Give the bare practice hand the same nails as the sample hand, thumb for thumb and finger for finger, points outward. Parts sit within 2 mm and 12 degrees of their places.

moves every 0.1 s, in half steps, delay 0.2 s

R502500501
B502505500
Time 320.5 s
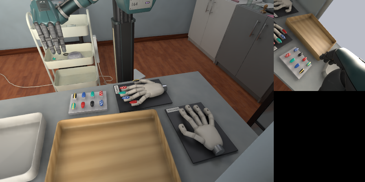C543 R431568388500600500546500411096t515488623i521606624m504606625r487607622l472604602e389578458

B508517500
B516532500
B521544500
B523547500
B520542500
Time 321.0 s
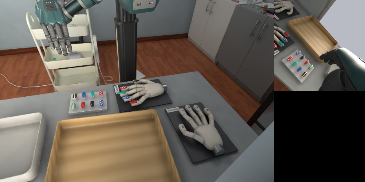C543 R439568389501600500546500411096t515488623i521606624m504606625r487607622l472604602e395578459

B514529500
hold
hold
hold
R500498503
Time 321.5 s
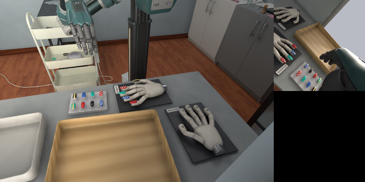C543 R458568389500600500546500411096t515488623i521606624m504606625r487607622l472604602e415578460

hold
hold
hold
hold
hold
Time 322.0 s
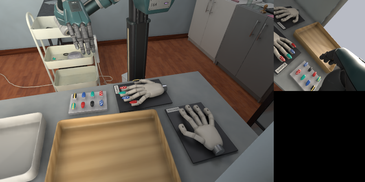C543 R456568389500600500546500411096t515488623i521606624m504606625r487607622l472604602e414578459

hold
Ri499500500m500491500r500498500
Ri497500500m500470494r500475500l501490505
Ri495500500m501448474r501445484l504460505
Ri495500500m502451454r502442458l507438483
Rm502472458r502464448l506450456
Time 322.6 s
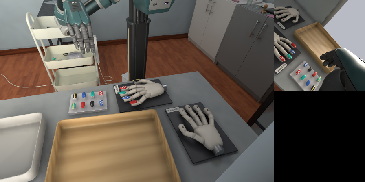C543 R456568389500600500546500411091t515488623i519606624m504583622r487589622l473597606e414578459

Rr501489464l503478457
Rr501499485l500499478
Rr500501496l500501494
Rr500500499l501500498
Rl501500498
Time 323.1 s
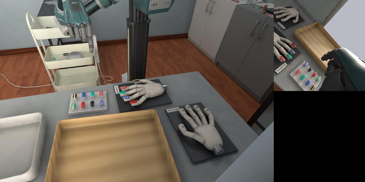C543 R456568389500600500546500411072t515488623i515605624m506543575r490540567l478539563e414578459

R502500501500498500500t500504501i500491502l500501497
R498504496500494500500t500509502i500485502
R494512491500488500500t500512501i500484501
R489520485498480499500t500513500i500489500
R486526482498472499500t500510500i500489500
R482530480498468499500t500511500i500488500
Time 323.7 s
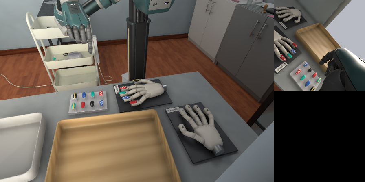C543 R455570387500600500551500414052t515499625i515589626m506543575r490540566l478539560e414578459

R482534477497466500500t500512500i500489500
R482536477497466500500t500510500i500488500
R482538477498466499500t500510500i500488500
R482538477500466500500t500509500i500494500
R482538480500466500500t500510500i500495500
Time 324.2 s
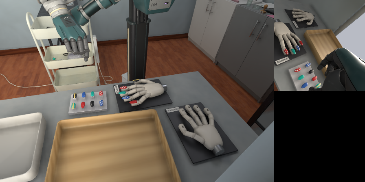C543 R450578382501600499573498432026t515516625i515571626m506543574r490540566l478539560e415580460

R484538481498466499500t500501499i500497499
R484540481498466499500t500502499i501493499m500500498r500501498l501500498
R484540481498466499500t500503500i500499500m500501500r500501500l501500500
R484540481498466499500
R486542482498466499500t500504500m500500501r500500501
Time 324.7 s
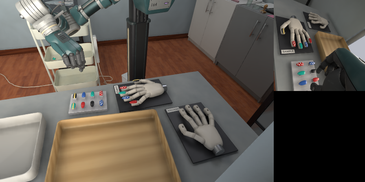C543 R446587376503600499589497454015t515523624i515563625m506543574r490540566l479539559e415578457

R487542483500468500500i500498499
R487542483500466500500t500502500i500501500
R488544486500466500500
R489544487498466499500
R491542489498466499500e499476467
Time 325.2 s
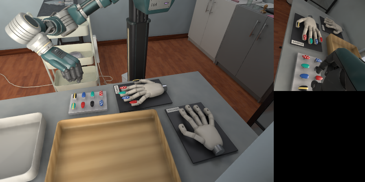C543 R442599371504600500599496485009t515529624i516563625m506544574r490540566l479539560e414575450

R493540490498468499500
R495534494500472500500
R497526498500480500500
R499514502500486500500
R500506503
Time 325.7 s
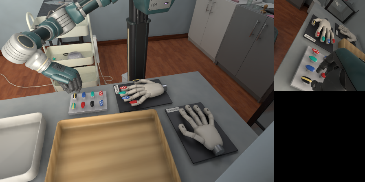C543 R440609368505600501599495512009t516529624i516564625m506544574r490540566l479539560e415570442

hold
hold
hold
R500498503
hold
R501498506
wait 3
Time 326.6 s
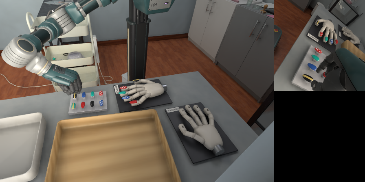C543 R440610368505600501599495516009t516529624i516564625m506544574r490540566l479539560e415570441

R497510510
R494522518
R496526516
R499520509
R500514503
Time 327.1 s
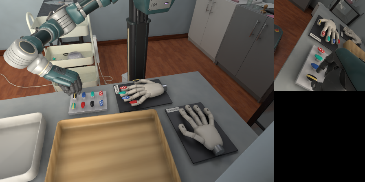C543 R439613370505600501599495516009t516529624i516564625m506544574r490540566l479539560e415571442

R500510503
hold
R500500503498500499500
Rt500502500i500497500
Rt499505500i500495500
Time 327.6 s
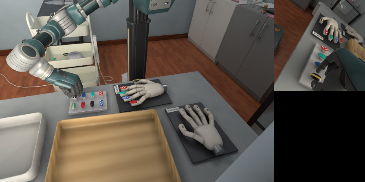C543 R439616370505600501599495516009t516529624i516564625m506544574r490540566l479539560e416572443

Ri500495500
Rt500505500i501495500
Rt500501500i500498500
Rt501504498i501495498m500500498r500500498l500500498
Rm500500497r500500497
Rt501506499i501494499m500500497r500500497l500500497
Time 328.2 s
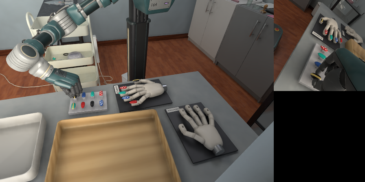C543 R439616370506600500599494516003t515533625i516560626m506544574r490540566l479539560e416573443

Rt500506499m500500497r500500497
Rm500500497l500500498
Rr500501498
hold
Rt500503499i500498499
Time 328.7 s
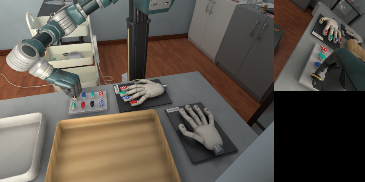C543 R439616370506600500599494516002t515533624i516558626m507544570r490540562l479540556e416573443

Rt501500500i500500499m500500501r500499501l500500501
R502500501502500501500t500499500i500501500
Rt500498500i500502500
Rt500498500i500502500
Rt500497500i500503500
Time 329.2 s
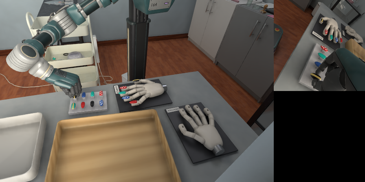C543 R439616370505600501599495516005t515532625i516560626m507544570r490540562l478540556e416572443

Rt500506500i500494500m500500504r500500504l501499503
Rt500506500i500494500
Rt500506500i501493500
Rt500505498i501494498
Rt501506498i501493497m500500498r500501498l500501498
Rm500500497r500500497l500500498
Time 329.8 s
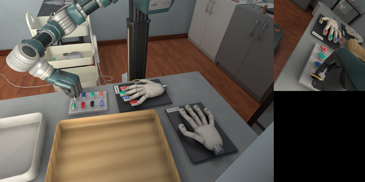C543 R439616370505600501599495516003t515533625i516559627m507544574r490540566l479539559e416572443

Ri501494498m500500497r500500497l500500497
Rm500500497r500500497l500501498
hold
hold
R500494503
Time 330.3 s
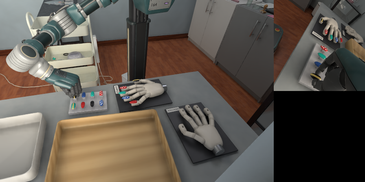C543 R439616370505600501599495516003t515533625i516558626m507544570r490540562l479539556e416572443

R500488503
R500480503
R504474501
R524468495
R549466486498498499500
R579466476t500504499m500500499r500501499l500500499
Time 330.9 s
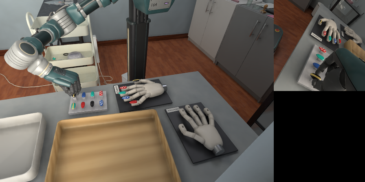C543 R439613370505600501599495516003t515533625i516558626m507544569r490540561l479540556e415571443

R599468468500498500500i500499500e516486454
R610472463500498500500t499502501i500499501m500500506r500500505l500499504
R613478463498496499500
R616484463t500503500i500498500
R616486463500498497500t500501500
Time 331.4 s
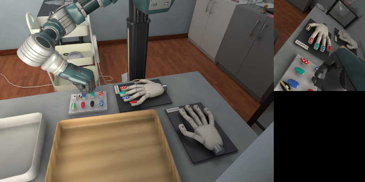C543 R457605363504600501598495518000t515538624i517553625m507544570r490541562l478540556e418569434

R598490470t501505498i501495498m500500498r500500499l501500499
R556494484498498499500t500505498m500500497r500500497l501500497
R517498497m500500497
Rt500504499m500500497r500500497l500500498
Rm500500497l500501498
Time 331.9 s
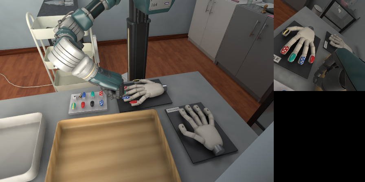C543 R482603355505600501598495520000t515540624i517551625m507544573r490541565l479539558e430573421

R500498503500500500500r500501498
hold
Rm500500499
Rt500501499i500500501
Rt499489502i498516503m500500501
Rt500472503i498532503m500500503r499499502l500500501
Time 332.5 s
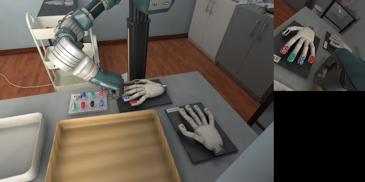C543 R481603355505600501598495520000t515540624i517551625m507544569r490541561l479540555e430573421

Rt500455500i499542500m500500505r500499503l500500502
Rt501463498i500537496m500500502r500499504l500498503
Rt501477496i501523495m499500503r500500502l501499503
Rt500489497i500510497r500500502l500500502
hold
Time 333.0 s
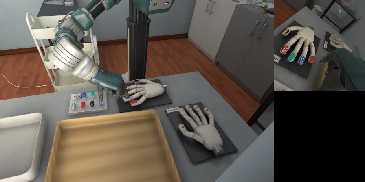C543 R481603355505600501598495520061t515495625i515600626m507544572r490540564l479539558e430573421

Rl500500501
hold
Rt500507502i500498501
R496496505500506500500t500513502i500493502
R493492507500512500500t500515500i500489501
R482490512499522502500t500511497i500488501
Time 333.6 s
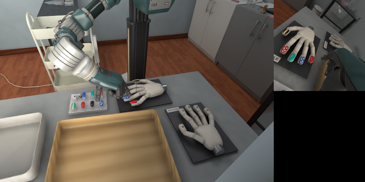C543 R481603355505600501598495520071t515488623i515605624m506544574r490540566l479539560e430573421

R475492514499530502500t500508491i500489494
R468496517499536502500t501511485i500489488
R464500519499540502500t501509486i501488483
R464504519500540503500t501510491i501490488
R464504519502540501500t501510496i501490494
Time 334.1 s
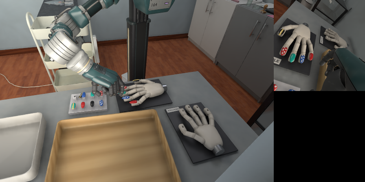C543 R476601357505600500600495500038t515511616i515584619m506544574r490540566l479539560e423571429

R466506517502540501500t501509498i501491499
R464508519499540502500t500503499i500495500
R466510520500538503500i501496500
R466510520500538503500t500499500i500498500
R467510518500538503500t500502500
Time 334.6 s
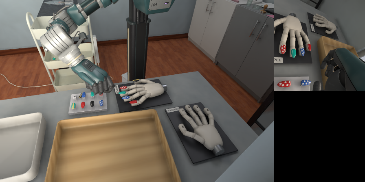C543 R467603361503600499594497466017t517524606i517569608m506544574r490540566l479539560e416573443

R467510518500540503500t501500500
R467510518502540501500t500501500i500497499m500500498r500500499l500500498
R466512517500540500500t500501500i500499500m501500500r499500500l501500500
R466514517499538502500t500502499i500498499m500500499r500500499l500500499
R467514518500538503500t500502500i500501500m500500501r500500501l500500501
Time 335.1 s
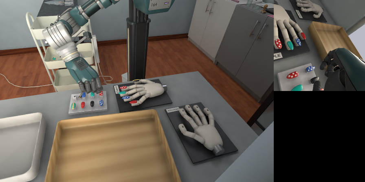C543 R459606365501600499577498436016t517524606i517567608m506544574r490540566l479539559e415579455

R468512517502538501500
R469514515502540501500
R469514515502540501500
R468514517502538501500
R468516517502538501500
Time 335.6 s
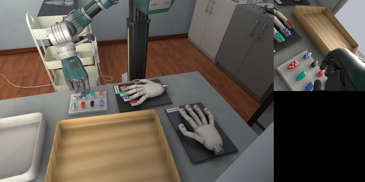C543 R450610369501600499551499414014t517527606i517567607m506544574r490540566l478539560e417584466

R468516517500538503500
R472514515502538501500
R475512514502534501500
R481510509502526501500
R488508506502518501500e501502508
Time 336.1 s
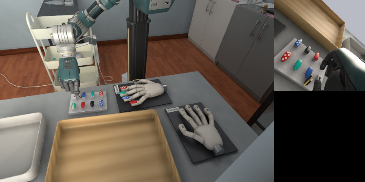C543 R442614373500600500519500402014t517527606i517567607m506544574r490540566l478539560e421589474

R495504504500510500500
hold
hold
hold
hold
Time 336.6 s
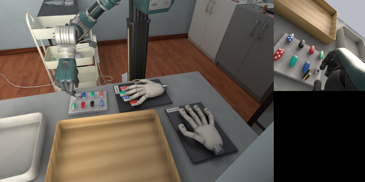C543 R439616374500600501505501400014t517527606i517567607m506544574r490540566l478539560e422590476

hold
R503500500
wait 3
R516514499502504501500
R527530497502506501500
R524534498500506500500
R510526500
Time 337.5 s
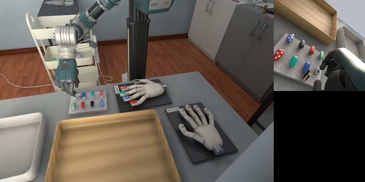C543 R439616374500600501505501400014t517527606i517567607m506544574r490540566l478539560e422591476

R502516501
R499512502
R502506501
R502502501
hold
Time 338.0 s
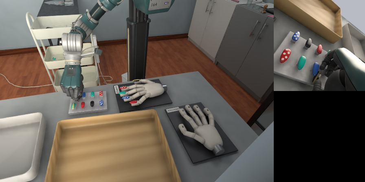C543 R442623373500600502501502400014t517527606i517567607m506544574r490540566l478539560e424593476

Rt500502500i500498500
Rt500505500i500495500
hold
Ri501495500
Ri501495500
Rt501501500i501495500
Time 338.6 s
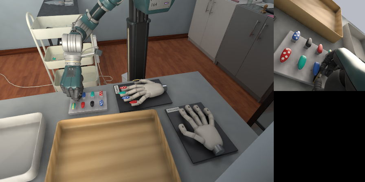C543 R442623373500600501501501400008t517530606i518564608m506544574r490540566l478539560e425593476

Rt500502500i500495500
Rt500502500i499500500
Rt500500499i500499499m500500499r500500499l500500499
Rm500500498r500500498l500500498
Rt500501500i500497499m500500497r500500497
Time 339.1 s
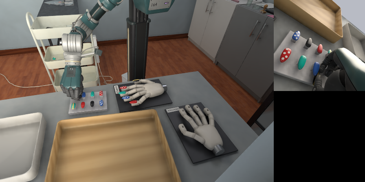C543 R442623373500600501501501400003t517533607i518559608m506544574r490540566l478539560e424593476

Rt500501500l501501498
Ri500499500r500501498
Rt500504501i500496501m500500503r500500503l500500502
Rt500504501r500500503
Rt500499500i500495500
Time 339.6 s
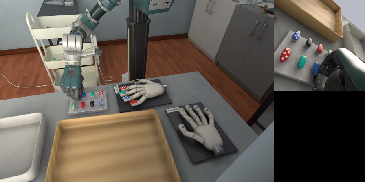C543 R442623373500600501501501400001t517534606i519556607m506544571r490540563l479540557e424593476

R502500501t500500499i500499499
R502498501m500500498r500500498l501500499
R500490503t500504499i500499499r500500497l501500498
R499484504m500500497
R498478506l500500498
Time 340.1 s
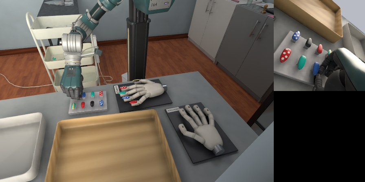C543 R442623373500600502501502400000t517534606i519554608m506544573r490540565l479539559e424593476

R498472506
R492470501499492502500i500499500
R479478495500478500500t500501501m500500504r500500503l500500503
R461488489502460501500t500504500i500498500
R446496483502438501500t500504500
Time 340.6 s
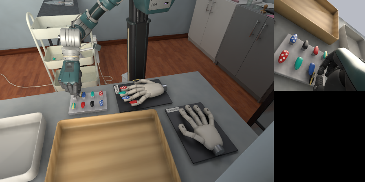C543 R441618374500600501503501400000t517537606i519553607m506543571r490540563l479539557e423592476

R439502478500422500500t500505500e465454463
R436508476500414500500t500501499m500500499r500500499l500500499e472458443
R456506483498436499500t501501499i501497499m500500498r500500498l500500498
Rm500500497r500500498
R500498503500492500500r500500498l501500498
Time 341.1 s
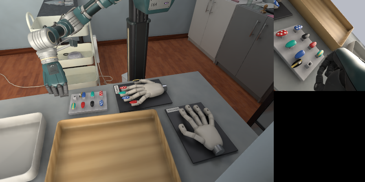C543 R428617369499600502554502416000t517541607i519552608m507543574r490540566l478539559e415581469

Ri500498499m500500498
hold
Rr500501499
R504496501500504500500t500500499i500500499
R510490503500512500500t500495500i499506500m500500502r500500501l500500501
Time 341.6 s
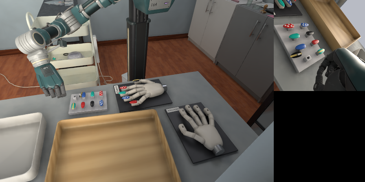C543 R426617368499600501565501424000t518540606i519551608m507543570r490540563l479539557e414580466

R521486508500522500500t500490501i498513500r500500502l500500502
R535490513500534500500t500488501i498514500m500500502
R546498516499542502500m500500502r500500502l500500502
R552506517499546502500
R552510517498546499500t500499499
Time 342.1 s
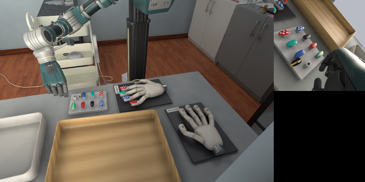C543 R430615370499600501551502414010t517529607i518565608m507543573r490541564l479539558e415581469

R548514515498544499500
R539514511498538499500
R529512508500528500500
R516508504500516500500
hold
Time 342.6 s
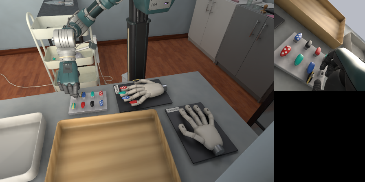C543 R441619373500600501516501401013t517527606i517567608m507543574r491541566l479539559e420588476

hold
hold
R502506501
R500514503501502498500
R500518503
R502516501500500500500
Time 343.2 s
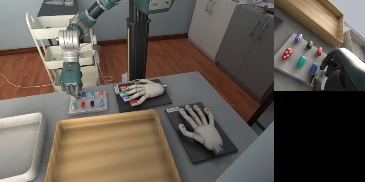C543 R442620374499600501512501401013t517527606i517567608m507543574r491541566l479539559e421590476

R502512501
R502508501
hold
hold
Rt500502500i500497500
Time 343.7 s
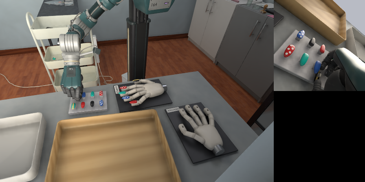C543 R442624374500600501511501401013t517527606i517567608m507543574r491541566l479539559e422591477

Rt500505500i501495500
Ri501495500
Ri501495500
Rt500502500i500495500
Ri500495500
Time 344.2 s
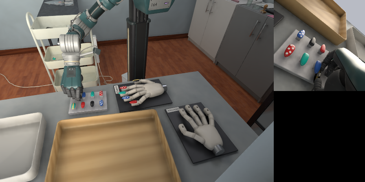C543 R442624374500600501511501401007t517531606i518563608m507543574r491541566l479539559e422591477

Rt500502500i500501500
Rt500499500i500499499
Rt500499500i500498499m500500499r500500499l500500499
Rt500499500m500500498r500500498l500500498
Rt500501500m500500497
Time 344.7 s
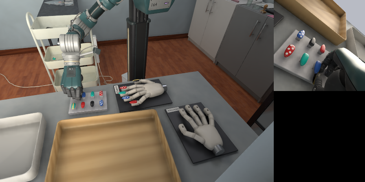C543 R442624374500600501511501401004t517533606i518560608m507543574r491541566l479539559e422591477

Rr499500498l500500498
hold
Ri500498499
hold
R499500504
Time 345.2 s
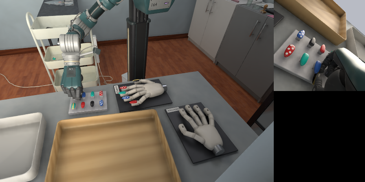C543 R442624374500600501511501401003t517533606i518559608m507543571r490540563l478539557e422591477

R496500505
R495500506
R495498506
R496496505
R500494503
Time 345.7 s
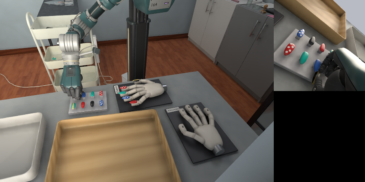C543 R442624374500600501511501401003t517533606i518559608m507543571r490540563l478539557e422591478

R503492500
hold
hold
R502498501
hold
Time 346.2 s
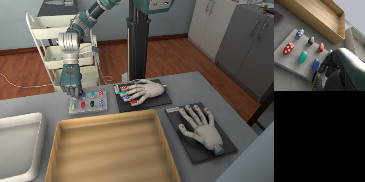C543 R441623375500600501511501401003t517533606i518559608m507543571r490540563l478539557e422590478

hold
R500494503
R500486503
R500478503
R499474502
R491480499500494500500
R482488494500484500500
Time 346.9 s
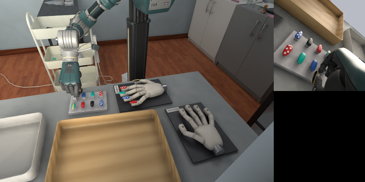C543 R441620375500600501511501401003t517533606i518559608m507543571r490540563l478539557e421590478

R471494489500472500500
R465496487500464500500
R462498488500458500500
R462500488500456500500
R461502486500454500500
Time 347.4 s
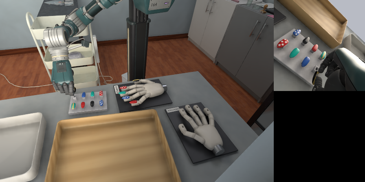C543 R435617373500600501531501405003t517533606i518559608m507543571r490540563l478539557e417585476

R462506488500454500500
R462508488499454502500
R462508488499454502500
R462508488502452501500
R462510488502452501500
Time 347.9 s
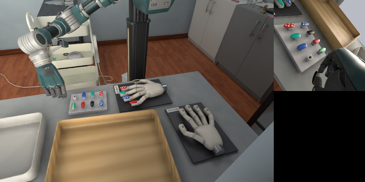C543 R425618369499600501566501425003t517533606i518559608m507543571r490540563l478539557e413579468

R464514489500452500500
R465516490500454500500
R471518492500456500500
R476516492500460503500
R484514496499468502500
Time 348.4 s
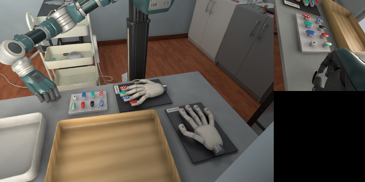C543 R415622366500600501590501457003t517533606i518559608m507543571r490540563l478539557e412573454

R490510497500478500500
R496508502
R500508503
R502504504499500502500
R500502503
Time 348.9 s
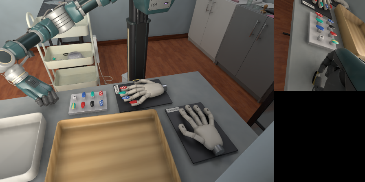C543 R412625364499600501597501476003t517533606i518559608m507543571r490540563l478539557e414569443

R500500503i500499500
Rt500499500i500501500
Rt500498500i500502500
Rt500497501i500503500
Rt500496501i499506500m500500501r500500501l500500501
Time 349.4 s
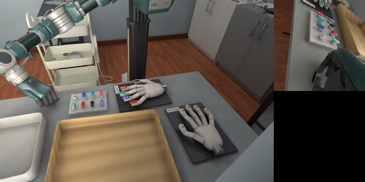C543 R412626364499600500597501476004t517532606i518559608m507543571r490540563l478539557e414569443

Rt500495501i499507500m500500502r500500502l500500502
Rt500497500m500500503
Rr500500502
Rl501500501
hold
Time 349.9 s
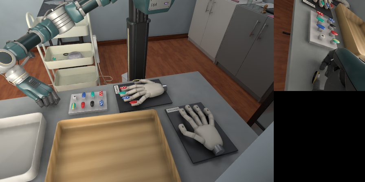C543 R412626364499600500597501476014t517526607i517567608m507543573r490540565l478539558e414569443

R502490504
R502482501
R499470487
R496466475
R496474478
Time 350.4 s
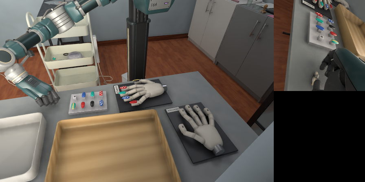C543 R412624364499600500597501476014t517526607i517567608m507543574r490540566l479539559e413569444

R500488493
hold
hold
hold
hold
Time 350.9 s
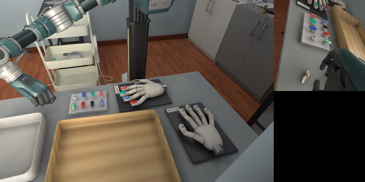C543 R411620360499600500597501476014t517526607i517567608m507543574r490540566l479539559e414566439

hold
R501498506
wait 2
R504498505
hold
R502498504
R499496504500508500500
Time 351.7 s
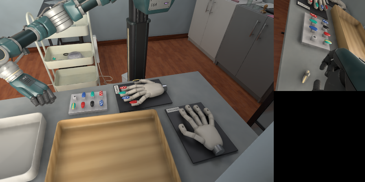C543 R411620361499600500597501476014t517526607i517567608m507543574r490540566l479539559e414566440

R498494506500524500500e492502521
R497494510500546500500
R495492514499570502500
R492494519499590502500
R488496521497600500500
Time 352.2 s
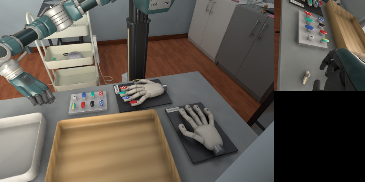C543 R411619361499600501592501462014t517526607i517567608m507543574r490540566l479539559e412567445

R488500521497602500500
R489502519497602500500
R490502517498600499500
R492504514498594499500
R495506511498580499500
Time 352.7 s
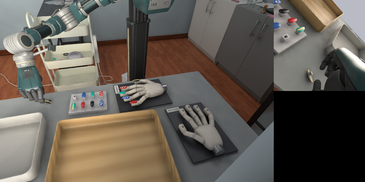C543 R408619365499600501542502409014t517526607i517567608m507543574r490540566l479539559e412577468

R497506508499558502500
R499502504500536500500
R502500501500516500500
hold
hold
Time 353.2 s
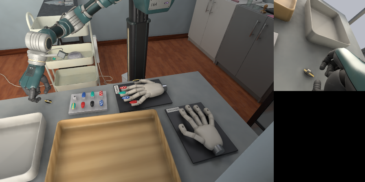C543 R406621368500600501474501403014t517526607i517567608m507543574r490540566l479539559e416582475

hold
hold
hold
R502500501
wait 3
R514512495
R523526492502502501500
R519530494
R508522499
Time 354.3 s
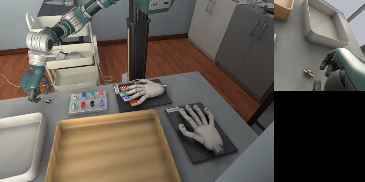C543 R406622368501600501472501404014t517526607i517567608m507543574r490540566l479539559e416583474

R502514501
R502510501
hold
hold
Rt500503500i500497500
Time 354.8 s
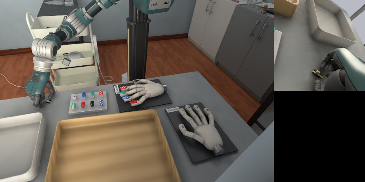C543 R409627367500600502471501404014t517526607i517567608m507543574r490540566l479539559e417585473

Rt500505500i501495500
Ri501495500
Ri500495500
Rt500502500i500495501
Ri500495501
Rt500503499i501495500
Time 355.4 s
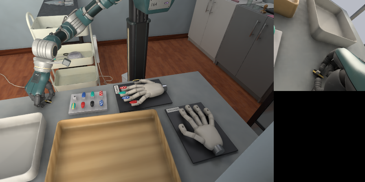C543 R409627367500600501471501404006t517531607i518562607m507543574r490540566l479539559e418585473

Rt500503500i501495500
Rt500500499i500498499
R502502501t501502498i501496497m500500499r500500499l500500499
Rt501506496i501493495m500500497r500500497l500500497
Rl501500497
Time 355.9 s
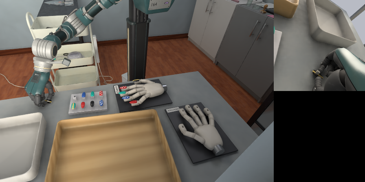C543 R409627367500600501471501404002t517533607i519557609m507543574r490540566l479539559e417585473

Rt500506498i501492496m500500497r500500497
Rt500503500i501496499m500500497r500500497l501501498
Rt500500502i500499501m500500497l501500498
Rm500500497r500500497l500500498
Rt500501501i500498500m500500497r500501497l500500498
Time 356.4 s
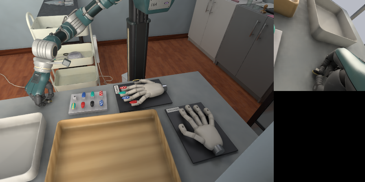C543 R409628367500600502471502404000t518537604i519553606m507543569r490540562l479540556e418585473

Rt500502499m500501498r500501498
Rt500503499i501497499r500501499l500501499
Rr500501499
R502498501i500497499
R502494501
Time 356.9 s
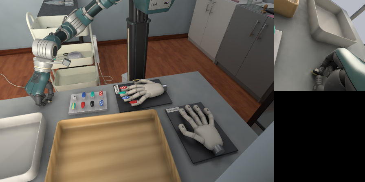C543 R409627367500600502471501404000t518537606i519553607m507544565r490541558l479540553e417585473

R502490501
R502484501e492490497
R502480501
R502474501
R500478500501494498500
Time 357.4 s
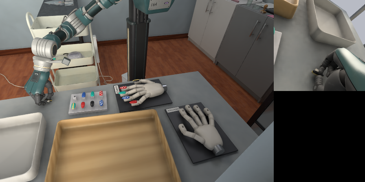C543 R409626367500600502471502404000t518537606i519552608m507544565r490542558l478541553e417584473

R501486498503482500500
R500494497508464499500
R501498496513446499500
R501500496514434501500t501504499i501496498
R502500494516426502500
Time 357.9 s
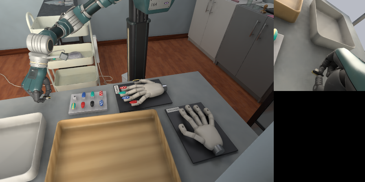C543 R409622367500600504483504401000t518537606i519552608m507544565r490542558l478541553e414580472

R504500495516422502500i501496497m500500499r500501499
R505500494516420504500t500505498i501495496m500500498l500501499
R505500496514420508500i501494496
R505500496513420509500t501506497i501493496l500501499
R504500498512422511500t501507497m500501499r499501499
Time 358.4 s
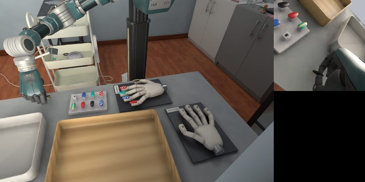C543 R409622365492598516544517412000t518537606i519552608m507544564r490542557l478541552e409570460

R504502498511422513500t501506498i501494496
R504500501508424513500i502493496
R503500502507428515500t501505498i501494496
R505500504503438512500t501506497i501493495
R505500504501454508500t501503499i499495497e501476478
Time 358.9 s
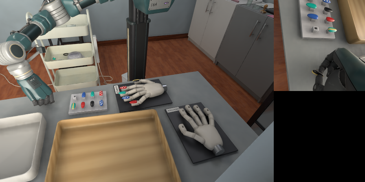C543 R409622364472595512587531461000t518538606i520552608m507545563r489543556l478542551e410561445

R502500504502474504500t501502500i500497498
Rm500499501r500499501
R502498504500498500500l501499501
R502498504m500499502
hold
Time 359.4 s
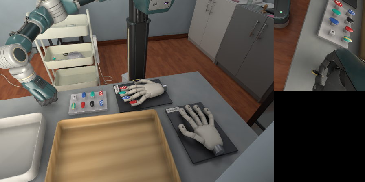C543 R409622364462593503592538493000t518537606i519552608m507545563r489543556l478542551e410556441

hold
hold
hold
R502496504
hold
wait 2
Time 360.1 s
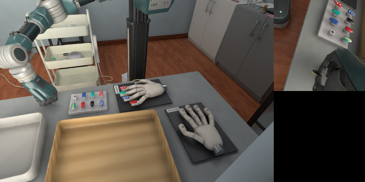C543 R409622364463593503592537493000t518537607i519552608m507544565r490542557l478541552e410556441

R501506506
R501512506
R501514506
R500510503
hold
hold
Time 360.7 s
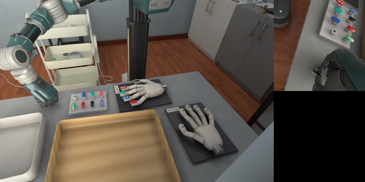C543 R409625364463593503592537493000t518537607i519552608m507544565r490542557l478541552e410557441

R502500504
R505500504t500501500i500499500
R508500503t500499500i500501500
R510500503
R510498503t500499500i500502500
R509496504t500501500i500501500
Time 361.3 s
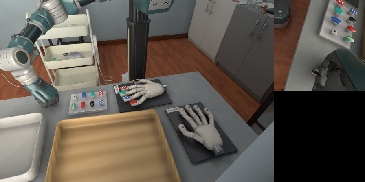C543 R409625364463593503592537493000t518536607i519552608m507544565r490542557l478541552e410557441

R508494503t500497500i499504500
R506492502t500491501i498513500m500500503r500500502l500500502
R503486502t499489500i498515499m500500506l500500503
R502480501t499494500i499509500m499500506r500498506l500499503
R500474493t500499499m499500505l500500503
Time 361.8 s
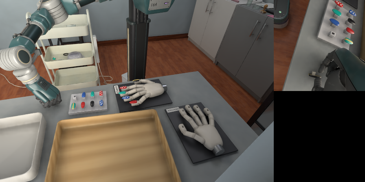C543 R411624364463593503592537493008t518530607i518562608m507544567r490542558l478541553e410557441

R501470481t500501499m500500503r500501503l501498503
R502476484m500500502r500500502l501499503
Rr500500502l501499503
Rm500500501
Rr500500501
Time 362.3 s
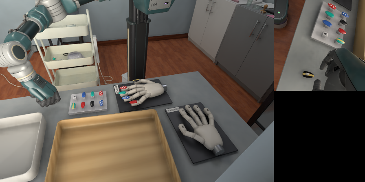C543 R411619361463593503592537493014t517527606i517567608m506544573r490541564l479539558e410554438

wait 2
R496504505501484481500
R495508504501468461500e518504468
R494508501500464458500e526510454
R497504500502472467500e532518452
R499502502504478474500
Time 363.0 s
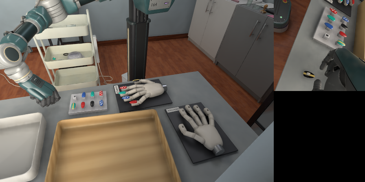C543 R411620361474597500597526503014t517527606i517567608m506544574r490541566l479539560e412554436

R499502502503480475500
R503502502502484484500
hold
R504496505500498500500
R503496507
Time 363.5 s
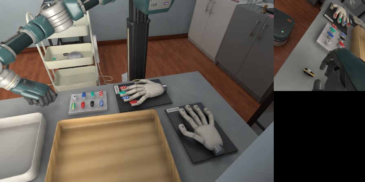C543 R410621360499600499598502522014t517527606i517567608m506544574r490541566l479539560e421559424

hold
hold
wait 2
R503496507
R504496508
hold
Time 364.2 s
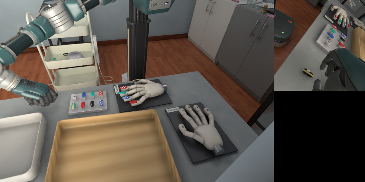C543 R410621360499600499597501523014t517527606i517567608m506544574r490541566l479539560e421560424

R503498507
hold
hold
R499506519500498500500
R493516530500496500500
R493520527
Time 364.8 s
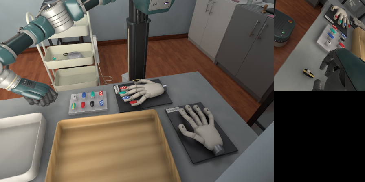C543 R410621360499600499597501523014t517527606i517567608m506544574r490541566l479539560e421560424

R499518514
R505514506
R504510505
R501504506500500500500
hold
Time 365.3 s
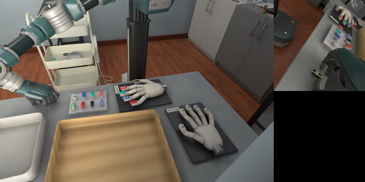C543 R409625364499600499597501525014t517527606i517567608m506544574r490541566l479539560e419561426

hold
hold
Rt500502500i500498500
Rt500505500i500496500
Ri500496500
Ri500496501
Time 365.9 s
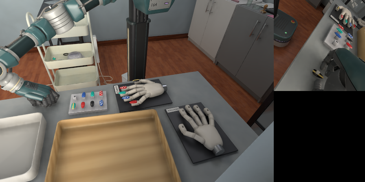C543 R409626364499600500597501525012t517528606i517566607m506544574r490541566l479539560e420561426

Ri500496501
Rt500501500i500496500
Rt500502500i501495500
Rt500503500i501495500
Rt500503500
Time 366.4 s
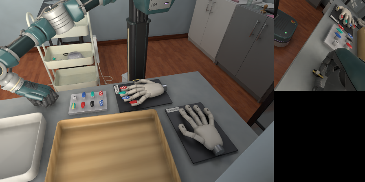C543 R409626364499600500597501525005t517532606i518561607m506544574r490541566l479539560e420561426

Rt500500499i500499500
Rt500502498i500497498m500500498r500500499l500500498
Rt501505497i501494497m500500497r500500497
Rt501506497i501494496m500500497l501500497
Rt501507498i501493497m500500497r500500497
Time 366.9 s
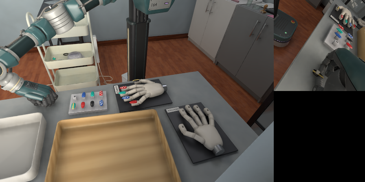C543 R409626364499600500597501525002t517534605i518558607m506544573r490541565l479539559e420561426

Rm500500497r500500497l501501497
Rt500502500i500498500m500500497
Rt500499501i500499500m500500497r500500497l500500498
Ri500499500m500500497l500500498
Rt500501500i500498500r500501498l500501498
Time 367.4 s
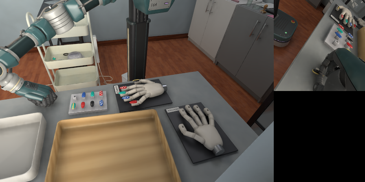C543 R409627364499600500597501525000t518539604i519554606m507544568r490541561l479540555e420561426

Rm500501498
R501498506498500506500t500502500
R501498506494500518500t500503499
R501496508493500527500i500498499r500501499
R501496508492500531500t500503499i501497499
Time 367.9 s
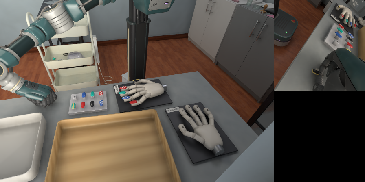C543 R409626364496600499597504525000t518538605i519554607m507545565r490541558l479541553e420561426

R507496507492500524500t500502499i500498499e474458523
R510498507t500499500i500500499r500499501e486472509
R513500507i500501500
R513498507t500498500i499503500
R514498508t501500500i499502501
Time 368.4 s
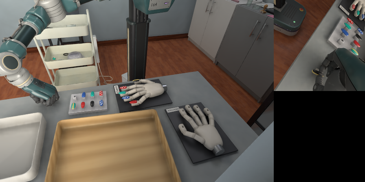C543 R410626364477597494594523524000t518537605i519553606m507545564r490542558l479541553e412552434

R511496508t500499500i499502501
R509496509t500493502i499510501m500500502r500500501l500499501
R507492507t499491502i498515501r500500503
R505488506m500498505r500500504l501498503
R502482504t499497500i499507501m500499507r500500504l500499505
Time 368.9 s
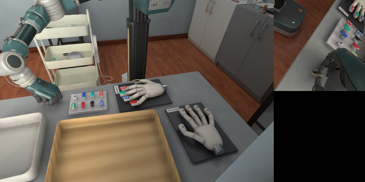C543 R412625365478597494594523524005t518532606i518560607m507545566r490541559l478540553e411550435

R502474497i500500501
R502470487i500498500m500500504r500500502
R503474482t500499500r500500502l501500502
R501484491
Rr500499501
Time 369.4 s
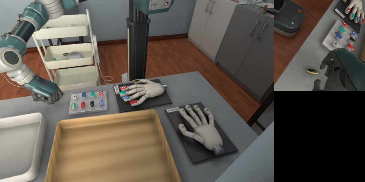C543 R412620362478597494594523524013t517527607i517568608m507543573r490541564l478539558e411548434

Rr500499501
hold
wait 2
R503496507501514498500t499494500i499505500e498492499
R501496508501530496500t499491501i499508500
R499494512499544494500t499493500
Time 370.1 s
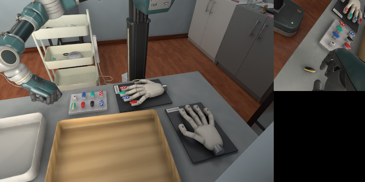C543 R412619361478597494594523524014t517527607i517567608m507543574r490540566l479539560e412548433

R498496513499554492500
R498496516499564492500
R499498514497574488500
R498498516494582488500
R498500516492586487500
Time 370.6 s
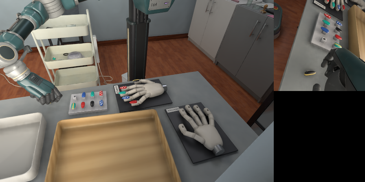C543 R412619363483599502598517487026t516518607i516575608m507543574r490540566l479539560e409551440

R498502516491584489500
R499502514490580490500
R502502511490568493500e507540569
R503502510494550495500e510538547
R504502505495532496500
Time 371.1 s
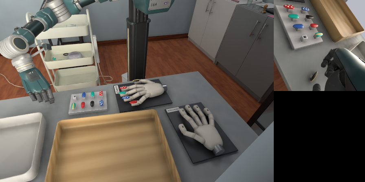C543 R412620366495600505571506430026t516518607i516575608m507543574r490540566l479539560e406564462

hold
hold
hold
hold
hold
R501500498
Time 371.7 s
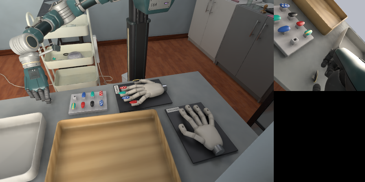C543 R412621368500600501546501411026t516518607i516575608m507543574r490540566l479539560e408569470

R501500496
hold
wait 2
R504508501499492502500
R506518499500486503500
R504522498502488501500
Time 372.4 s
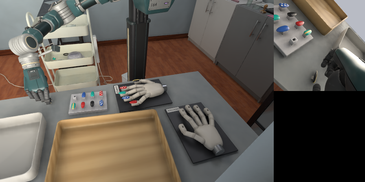C543 R412621367500600501546501411026t516518607i516575608m507543574r490540566l479539560e408569469

R502518501
R502512501
R500508503
hold
hold
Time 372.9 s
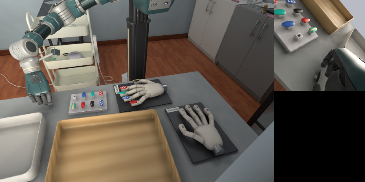C543 R413626367499600502552502414026t516518607i516575608m507543574r490540566l479539560e408570467

hold
R503500502
R503500502498502499500
R502502501
R502502501
R502502501
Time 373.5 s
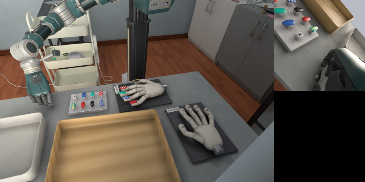C543 R413626367499600501551501414026t516518607i516575608m507543574r490540566l479539560e409570467

hold
Rt501503500i501497500
Rt501505500i501495500
hold
Ri500495500
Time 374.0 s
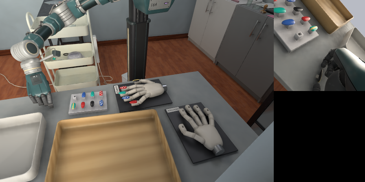C543 R413627367500600501551501414023t516520607i517574608m507543574r490540566l479539560e409571467

Ri500495500
Rt500501500i500495500
Rt500499500i500500499
Rm500500499r500500499l500500499
Ri500501500
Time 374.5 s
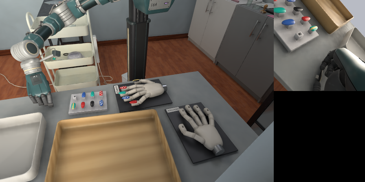C543 R413627367500600501551501414017t517523607i517567608m507543574r490540566l479539560e409571467

Rt500501499i500498500
Rr500500499
Rm500500499
Ri500499500
Rl500501499
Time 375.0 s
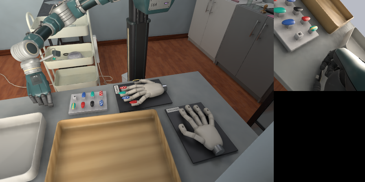C543 R413627367500600501551501414017t517523606i517567607m507543573r490540565l479539559e409571467

hold
R502496501
R502492501
R502490501
R502488501
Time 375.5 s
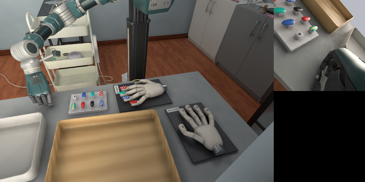C543 R413627367500600501551501414017t517523606i517567608m507543572r490540564l479540558e409571467

R502484501
R502480501
R502478501
R502478501
R502478501
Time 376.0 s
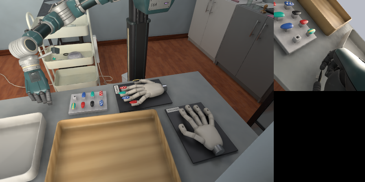C543 R413623367500600501551501414017t517523606i517567608m507543572r490540564l479540558e408570468

R502484501
R502490501
hold
hold
hold
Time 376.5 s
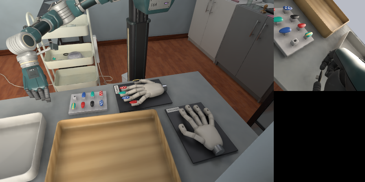C543 R413619367500600501551501414017t517523606i517567608m507543572r490540564l479540558e408569468

R506494502498502506500
R510486503493506513500
R519476504487510518500e502506528
R528472503484512523500e509520531
R539472501482514529500e509520529
R549476501482514532500
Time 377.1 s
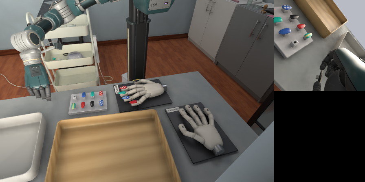C543 R413618367494600498549501413017t517523606i517567608m507543572r490540564l479540558e408569471

R553482501482514532500
R556488501482514532500
R556498501484514533500
R554502500487514532500e513524482
R548510498488514531500e513524475
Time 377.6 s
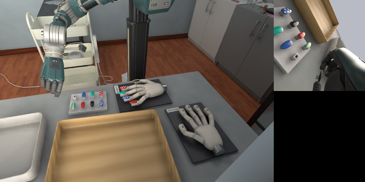C543 R422612367469594486537498407017t517523606i517567608m507543572r490540564l479540558e410573476

R541514498489514529500e514526473
R530514499491510523500e515524479
R519510501493508517500e511516485
R509506501e506508492
hold
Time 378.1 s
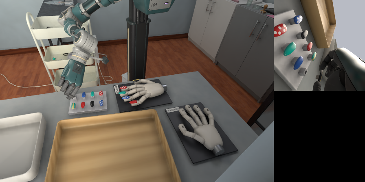C543 R434614366442579481525496403017t517523606i517567608m507543572r490540564l479540558e414580471

hold
hold
hold
R508508503503498502500
R515516503505498504500
R515516503
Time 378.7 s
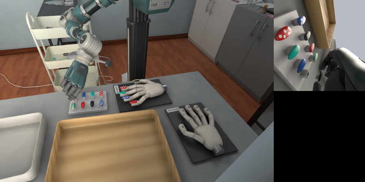C543 R434615366439577481524495403017t517523606i517567608m507543572r490540564l479540558e414581470

R509512501503500500500
R502508501
R500506503
R500502503
hold
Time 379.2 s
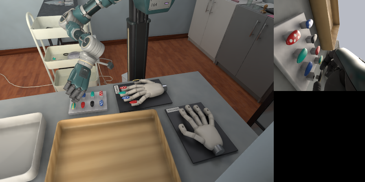C543 R436618366438577483524498403017t517523606i517567608m507543572r490540564l479540558e415582469

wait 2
R502500501
R502502501
R502504501
R502504501
R502504501
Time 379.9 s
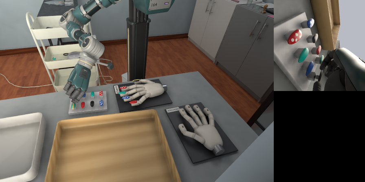C543 R436619367438577483524498403017t517523606i517567608m507543572r490540564l479540558e415582469

R502504501
hold
hold
hold
hold
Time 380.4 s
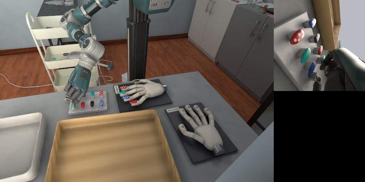C543 R436620367438577483524498403017t517523606i517567607m507543572r490540564l479540558e415582469

hold
hold
hold
hold
hold
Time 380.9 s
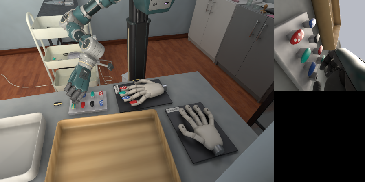C543 R436620367438577483524498403017t517523606i517567607m507543572r490540564l479540558e415582469

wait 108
R502496501t500501500i500499500
R502490501t500502500i500498499m500500499r500501498l500500499
R500480500t500502500m500500498l500500498
R498474499500502500500m500500498
R489468502501508496500t500499500i500502500m500500499l501500500
R473464503502516487500t500496501i499507501m500500502r500500502l500500502
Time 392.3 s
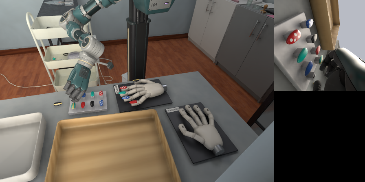C543 R436617367438577483524498403014t517525606i518565607m507543571r490541563l478540556e415582469

R454460506505526476500t500494501i499509501m500500504r500499503l500499503
R438458507505536466500i499507500r499500502
R429458510502542460500i499504500r500500502
R424460509500546458500r500500501
R422464513496546458500
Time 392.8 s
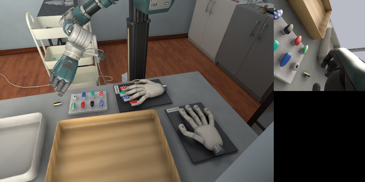C543 R427608368452588496504498400024t517519607i516574607m507543574r490540565l478539559e415582469

R422470513493546458500
R427480516491544461500t499499500e513518502
R435486512490540466500e512514501
R450496511492530474500
R467502508493520483500
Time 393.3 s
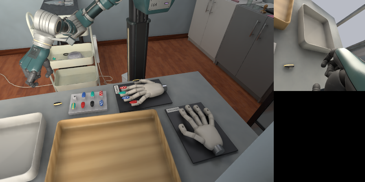C543 R409602371488599504466499406026t516519607i516575607m507543574r490540566l478539559e418586469

R486504505496510492500
R496500502
hold
hold
R506496499500486500500
R511494495500470500500
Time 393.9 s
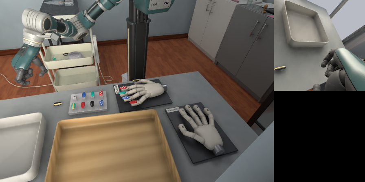C543 R403602372500600500454500411026t516518607i516575607m507543574r490540566l478539559e420589470

R519498491500446500500
R525506489500428500500
R528516488500416500500
R529522487500412500500
R529528487501410498500
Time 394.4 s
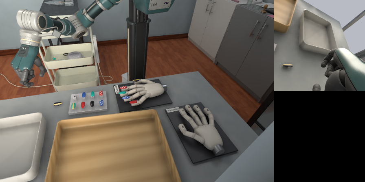C543 R406602371500600501486501401026t516518607i516575607m507543574r490540566l478539559e419587470

R528528485501408498500
R527530487500408500500
R528530488500408500500
R527532490500408500500
R528530488500408500500
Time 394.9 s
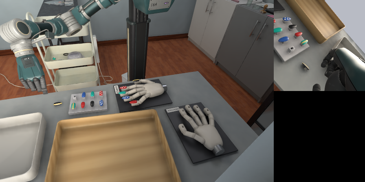C543 R413609367500600501560501420026t516518607i516575607m507543574r490540566l478539559e415580462

R528532488500408500500
R527530490500408500500
R524528490500412500500
R520522492500420500500
R515516496500440500500
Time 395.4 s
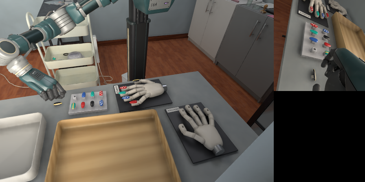C543 R420617364499600500599501487026t516518607i516575607m507543574r490540566l478539559e415570443

R511510498500458500500
R508506503500478500500
R505500504
hold
hold
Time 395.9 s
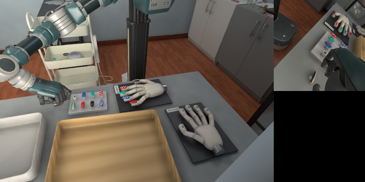C543 R423621362499600499594501533026t516518607i516575607m507543574r490540566l478539559e420566429

hold
R502500504
R501500506
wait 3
R500510507
R497520510499502502500
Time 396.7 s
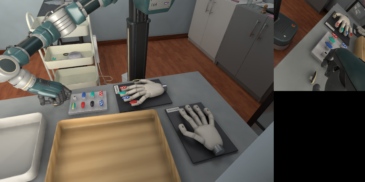C543 R423621362499600499594501533026t516518607i516575607m507543574r490540566l478539559e420567429

R499526509
R501520506
R502514504
R502508504
R500504503
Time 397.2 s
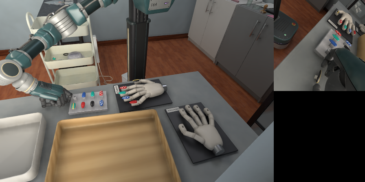C543 R422626363499600499595501532026t516518607i516575607m507543574r490540566l478539559e421568430

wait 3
R500498503i500500501
hold
R500500503
Ri500500501
Rt501503500i500498501
Rt501505500i500495501
hold
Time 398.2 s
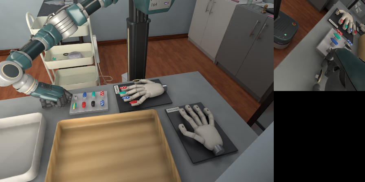C543 R422626363499600499595501533026t516518607i516575607m507543574r490540566l478539559e421569429

Ri500495500
R502502504502498501500i501495500
Ri501495500
R502500504500500500500i500500501
Rt500499499i500501500m500500499r500500499
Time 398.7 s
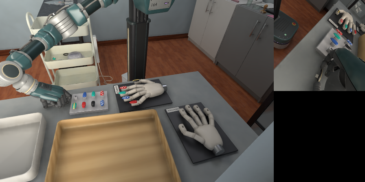C543 R422626363499600499594501533018t517523607i517569607m507543574r490540566l478539559e422569429

hold
Rt500501499i500499500l500501499
Rm500500499r500500499
Rt500501500
hold
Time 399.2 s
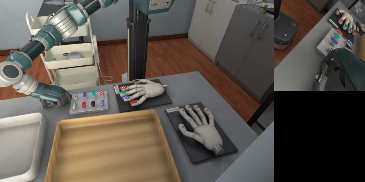C543 R422627363499600500594501533018t517522606i517568607m507543573r490540565l478539559e422569429

hold
hold
R500496503
R500492503
R502488504
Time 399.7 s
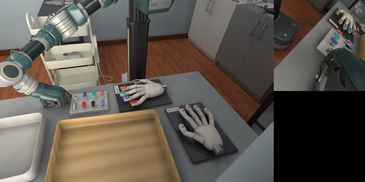C543 R422626363499600500594501533017t517523606i517567607m507543573r490540564l478540558e422569429

R502484504
R501482506
R499478504
R502476504
R502476504
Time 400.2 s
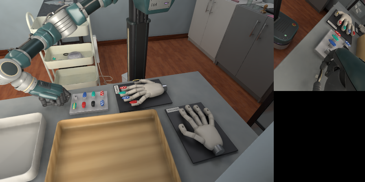C543 R422624363499600500594501533017t517523606i517568608m507543573r490540564l478540558e421568429

R502478504
hold
hold
R502498504
hold
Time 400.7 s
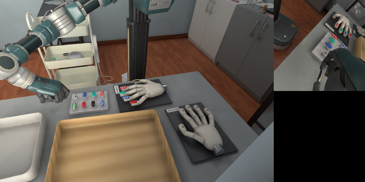C543 R422619363499600500594501533017t517523606i517568608m507543573r490540564l478540558e419566430

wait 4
R499496504
hold
hold
hold
R504496505496508499500
R503494507492516497500
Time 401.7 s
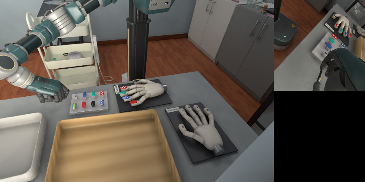C543 R422619363499600500594501533017t517523606i517568608m507543573r490540564l478540558e419566430

R503492510486528495500
R506490509482536494500
R510486510478544496500
R510484510477546498500
R512484511476548500500
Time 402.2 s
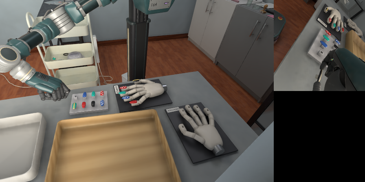C543 R423618363501599490599501513017t517523606i517568608m507543573r490540564l478540558e415568439

R513486509474548501500
R516488509475548504500
R517490507476546505500
R520492507477546508500
R521494508479546509500
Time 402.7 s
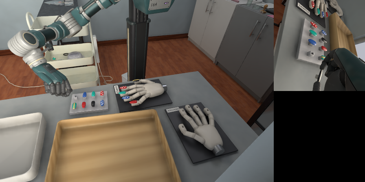C543 R426615364491595471596500472017t517523606i517568608m507543573r490540564l478540558e416581460

R521494508477546511500
R521496508479546512500
R524496505479544515500
R525498503481544516500
R525498503483546517500
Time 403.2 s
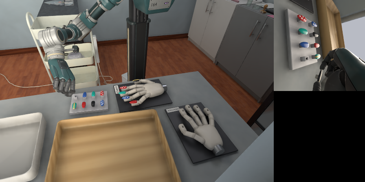C543 R429613366469587462577499436017t517523606i517568608m507543573r490540564l478540558e423591476

R524500505484546518500
R522502504486546519500
R520504502488546521500
R517506500489544522500
R516506499492540521500
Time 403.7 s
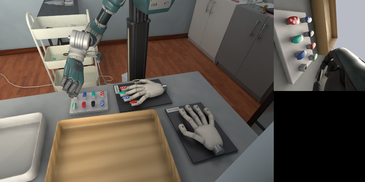C543 R434613367443576469546498411017t517523606i517568608m507543573r490540564l478540558e437604479

R510506500496532516500
R507504500496522512500
R502502501498512506500
hold
hold
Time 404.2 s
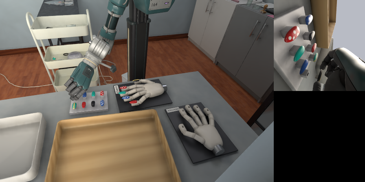C543 R436615367426566483520497402017t517523606i517568608m507543573r490540564l478540558e455613474

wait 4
R501500498
hold
R502498501
hold
hold
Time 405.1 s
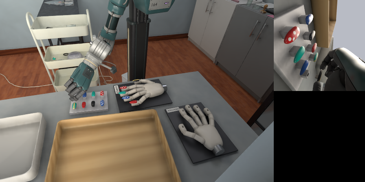C543 R436615366426565484519497402017t517523606i517568608m507543573r490540564l478540558e456614474

R506506505503500502500
R511514508506500505500
R511516505
R505510504
R502506501
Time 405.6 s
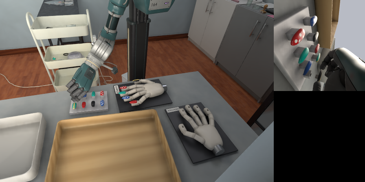C543 R437616367425564486519500402017t517523606i517568608m507543573r490540564l478540558e456614474

R500504503
hold
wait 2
R500500500
R499502502
R500502503
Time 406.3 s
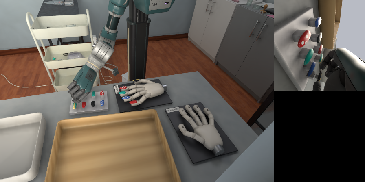C543 R437618368425564486519501402017t517523606i517568608m507543573r490540564l478540558e457614475

R500502503
R502502501
R502502501
hold
R502500501
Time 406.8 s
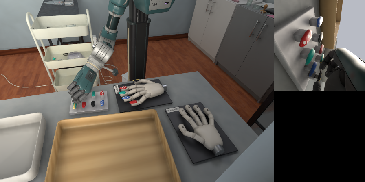C543 R437619368425564486519501402017t517523606i517568608m507543573r490540564l478540558e457614475

hold
R500500503
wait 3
R502500501
hold
hold
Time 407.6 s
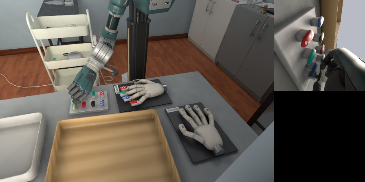C543 R437619368425564486519501402017t517523606i517568608m507543573r490540564l478540558e457614475

R502500501
hold
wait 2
R500500503
R500502503
hold
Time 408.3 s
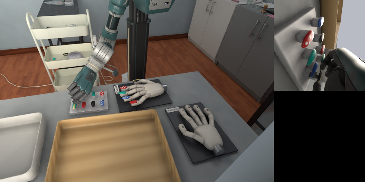C543 R437619367425564486519500402017t517523606i517568608m507543573r490540564l478540558e457614475

hold
hold
R500502503497500500500
R500500503494500501500
R500500503493500500500
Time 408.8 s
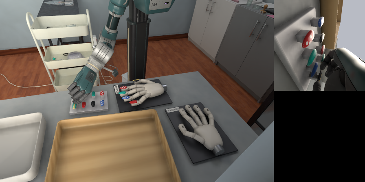C543 R437619368425564485519500402018t517523606i517568608m507543573r490540564l478540558e457614475

R500498503491500499500
R500498503491500499500
R500498503493500500500
R500500503496500499500
hold
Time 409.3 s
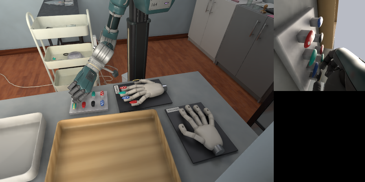C543 R437620368425564481519493402017t517523606i517568608m507543573r490540564l478540558e458614478

R502498501
R502498501
hold
hold
Ri500500501
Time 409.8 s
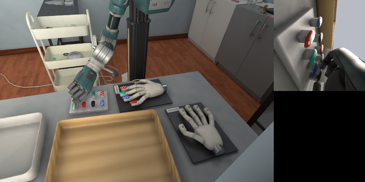C543 R437620368426564480519492402017t517523606i517568608m507543573r490540564l478540558e459615479

Rt500499500i500501500
Rt500498500i500502500
Rt500498500
Ri500503500
Rt500501500m500500501r500500501l500500501
R502498501
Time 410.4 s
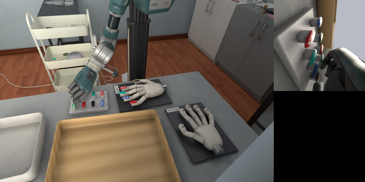C543 R437620368426564480519492402020t517521606i517570608m507543573r490540564l478540558e459615479

R502496501r500500501
R502492501m500500501
R502486501
R500480503
R500474503
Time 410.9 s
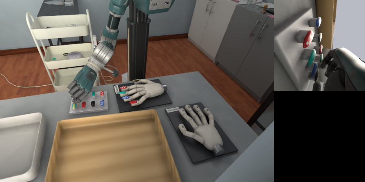C543 R437619368426564480519492402020t517522606i517572608m507543574r490540566l478540559e458615479

R500468500
R500468500l501499501
R502474501
R503482502
R502490501
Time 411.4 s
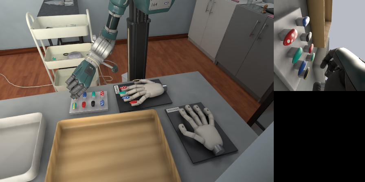C543 R437612368426564480519492402020t517522606i517572608m507543574r490540566l479539560e457614476

hold
hold
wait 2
Rt500498504i498504506
Rt501489513i498514514
Rt501478517i498525515
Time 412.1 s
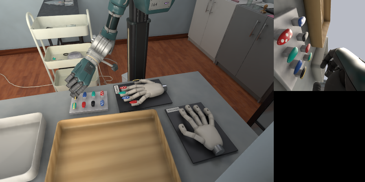C543 R437611368426564480519492402021t517522606i517572608m507543574r490540566l479539560e456614475

Rt500471512i500527508
Rt500478503
Rt498489499
Rt497496499
hold
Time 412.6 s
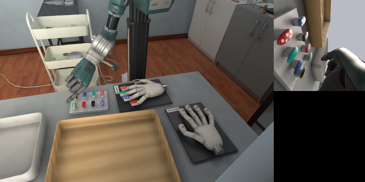C543 R437611368426564480519492402069t518490624i515605624m507543574r490540566l479539560e456614475

Rt499506501i500497501
R502498501500506497500t500511501i500492501
R502496501500514493500t500513501i500488501
R502496501501526486500t500512500i500490500
R500494500501534481500t500512500i500494499
R500494500500540480500t500512500i500493499
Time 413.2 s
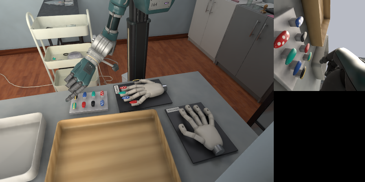C543 R437611368427566485513492401052t515501625i515593627m507543574r490540566l479539560e458615474

R500494500498542479500t500512500i500490500e542506442
R502498501496542478500t500511500i500489500e519498447
R500496503495542476500t500509500i500488500e509494450
R499496504492542477500t500508500i500488500
R499496504492542477500t500509500i500487500
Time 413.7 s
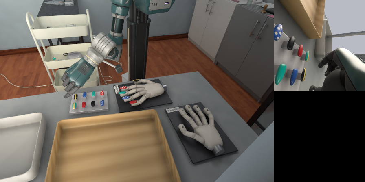C543 R438610368440579507477492403027t515519625i515579626m507543574r490540566l479539560e469617460

R499498504491542479500t500501499i500496499l500500499
R498498506490542480500t500504499i500495499m500500498r500500498l500500498
R498498506487542481500t500503500i500498500m499500500r500500501l500501500
R498498506486542482500t500502500i500497500r499500500l500501500
R498498506484542484500t500502499i500496499m500500498r500500498l500501498
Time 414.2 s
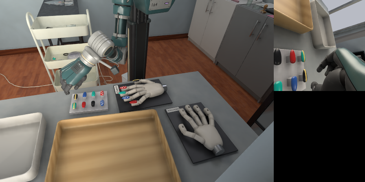C543 R438611370462590519442492419012t515527624i515566625m507543573r490540565l479539559e477616450

R499500509483542486500t500499500i499500500m500501501r500500501l500499500
R499500509482542484500t500503500i500497500m500501500r500501500l500499500
R499500509481542486500m500500498r500501499l500500499
R500500507479542488500t500500501i500501500m500500501r500500501l500500501e524494483
R501500508480542490500
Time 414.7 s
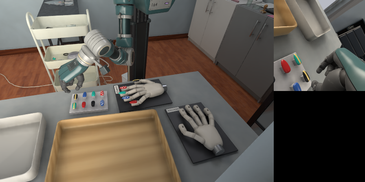C543 R438611371480597517418493443010t515529624i515563625m506544573r490540565l479539559e486614443

R500500510479540492500t500499500
R501500508480536493500
R500498507485526497500
R501500506490518497500
hold
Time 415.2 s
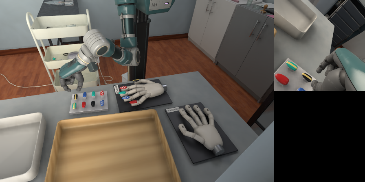C543 R439612372494600502402494479009t515530624i515564625m506544574r490540566l478539560e493612440

R500498503498504499500
hold
hold
hold
R504512491
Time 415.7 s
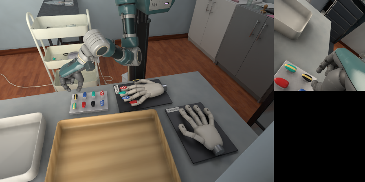C543 R439612372495600500401495485009t515530624i515564625m506544574r490540566l478539560e495612440

R507524483499502502500
R508528486
R504522495
R500514503
R500508503
R500504503
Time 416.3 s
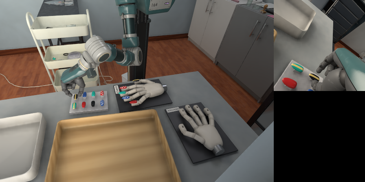C543 R440616369494600500401494486009t515530624i515564625m506544574r490540566l478539560e496612440

hold
hold
Rt500502500i500498500
Rt500505500i500496500
hold
Rt500504500i500496500
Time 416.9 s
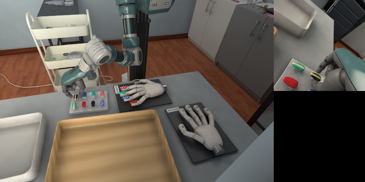C543 R440618369494600500401494486009t515530624i515564625m506544574r490540566l478539560e496612441

Rt500498500i501496500
Rt500503499i500497499m500500499r500500499l501500499
Rt500505499m500500497r500500497l501501498
Rt500507499i500497499l501500497
Rm500500497r500500497l500500498
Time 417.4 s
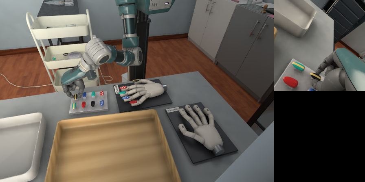C543 R440618369494600500401494486005t515532624i516559625m506544574r490540566l479539559e496612441

Rt501505499m500500497r500500497l500501498
Rt501504499m500500497r500501498
Ri501495499l500501499
R500496503
R502492501
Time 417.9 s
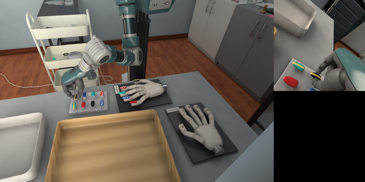C543 R440618369494600500401494486003t515534625i515560626m506544569r490541561l479540556e496612441

R502490501
hold
hold
hold
R500500503
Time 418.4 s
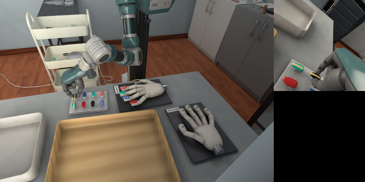C543 R440617369494600500401494486003t515534625i516560626m506544569r490541561l479540555e496612441

R500504503t500503499i500497499r500500499
Rt500501500i500499500r500500499
Rt500499500i500501500r500500501
Rt500499500i500501500r500500501
Rt500498500i500502500
Rt500498500i500503500
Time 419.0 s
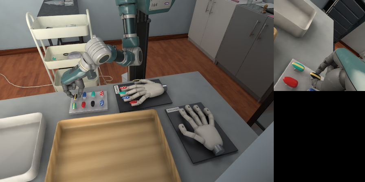C543 R440617369494600500401494486004t515533625i516561626m506544569r490541561l479540555e496612441

Rt500497500i499504500
Ri499502500m500500502r500500502l500500502
Rm500499503
Rm500499504r500499503
Rr500500502l500500501
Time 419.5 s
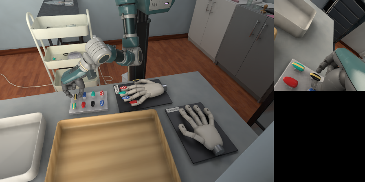C543 R440617369494600500401494486010t515529625i515564626m506544569r490541562l478540556e496612441

R500502503m500500502r500500502l500500501
R500504503m500501502
Rl500499501
Rl501499502
Rt500504500i500495500
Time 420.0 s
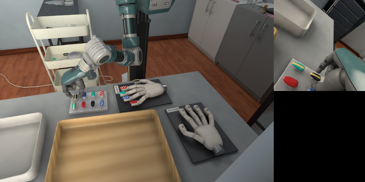C543 R440618369494600500401494486010t515529625i515564626m507543573r490541565l478540558e496612441

Rt500506500i501493500
Rt500506500i501493500
Rt500502499
Rt501505498i501493498m500500499r500500499l500500499
Rm500500497r500500497l500500497
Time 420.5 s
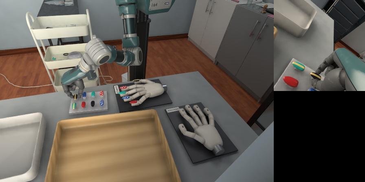C543 R440618369494600500401494486004t515533625i516560626m507544574r491541566l479539560e496612441

Ri501494498
Rt500505499i501495498m500500497r499500497l500500497
Rm500500497
hold
hold
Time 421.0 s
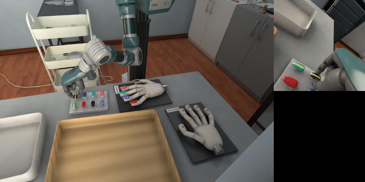C543 R440618369494600500401494486004t515532625i516559626m507544571r490541562l479539556e496612441

R502494501t501507498m500500499r500501499l500501499
R502488501m500500498r500501498
R500480503
R503474502500498500500l501500499
R524468495500484500500
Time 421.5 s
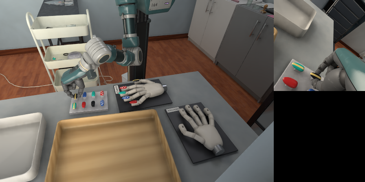C543 R440617369494600500401494486004t515533624i516559626m507544568r490541560l478540555e496612441

R547466487500468500500
R576466476500444500500e502504514
R595468470501424498500
R606472466501410498500
R609478465500404497500e485508514
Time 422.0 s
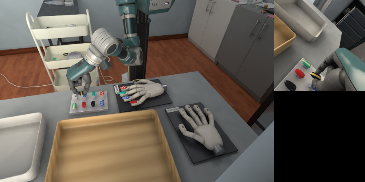C543 R450609365494600498409494459003t515533624i516559626m507544567r490541560l479540554e497612441

R610482463498402499500e439510510
R610484463498400499500e394506500
R612490465500400497500e397496485
R612494465502400497500e437486472
R615496464501400498500
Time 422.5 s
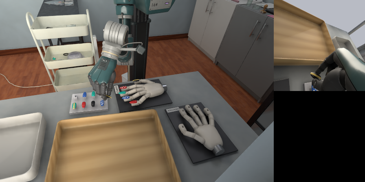C543 R477604356497600495469494405003t515533624i516559626m507544567r490541560l479540554e487614443

R614494461500400497500
R613498463500402497500
R611500462500402497500
R611502462500402497500e512456425
R611504462500400497500e525446417
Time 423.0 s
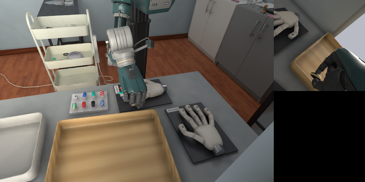C543 R503603348501600496544496410003t515533624i516559626m507544567r490541560l479540554e478609433

R613508463500400497500e539434412
R610512463500402497500e547420411
R599516465501410498500e556410415
R585518470501418498500
R565516478498434499500
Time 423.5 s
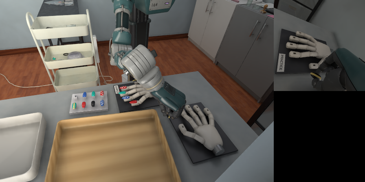C543 R533606337505600499598495482003t515533624i516559626m507544567r490541560l479540554e485594413

R544514487498454499500
R522508496498476499500
hold
hold
hold
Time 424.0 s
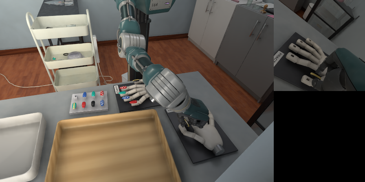C543 R545609333505600502597494524003t515533624i516559626m507544567r490541560l479540554e496576400

hold
R493508513
R488518521
R489520519
R496512509
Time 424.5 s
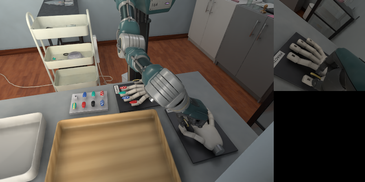C543 R544610334505600501597494524003t515533624i516559626m507544567r490541560l479540554e496577400

R500506503
hold
R500498503499500502500
R500498503
hold
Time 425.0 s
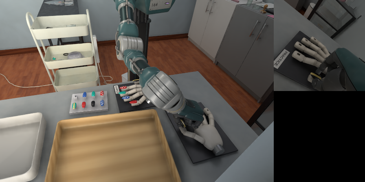C543 R543613335505600501597494524003t515533624i516559626m507544567r490541560l479540554e494580402

hold
R500500503
hold
R502502504
R502504504
R500504503
R500502503
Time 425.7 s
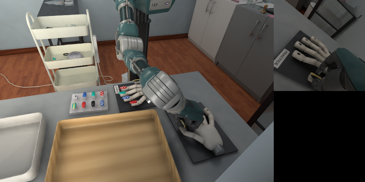C543 R543613335505600501597495524003t515533624i516559626m507544567r490541560l479540554e494580402

R500500503
hold
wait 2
R499498504
hold
R499498504
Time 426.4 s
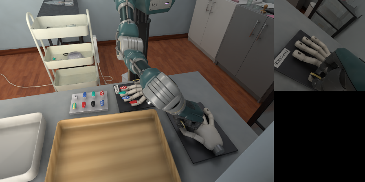C543 R543614335505600501597495524003t515533624i516559626m507544567r490541560l479540554e494580402

hold
hold
R500502503
R500504503t501504499i500495499
Rt500501500i500498500
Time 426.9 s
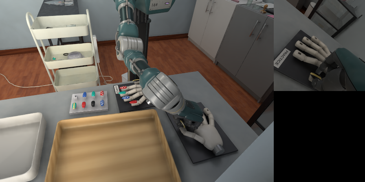C543 R543614335505600501597495524003t515533624i516559626m507544567r490541560l479540554e494580402

R502500504t500499500i500501500
Rt500499500
Rt500498500i500502500
Rt500498500i500503500
Rt500497500i500503500
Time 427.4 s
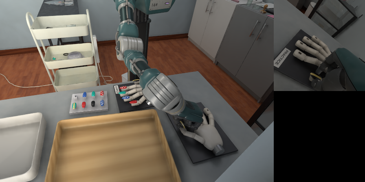C543 R543615335505600501597495524006t515531625i516560626m507544567r490541560l479540554e494580402

Rt500498500i499503500m500500502r500500501l500500501
Rt500500499m500499503r500500502l500499502
Rt500501500m500499504r500501503l500499504
Ri500500499m500499503r500500503
Rl501499502
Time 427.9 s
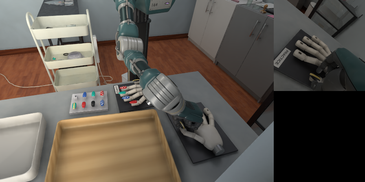C543 R543615335505600501597495524010t515529624i515564626m507544569r490541561l478540555e494581402

Rm499500502r500500502l501500502
Rr500500502
Rm500501502l500500501
Rr500499501
R499496504
R500492503
R500484503
R500476503
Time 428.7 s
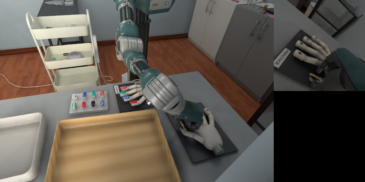C543 R543615335505600501597495524009t515530625i515564625m507544574r490540566l479539560e494581402

R489470509
R471466516500502500500
R446464530
R424466541501504498500
R406470548e414534527
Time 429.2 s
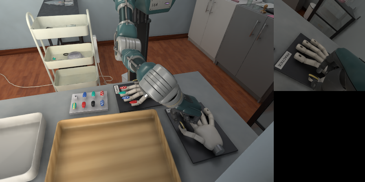C543 R540609337505600501597495523009t515530625i515564625m507544574r490540566l479539560e492581403

R398480552500504500500e387524527
R397486554e369508531
R399492555502504501500e363494537
R400496554503504500500e364482542
R397500554503504500500e381486549
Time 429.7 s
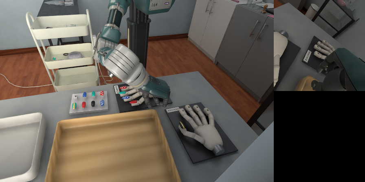C543 R515603349505600500598495521009t515530625i515564625m507544574r490540566l479539560e469589410

R397504554e390484556
R398508552501504498500e398480562
R398512552
R398514552502504501500
R405520550502504501500
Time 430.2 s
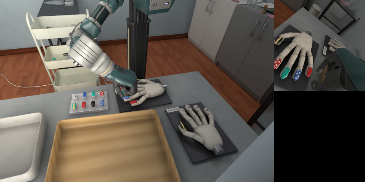C543 R492604360505600500598495518009t515530625i515564625m507544574r490540566l479539560e439585423

R414522544502504501500
R433524535
R454522526
R474516516
R489506509499502502500
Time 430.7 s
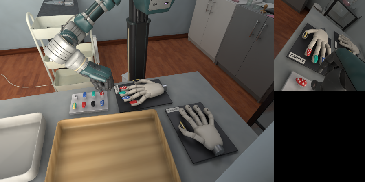C543 R469609372506600501599494515009t515530625i515564625m507544574r490540566l479539560e425584440

hold
hold
hold
R499514512502498501500
R496526519
R496530519500498500500
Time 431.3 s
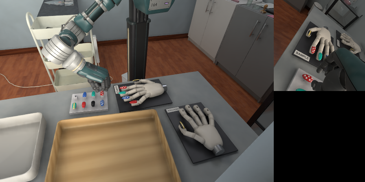C543 R467611373505600500599495514009t515530625i515564625m507544574r490540566l479539560e424584443

R499520509
R500514503
R502508501
hold
R500500503
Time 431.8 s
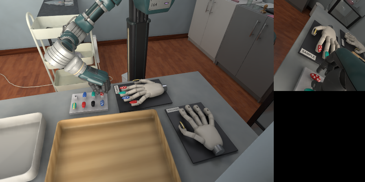C543 R466616375505600501599495515009t515530625i515564625m507544574r490540566l479539560e424586446

Rt500503500i500498500
Rt500506500i500496500
hold
Rt500501499i501496500
Rt500502499i500499500
Rt500506499i500496499m500500498r500500499l500500498
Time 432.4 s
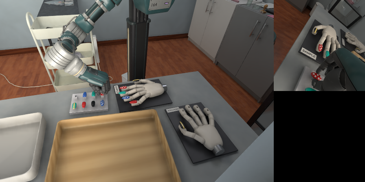C543 R466617375505600501599495515005t515533625i515562625m507544574r490540566l479539560e424587446

Rt500506499i500497499m500500497r500500497
Ri500496499m500500497l501500497
Ri501496499m500500497r500500497l501501498
Rm500500497r500501498l501501498
Rr500501498
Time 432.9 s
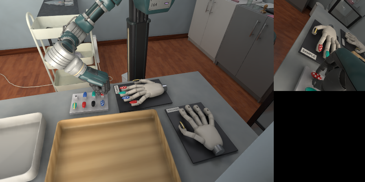C543 R466617375505600501599495515003t515534625i515561626m507544571r490540563l479539557e424587446

hold
R500496503i500495498m500500499l500500499
R500492503t501505498r500500499
R502484501m500500499
R502478501
R513470499
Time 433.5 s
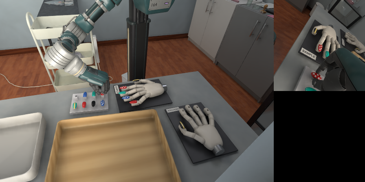C543 R466616375505600501599495515003t515534624i516560625m507544568r490541561l479540555e424586446

R532464493
R561462484500498500500
R585464478501496498500
R601468472501496498500
R608474470500496500500
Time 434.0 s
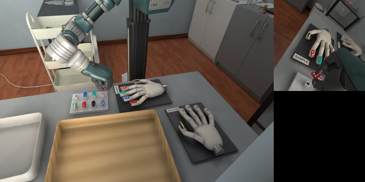C543 R471609374505600501599495515003t515534624i516561625m507544568r490541560l479540555e425585441

R610480471498496499500
R610486471498496499500
R610490471498496499500
R611494469498496499500
R613498470
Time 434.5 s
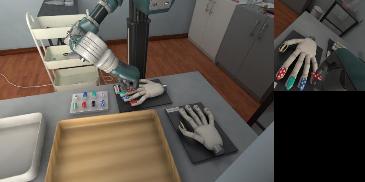C543 R497604366505600501598495519003t515534624i516561625m507544568r490541560l479540555e437585425

R611502472498496499500
R609506472
R607510471498496499500
R603514473
R594520476498496499500
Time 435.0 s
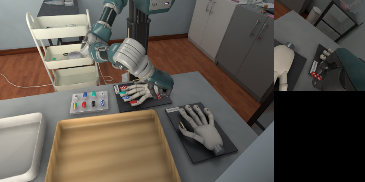C543 R525604358505600502597495522003t515534624i516561625m507544568r490541560l479540555e458586412

R573522481
R551520487
R529512494
hold
R503500502
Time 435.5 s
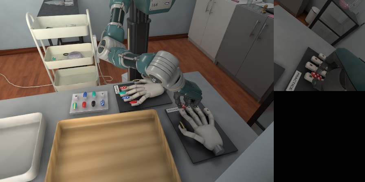C543 R546609352505600502597495524003t515534624i516561625m507544568r490541560l479540555e476585405

hold
hold
R496508512500496500500
R492518521
R493520520
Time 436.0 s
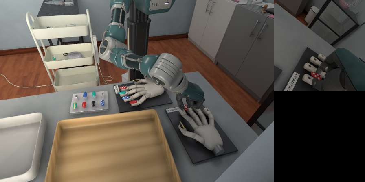C543 R547610351505600501597495524003t515534624i516561625m507544568r490541560l479540555e477585405

R497514510
hold
hold
hold
R500500503
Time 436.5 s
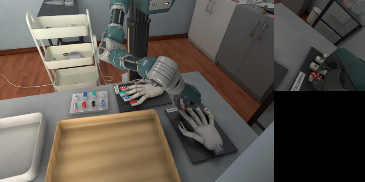C543 R546613354505600502596495526003t515534624i516561625m507544568r490541560l479540555e475587407

R502500501
R502502501
R503502502
R502504504499498502500
R500504503
hold
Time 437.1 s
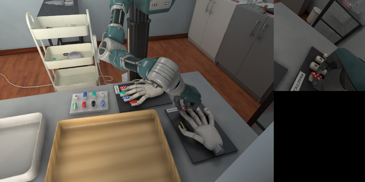C543 R547614354505600502596495526003t515534624i516561625m507544568r490541560l479540555e476587407

R500500503
hold
hold
R500502503
R500506503t500504499
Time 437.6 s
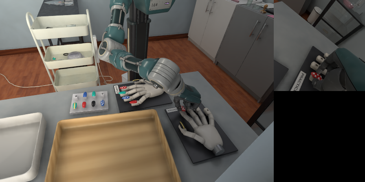C543 R547615354505600501596495527003t515534624i516561625m507544568r490541560l479540555e476587407

Rt500501500i500499500
Rt500499500i500501500
Rt500499500i500502500
Rt500498500i500502500
hold
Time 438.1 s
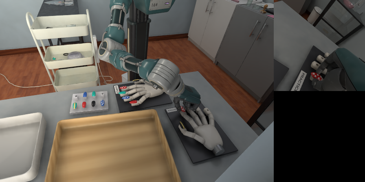C543 R546615354505600501596495527004t515533624i516561625m507544568r490541560l479540555e476588408

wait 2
R500494503
R500488503
R500478503t500499500m500500502r500500502l500500501
R496472502t500498500r500499503l500500502
R478466506500502500500i500501500m499501503l500500503
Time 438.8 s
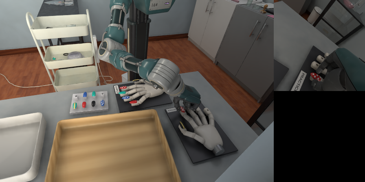C543 R546615354505600501596495527007t515532624i516563625m507544568r490541560l479540555e476588407

R453464510m499500502r500500502
R420464519500504500500m500500502r500500502l500500502
R398470522m500500502r500500502
R384476525500504500500m500500502e414502534
R382482526501504498500m500500502
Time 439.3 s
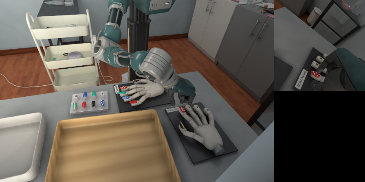C543 R538607355505600501597495525009t515530624i516564625m506544571r490540564l478540558e468586408

R382490526501504498500r500500501l500499501
R381494525502504501500m500500501
R381498525502504501500
R384500525502504501500l501500500
R382506526502504501500
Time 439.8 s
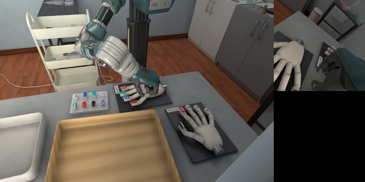C543 R508603361506600501597494522009t515530624i516564625m506544574r490540566l478539560e446586418

R381510525500504503500
R381514525499504502500
R385518526499506502500e456494554
R394522524
R409524521502504501500
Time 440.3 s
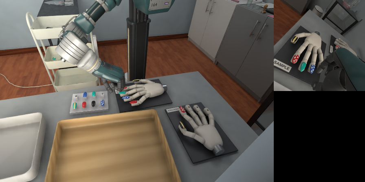C543 R478605367506600500598494518009t515530624i516564625m506544574r490540566l479539560e427581432

R434522516
R457520511
R480512508500502503500
hold
hold
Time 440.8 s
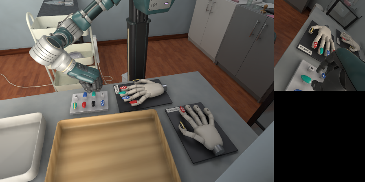C543 R458610371506600501599494516009t515530624i516564625m506544574r490540566l479539560e422581442

hold
hold
R502510511
R503522520
R502528518
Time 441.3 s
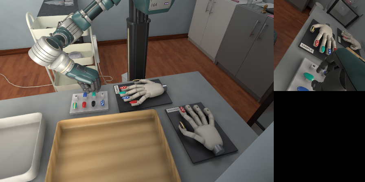C543 R457611371505600501599495515009t515530624i516564625m506544574r490540566l479539560e421581443

R501522508
R500514503
R502508501
hold
hold
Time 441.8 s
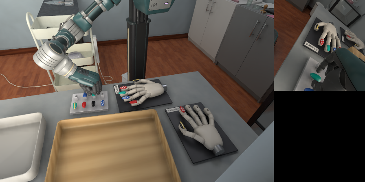C543 R457617374505600501599495515009t515530624i516564625m506544574r490540566l479539560e422584446

hold
Rt500505500i500496500
hold
Ri500496500
Rt500499500i500496500
Rt500503499i500497499
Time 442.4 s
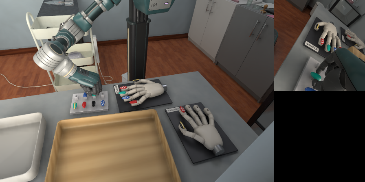C543 R457617373505600501599495515004t515533625i516561625m506544574r490540566l479539560e422584445

Rt500505499i500497499m500500498r500500497l500500498
R500500503t501507499i501497499m500500497
Rm500500497r500500497l500500497
Rm500500497r500500498
Rt500504499i500496499m500500497r500501498l500501498
hold
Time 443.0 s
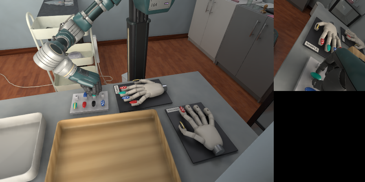C543 R457617373505600501599495515003t515534625i516560625m506544571r490540563l479539557e422584445

hold
hold
hold
R502500501
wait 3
R500496503
R500490503
R500480503t501505499i501495499m500500499r499500499l500500499
R504472501
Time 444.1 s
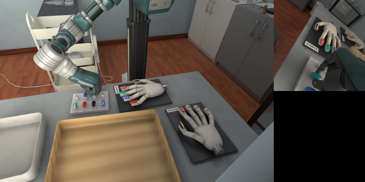C543 R458617373505600501599495515003t515534625i515560626m506544568r491541561l479540555e422584445

R524468498500498500500
R549464493
R578464487
R599466483498498499500
R613472480498496499500
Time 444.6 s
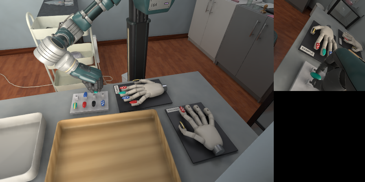C543 R462611373505600501599495516003t515534625i516560626m507544568r490541561l478540555e422582443

R616478480500496497500
R616484480
R614488481498498499500
R616490483498496499500
R616494483
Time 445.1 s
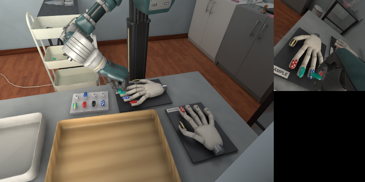C543 R488605368505600501598495518003t515534625i516560626m507544568r490541560l478540555e431583430

R616498480498496499500
R616500480498496499500
R614502481
R613504483500498500500
R613510483500498500500
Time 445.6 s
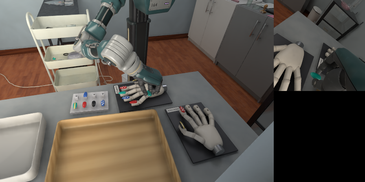C543 R514604363505600501598495521003t515534625i516560626m507544568r490541560l478540555e449586416

R612514482498496499500
R603518483
R588520487498498499500
R565520492498498499500
R542516496
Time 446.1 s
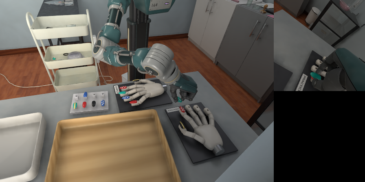C543 R545607357505600502597495523003t515534625i516560626m507544568r490541560l478540555e472587407

R521508498
hold
hold
hold
hold
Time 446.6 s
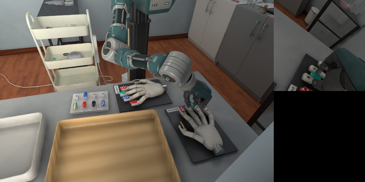C543 R555610355505600501597495524003t515534625i516560626m507544568r490541560l478540555e480586406

R497506515
R495514524500502500500
R495518521
R499512509
R500506503
hold
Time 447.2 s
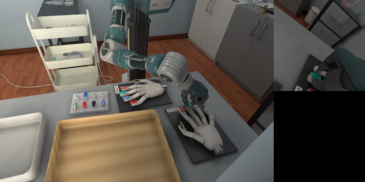C543 R554613358505600501597495523003t515534625i516560626m507544568r490541560l478540555e478589408

R502500504
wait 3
R500500503
R500502503
R500504503
R502504501
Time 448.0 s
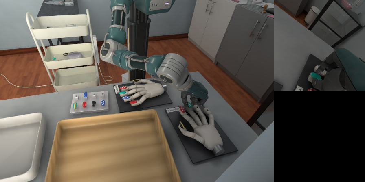C543 R554614358505600501597495523003t515534625i516560626m507544568r490541560l478540555e478589408

R500504503
hold
R500500503
hold
hold
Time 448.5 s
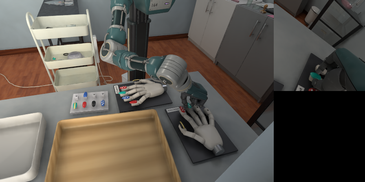C543 R554615358505600501597495523003t515534625i516560626m507544568r490541560l478540555e478589409

R500502503
R500504503t500504499i500497499
Rt500501500i500499500
Rt500499500i500501500
Rt500499500i500501500
Rt500498500i500502500
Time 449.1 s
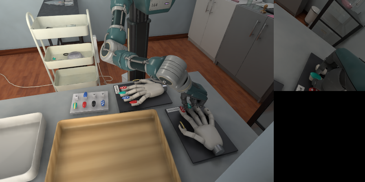C543 R554615358505600501597495523004t515534625i516560626m507544568r490541560l478540555e478590409

Rt500497500i500503500
Rt500496500i499505500
Rt500495500i499503500
R500500503i500501500
Rt501495500
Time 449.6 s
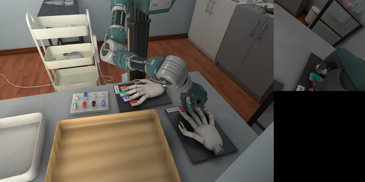C543 R554616358505600501597495523008t515531625i516564626m507544568r490541560l478540555e478590409

Ri500502500
Rt501495500
hold
Rt500495501
Rt500501500i499499500m500499506r500499505l501499505
Rt500503500i500497500m500499504r500500503l501499503
R500496503i500497499m500500501r500501500l501500500
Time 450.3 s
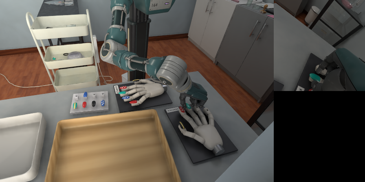C543 R554616358505600501597495523010t515529624i516563625m507544568r490541560l478540555e478590409

R502492501t500504499i500497499m500500498
R502484501t500499501i499504501m500500502r500500502l500500502
R500476503m500500502r500499503l500499503
R492470504500510500500m500500502r500499503l500500502
R478466504500524500500t500499500i500501500m500500502l500500501
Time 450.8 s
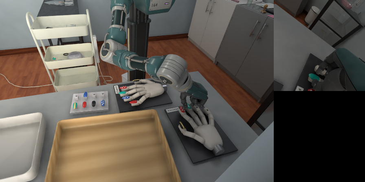C543 R554614358505600501597495523007t515531624i515562625m507543572r490541564l479539558e478589408

R454466506500544500500r500500501
R454472506500544500500
R472486505500528500500
hold
hold
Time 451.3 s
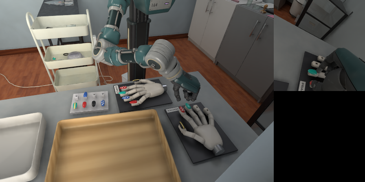C543 R546607359505600500600495497009t515529624i515564626m507543574r490540566l478539559e469591412

hold
hold
R489488505500516500500
R476480505500534500500
R454474506500558500500
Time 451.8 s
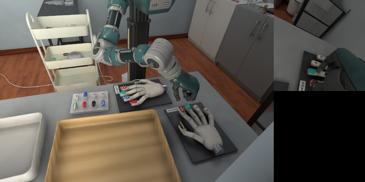C543 R546607359505600500600495495009t515529624i515564626m507543574r490540566l478539559e468591412

R435474508500578500500
R419478510500592500500
R410482512500596500500e449522554
R404490510502598501500e464524553
R405496508502600501500
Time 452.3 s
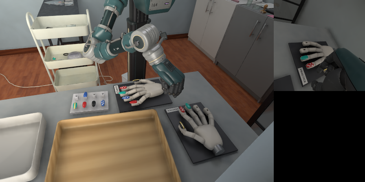C543 R531601360504600497579495439009t515529624i515564626m507543574r490540566l478539559e455594420

R405502508502600501500
R404506510502600501500
R404510510500600503500
R408512508500598503500
R430512509500576503500
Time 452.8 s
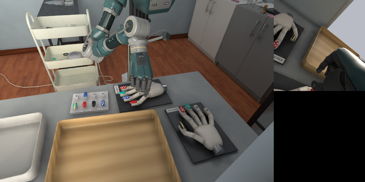C543 R507601362501600495505495400009t515529624i515564626m507543574r490540566l478539559e450600432

R451510507502552501500
R465510504503538502500
R468508504503536502500
R470504501499534502500e543524509
R467504501499536502500e597550530
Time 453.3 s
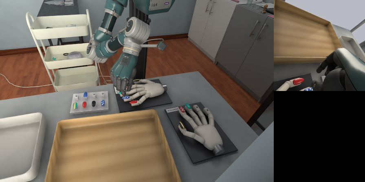C543 R492604363498600495453495412009t515529624i515564626m507543574r490540566l478539559e453603435

R466508505500536503500e617552535
R463510508502542501500e606536527
R453514508500550503500e590522515
R443518508500560503500e589512507
R435524508500572503500e588502497
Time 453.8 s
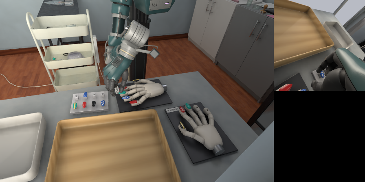C543 R483606363497600496427495432009t515529624i515564626m507543574r490540566l478539559e473612440

R439526506500574503500e577494489
R454524506500560503500e555490485
R472516505500538503500e533492489
R488506503500518500500
hold
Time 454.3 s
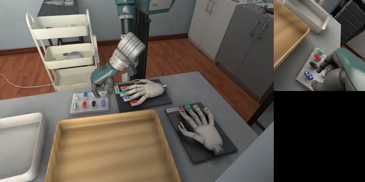C543 R469611364495600499402495480009t515529624i515564626m507543574r490540566l478539559e492612440

hold
R503512492499502502500
R504524484499504502500
R506528485499504502500
R504520495
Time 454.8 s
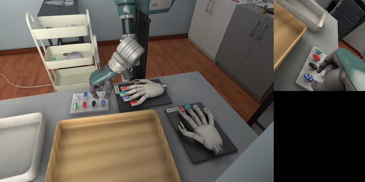C543 R468614363495600500401495486009t515529624i515564626m507543574r490540566l478539559e494612439

R502514501
R500508503
hold
hold
Rt500503500i500497500
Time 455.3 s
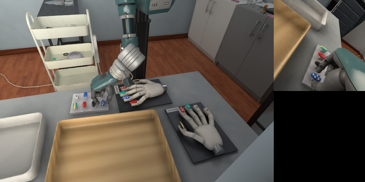C543 R469618362494600499401494487009t515529624i515564626m507543574r490540566l478539559e495612440

Rt500505500i500495500
Rt500505500i501494500
Rt500501500i501494500
Rt500502499i500497499
Rt500505498i500495498m500500498r500500498l501500499
Rt501506498i501497498m500500497r500500497l501500497
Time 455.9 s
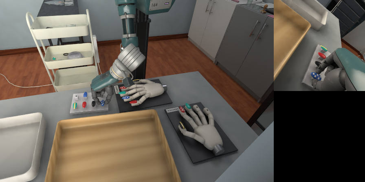C543 R469618362494600499401494487004t515532625i516560626m507543574r490540566l478539559e495612440

Rt501507499i501496499m500500497r500500497
Rt501506499i501495499m500500497r500500497
Rt500505499m500500497r500501498l500501498
hold
hold
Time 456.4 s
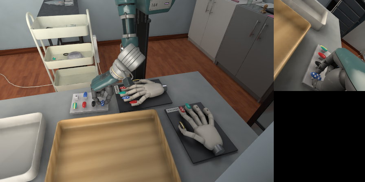C543 R469618362494600499401494487003t515533624i516560626m507543571r490540563l479539557e495612440

R500494503
R500488503
R500480503
R503474502500498500500m500500499r500501499
R519466501500486500500
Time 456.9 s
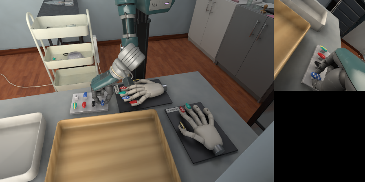C543 R469617362494600499401494487003t515533624i516559626m507543569r490541562l479540555e495612440

R538462498500468500500
R566462498500442500500
R583464498501422498500e490510517
R596468497501410498500e485510521
R597474496500406500500e483508517
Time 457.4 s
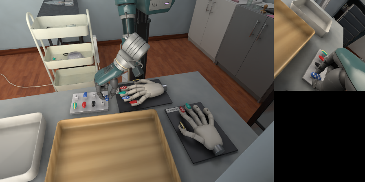C543 R476609361494600498406494467003t515533624i516559626m507544568r490542561l479540555e496612439

R600480495498402499500e482508514
R600484495498400499500e460504501
R601486494500400497500e422494481
R600490495501400498500t501506499e422486471
R600496495501402498500e451486469
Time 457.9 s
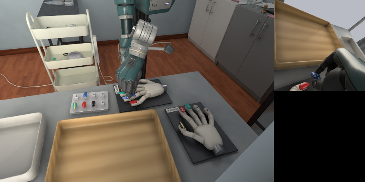C543 R497604360497600495452494412003t515533624i516559626m507543568r490542561l479540555e490614442

R602498495500402497500
R602500495500400497500
R601502494500400497500
R601504494500400497500
R601508494501402498500e522464442
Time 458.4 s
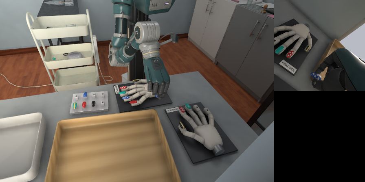C543 R525602358501600495543495410003t515533625i516560626m507544568r490542561l479540555e479610434

R601512494501402498500e536458437
R601518494501402498500e547452435
R589522493500406497500e550448437
R575524495500416497500
R556522498500436497500
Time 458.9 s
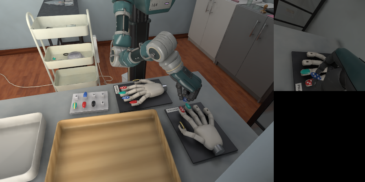C543 R550605356504600499596496473003t515533625i516560626m507543568r490542561l479540555e485600419

R537518500500456500500
R517510500500476500500
hold
R500498503
hold
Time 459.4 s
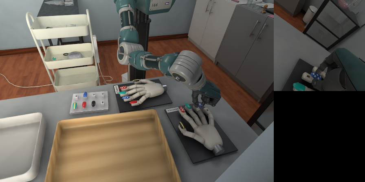C543 R562610355505600501597495524003t515533625i516560626m507543568r490542561l479540555e495590410

hold
R498508516
R497516528
R497518525
R499512512
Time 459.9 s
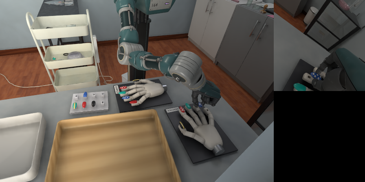C543 R562611357505600501597495524003t515533625i516560626m507543568r490542561l479540555e495591410

hold
hold
hold
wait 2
R500500503t502505498
R500502503
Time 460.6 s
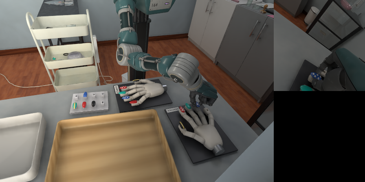C543 R562613359505600501597495524003t515533625i516560626m507543568r490542561l479540555e494594413

R500504503
R502504501
R502504501
R500504503
hold
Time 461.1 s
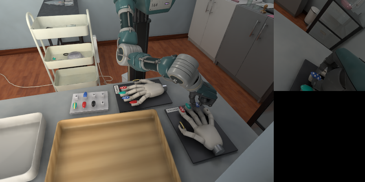C543 R562614359505600502597495524003t517533624i516560626m507543568r490542561l479540555e494594413

hold
hold
R500502503
R500504503t499504500i500496499
R500504503t500501500i500499500
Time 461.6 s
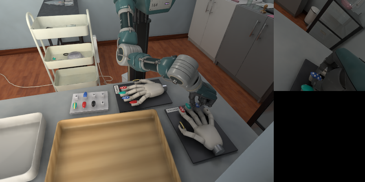C543 R562615359505600501597495524003t517533624i516560626m507543568r490542561l479540555e494594413

Rt501500500i500501500
Rt501499500i500501500
Rt501498500i500502500
Rt500497500i500503500
hold
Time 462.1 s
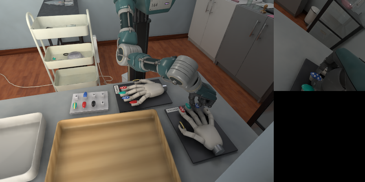C543 R562616359505600501597495524005t517532625i516561626m507543568r490542561l479540555e493594413

Rt500497500
hold
Rt500497500
hold
hold
Rt500498500
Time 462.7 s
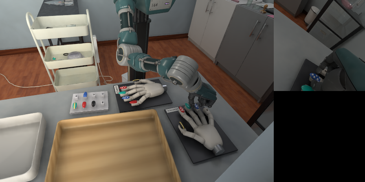C543 R562616359505600501597495524009t517529624i516564626m507543568r490542561l479540555e494594413

hold
hold
hold
hold
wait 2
R500494503
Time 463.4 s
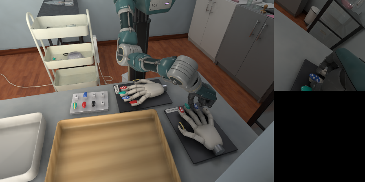C543 R562616359505600501597495524011t517528624i516564626m507543568r490542561l479540555e493594413

R500488503
R502480501498500499500t500501500i500501500m500500501r500500501l500500501
R497474500498502499500t499502500m500500502r500499503l500500502
R476468502500514500500i499500499r500498503l500499503
R450466504500532500500m499500502r500499503
R419470506500556500500m499500502l500500502
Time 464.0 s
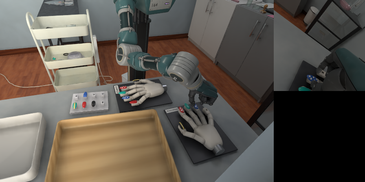C543 R561612358506600501597494523010t516529624i516564626m507543569r490541563l478540557e493594413

R399472506500576500500t499500500m500500502r500500502l500500502e430548556
R387476507500590500500m500500502e432548567
R385482506502596501500m500500502e443544570
R385488506502600501500m500500502e451538568
R385492506502600501500e463534565
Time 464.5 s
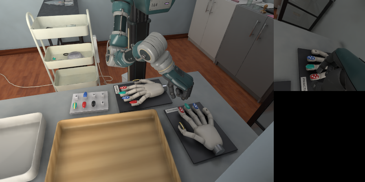C543 R539605359505600497594494465009t515529624i515564625m506543572r490540566l478539560e479603423

R385494506499598502500e477528560
R383498505500598503500
R384500503500600503500
R386504504502600501500
R385506506502598501500
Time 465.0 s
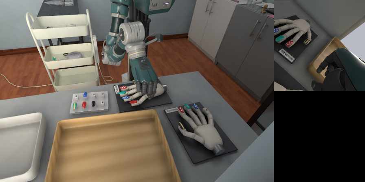C543 R509603360502600495535494407009t515529624i515564625m507543574r490540566l478539560e470611439

R385508506500598503500
R384510503500600503500
R386512504500600503500
R386516504503600502500
R388520505503598502500e539494474
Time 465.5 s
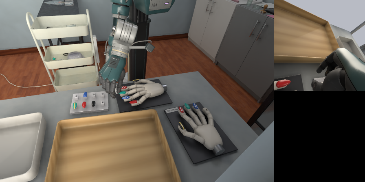C543 R480605361498600495452495413009t515529624i515564625m507543574r490540566l478539560e473614445

R396524504502594501500e542492469
R413526504502584501500
R436522503502566504500
R459518502503544502500
R482510502502522501500
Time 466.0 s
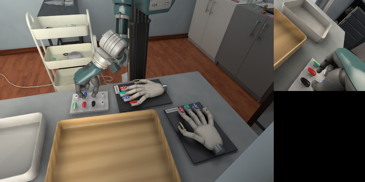C543 R455610361496600498404496473009t515529624i515564625m507543574r490540566l478539560e480612439

R493502503500508500500
hold
hold
hold
R503512492
R504522484499500502500
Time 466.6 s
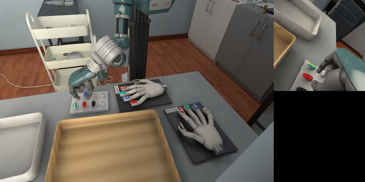C543 R450612362495600500401495487009t515529624i515564625m507543574r490540566l478539560e481611436

R505526486
R502520494
R499514502
R500508503
R500504503
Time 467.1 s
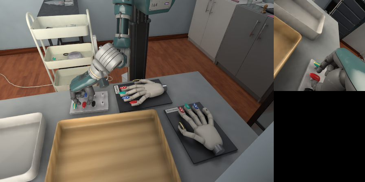C543 R451617359494600500401494487009t515529624i515564625m507543574r490540566l478539560e482611436

hold
hold
Rt500502500i500498500
Rt500504500i500496500
Rt500504500
Rt500504500i500496500
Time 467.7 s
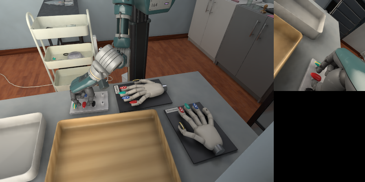C543 R451618359494600500401494487008t515530624i515563625m507543574r490540566l478539560e483611437

Rt500499500i500496500m500500501
R500498503t500501500i500499500
Rt501505499i501497499m500500498r500501498l501500498
Rm500500497r500500497
Rt500506499i500496499m500500497r500500497l501500497
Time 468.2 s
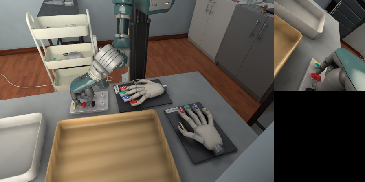C543 R451618359494600500401494487005t515532625i516560626m507543574r490540566l478539560e483611437

Rm500500497r500500497
Rm500500497l500500498
Rr499501498l500501498
R500496503i501495498m500500498
R500492503i501494498
R500484503r500501499
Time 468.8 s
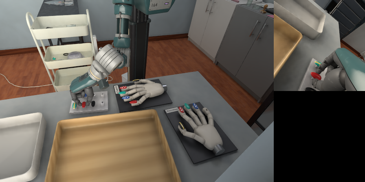C543 R451618359494600500401494487003t515534625i515560626m507543569r490540562l479539556e483611437

R502476501i501496499
R514470501500492500500
R536468499500480500500
R564468500500460500500
R592468499500440500500e502508518
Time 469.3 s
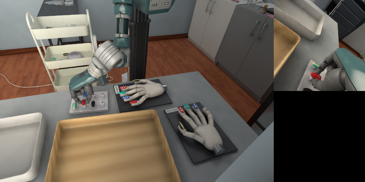C543 R451615359494600500401494487003t515533625i516560625m507544568r490542560l479540555e482611435

R607472498501422498500t501506498l500500499e497510525
R613476497501414498500e495510524
R614482496500410497500e496508519
R615484494500410497500e493506513
R615488494500410497500
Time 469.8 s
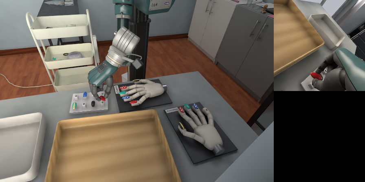C543 R473607358495600497422495438003t515534624i516560625m507544568r490542560l478540554e483612439

R617490495498410499500
R616492497498410499500
R616494497500410497500
R615496494500410497500
R618498494500408497500
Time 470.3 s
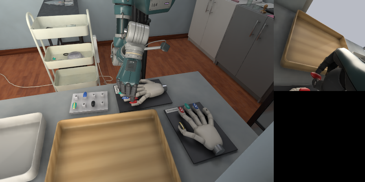C543 R502604356498600495488495401003t515534624i516560625m507544568r490542560l478540554e482613441

R616500493500408497500
R615502494501410498500
R615504494501410498500
R617506495500410497500e535462441
R615508494500410497500t502505499i500495499e547456438
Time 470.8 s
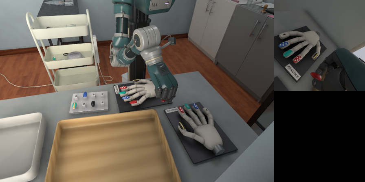C543 R530604354502600496562496422003t515534624i516560625m507544568r490542560l478540554e482608431

R618512494500410497500e558448436
R611516493498412499500e564440435
R601518496500416497500e557430435
R580518498500430497500e544430443
R556516498500450497500e532440456
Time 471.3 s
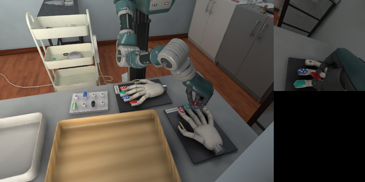C543 R559607353504600499599496487003t516534625i516560626m507543568r490542560l478540554e494596415

R532510501500470500500e522460474
R513504502e511480485
hold
hold
Rt499505498
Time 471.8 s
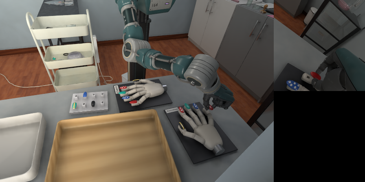C543 R572610352505600502596495527003t516534625i516560626m507543568r490542560l478540554e502584406

R500500503
R498508513498494499500
R494514523498490499500
R493516520
R497512510
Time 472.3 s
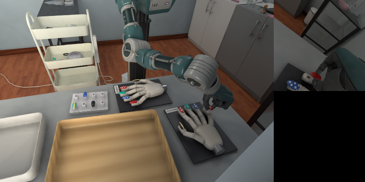C543 R571611353505600501596495528003t515534624i516560626m507543568r490542560l478540554e501585406

hold
hold
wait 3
R500500503500498500500
R502502504
R502502504
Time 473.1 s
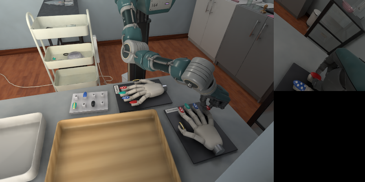C543 R571613355505600501595494531003t515534624i516560626m507543568r490542560l478540554e500587408

R500502503
R500504503
R500504503
R500502503
hold
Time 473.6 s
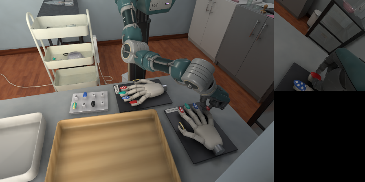C543 R571614355505600501595494531003t515534624i516560626m507543568r490542560l478540554e500587408

hold
R500502503
R500506503t501503500i501496499
Rt500501500i500498500
Rt500499500i500501500
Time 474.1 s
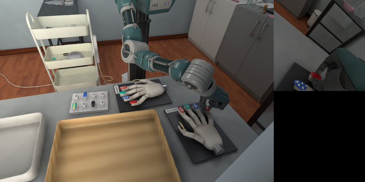C543 R571615355505600501595494531003t515534624i516560626m507543568r490542560l478540554e500587408

Ri500502500
Rt500498500i500502500
Rt500498500i499503500
Rt500498500
Rt500498500
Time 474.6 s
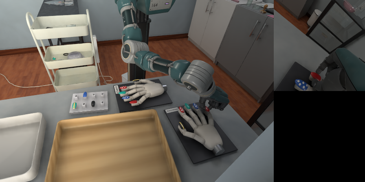C543 R571616355505600501595494531005t515532624i516561626m507543568r490542560l478540554e500587408

Rt500498500
Rt500498500
Rt500498500
Rt500498500
Rt500498500
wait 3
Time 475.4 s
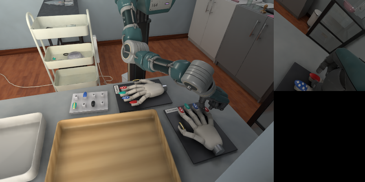C543 R571616355505600501595494531009t515529624i515564626m507543568r490542560l478540554e500587408

R500494503
R500488503t500496500i500504499m500500501r500500501l500500501
R500480503t500490500i500509499m500500502r500499503l500499502
R500472503t500487501i500514500m500501503r500498503l501499504
R499458504t500484500i500516500m499501503r500498503l501499504
R497444508t500483500i500516500m499500504r500500502l500500502
R494432515t500482500i500517500r500500502l500500502
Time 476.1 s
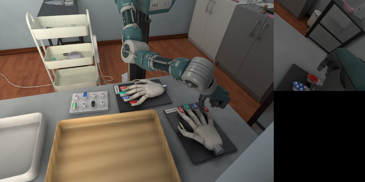C543 R571612355505600501595494531023t515520624i515573625m507544570r490541562l478539556e500587407

R489426522t500482500i500517500
R485424531t500484499i500514499r500500502
R483426534i500510498
R484438536e483492493
R484450533e474488488
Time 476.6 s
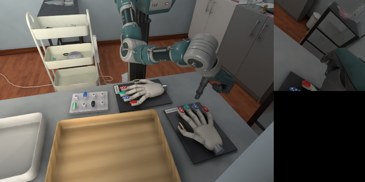C543 R568596359505600501595495531065t515492624i515601625m506544574r490540565l478539560e499584405

R487466528e471488489
R490478520e480492490
R497490510e489496495
hold
hold
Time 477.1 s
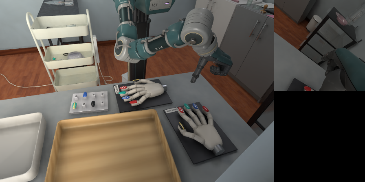C543 R565585366505600501595495531071t515488623i515606624m506544574r490540566l478539560e493583403

hold
hold
hold
hold
hold
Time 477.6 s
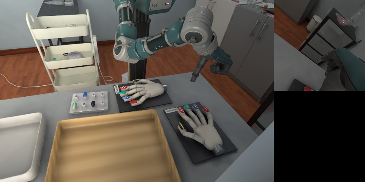C543 R565585366505600501595495531071t515488623i515606624m506544574r490540566l478539560e493582403

hold
hold
hold
hold
hold
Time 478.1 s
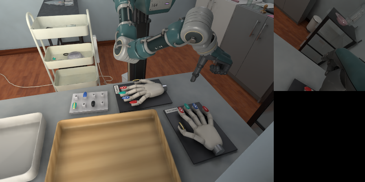C543 R565585366505600501595495531071t515488623i515606624m506544574r490540566l478539560e493582403

done
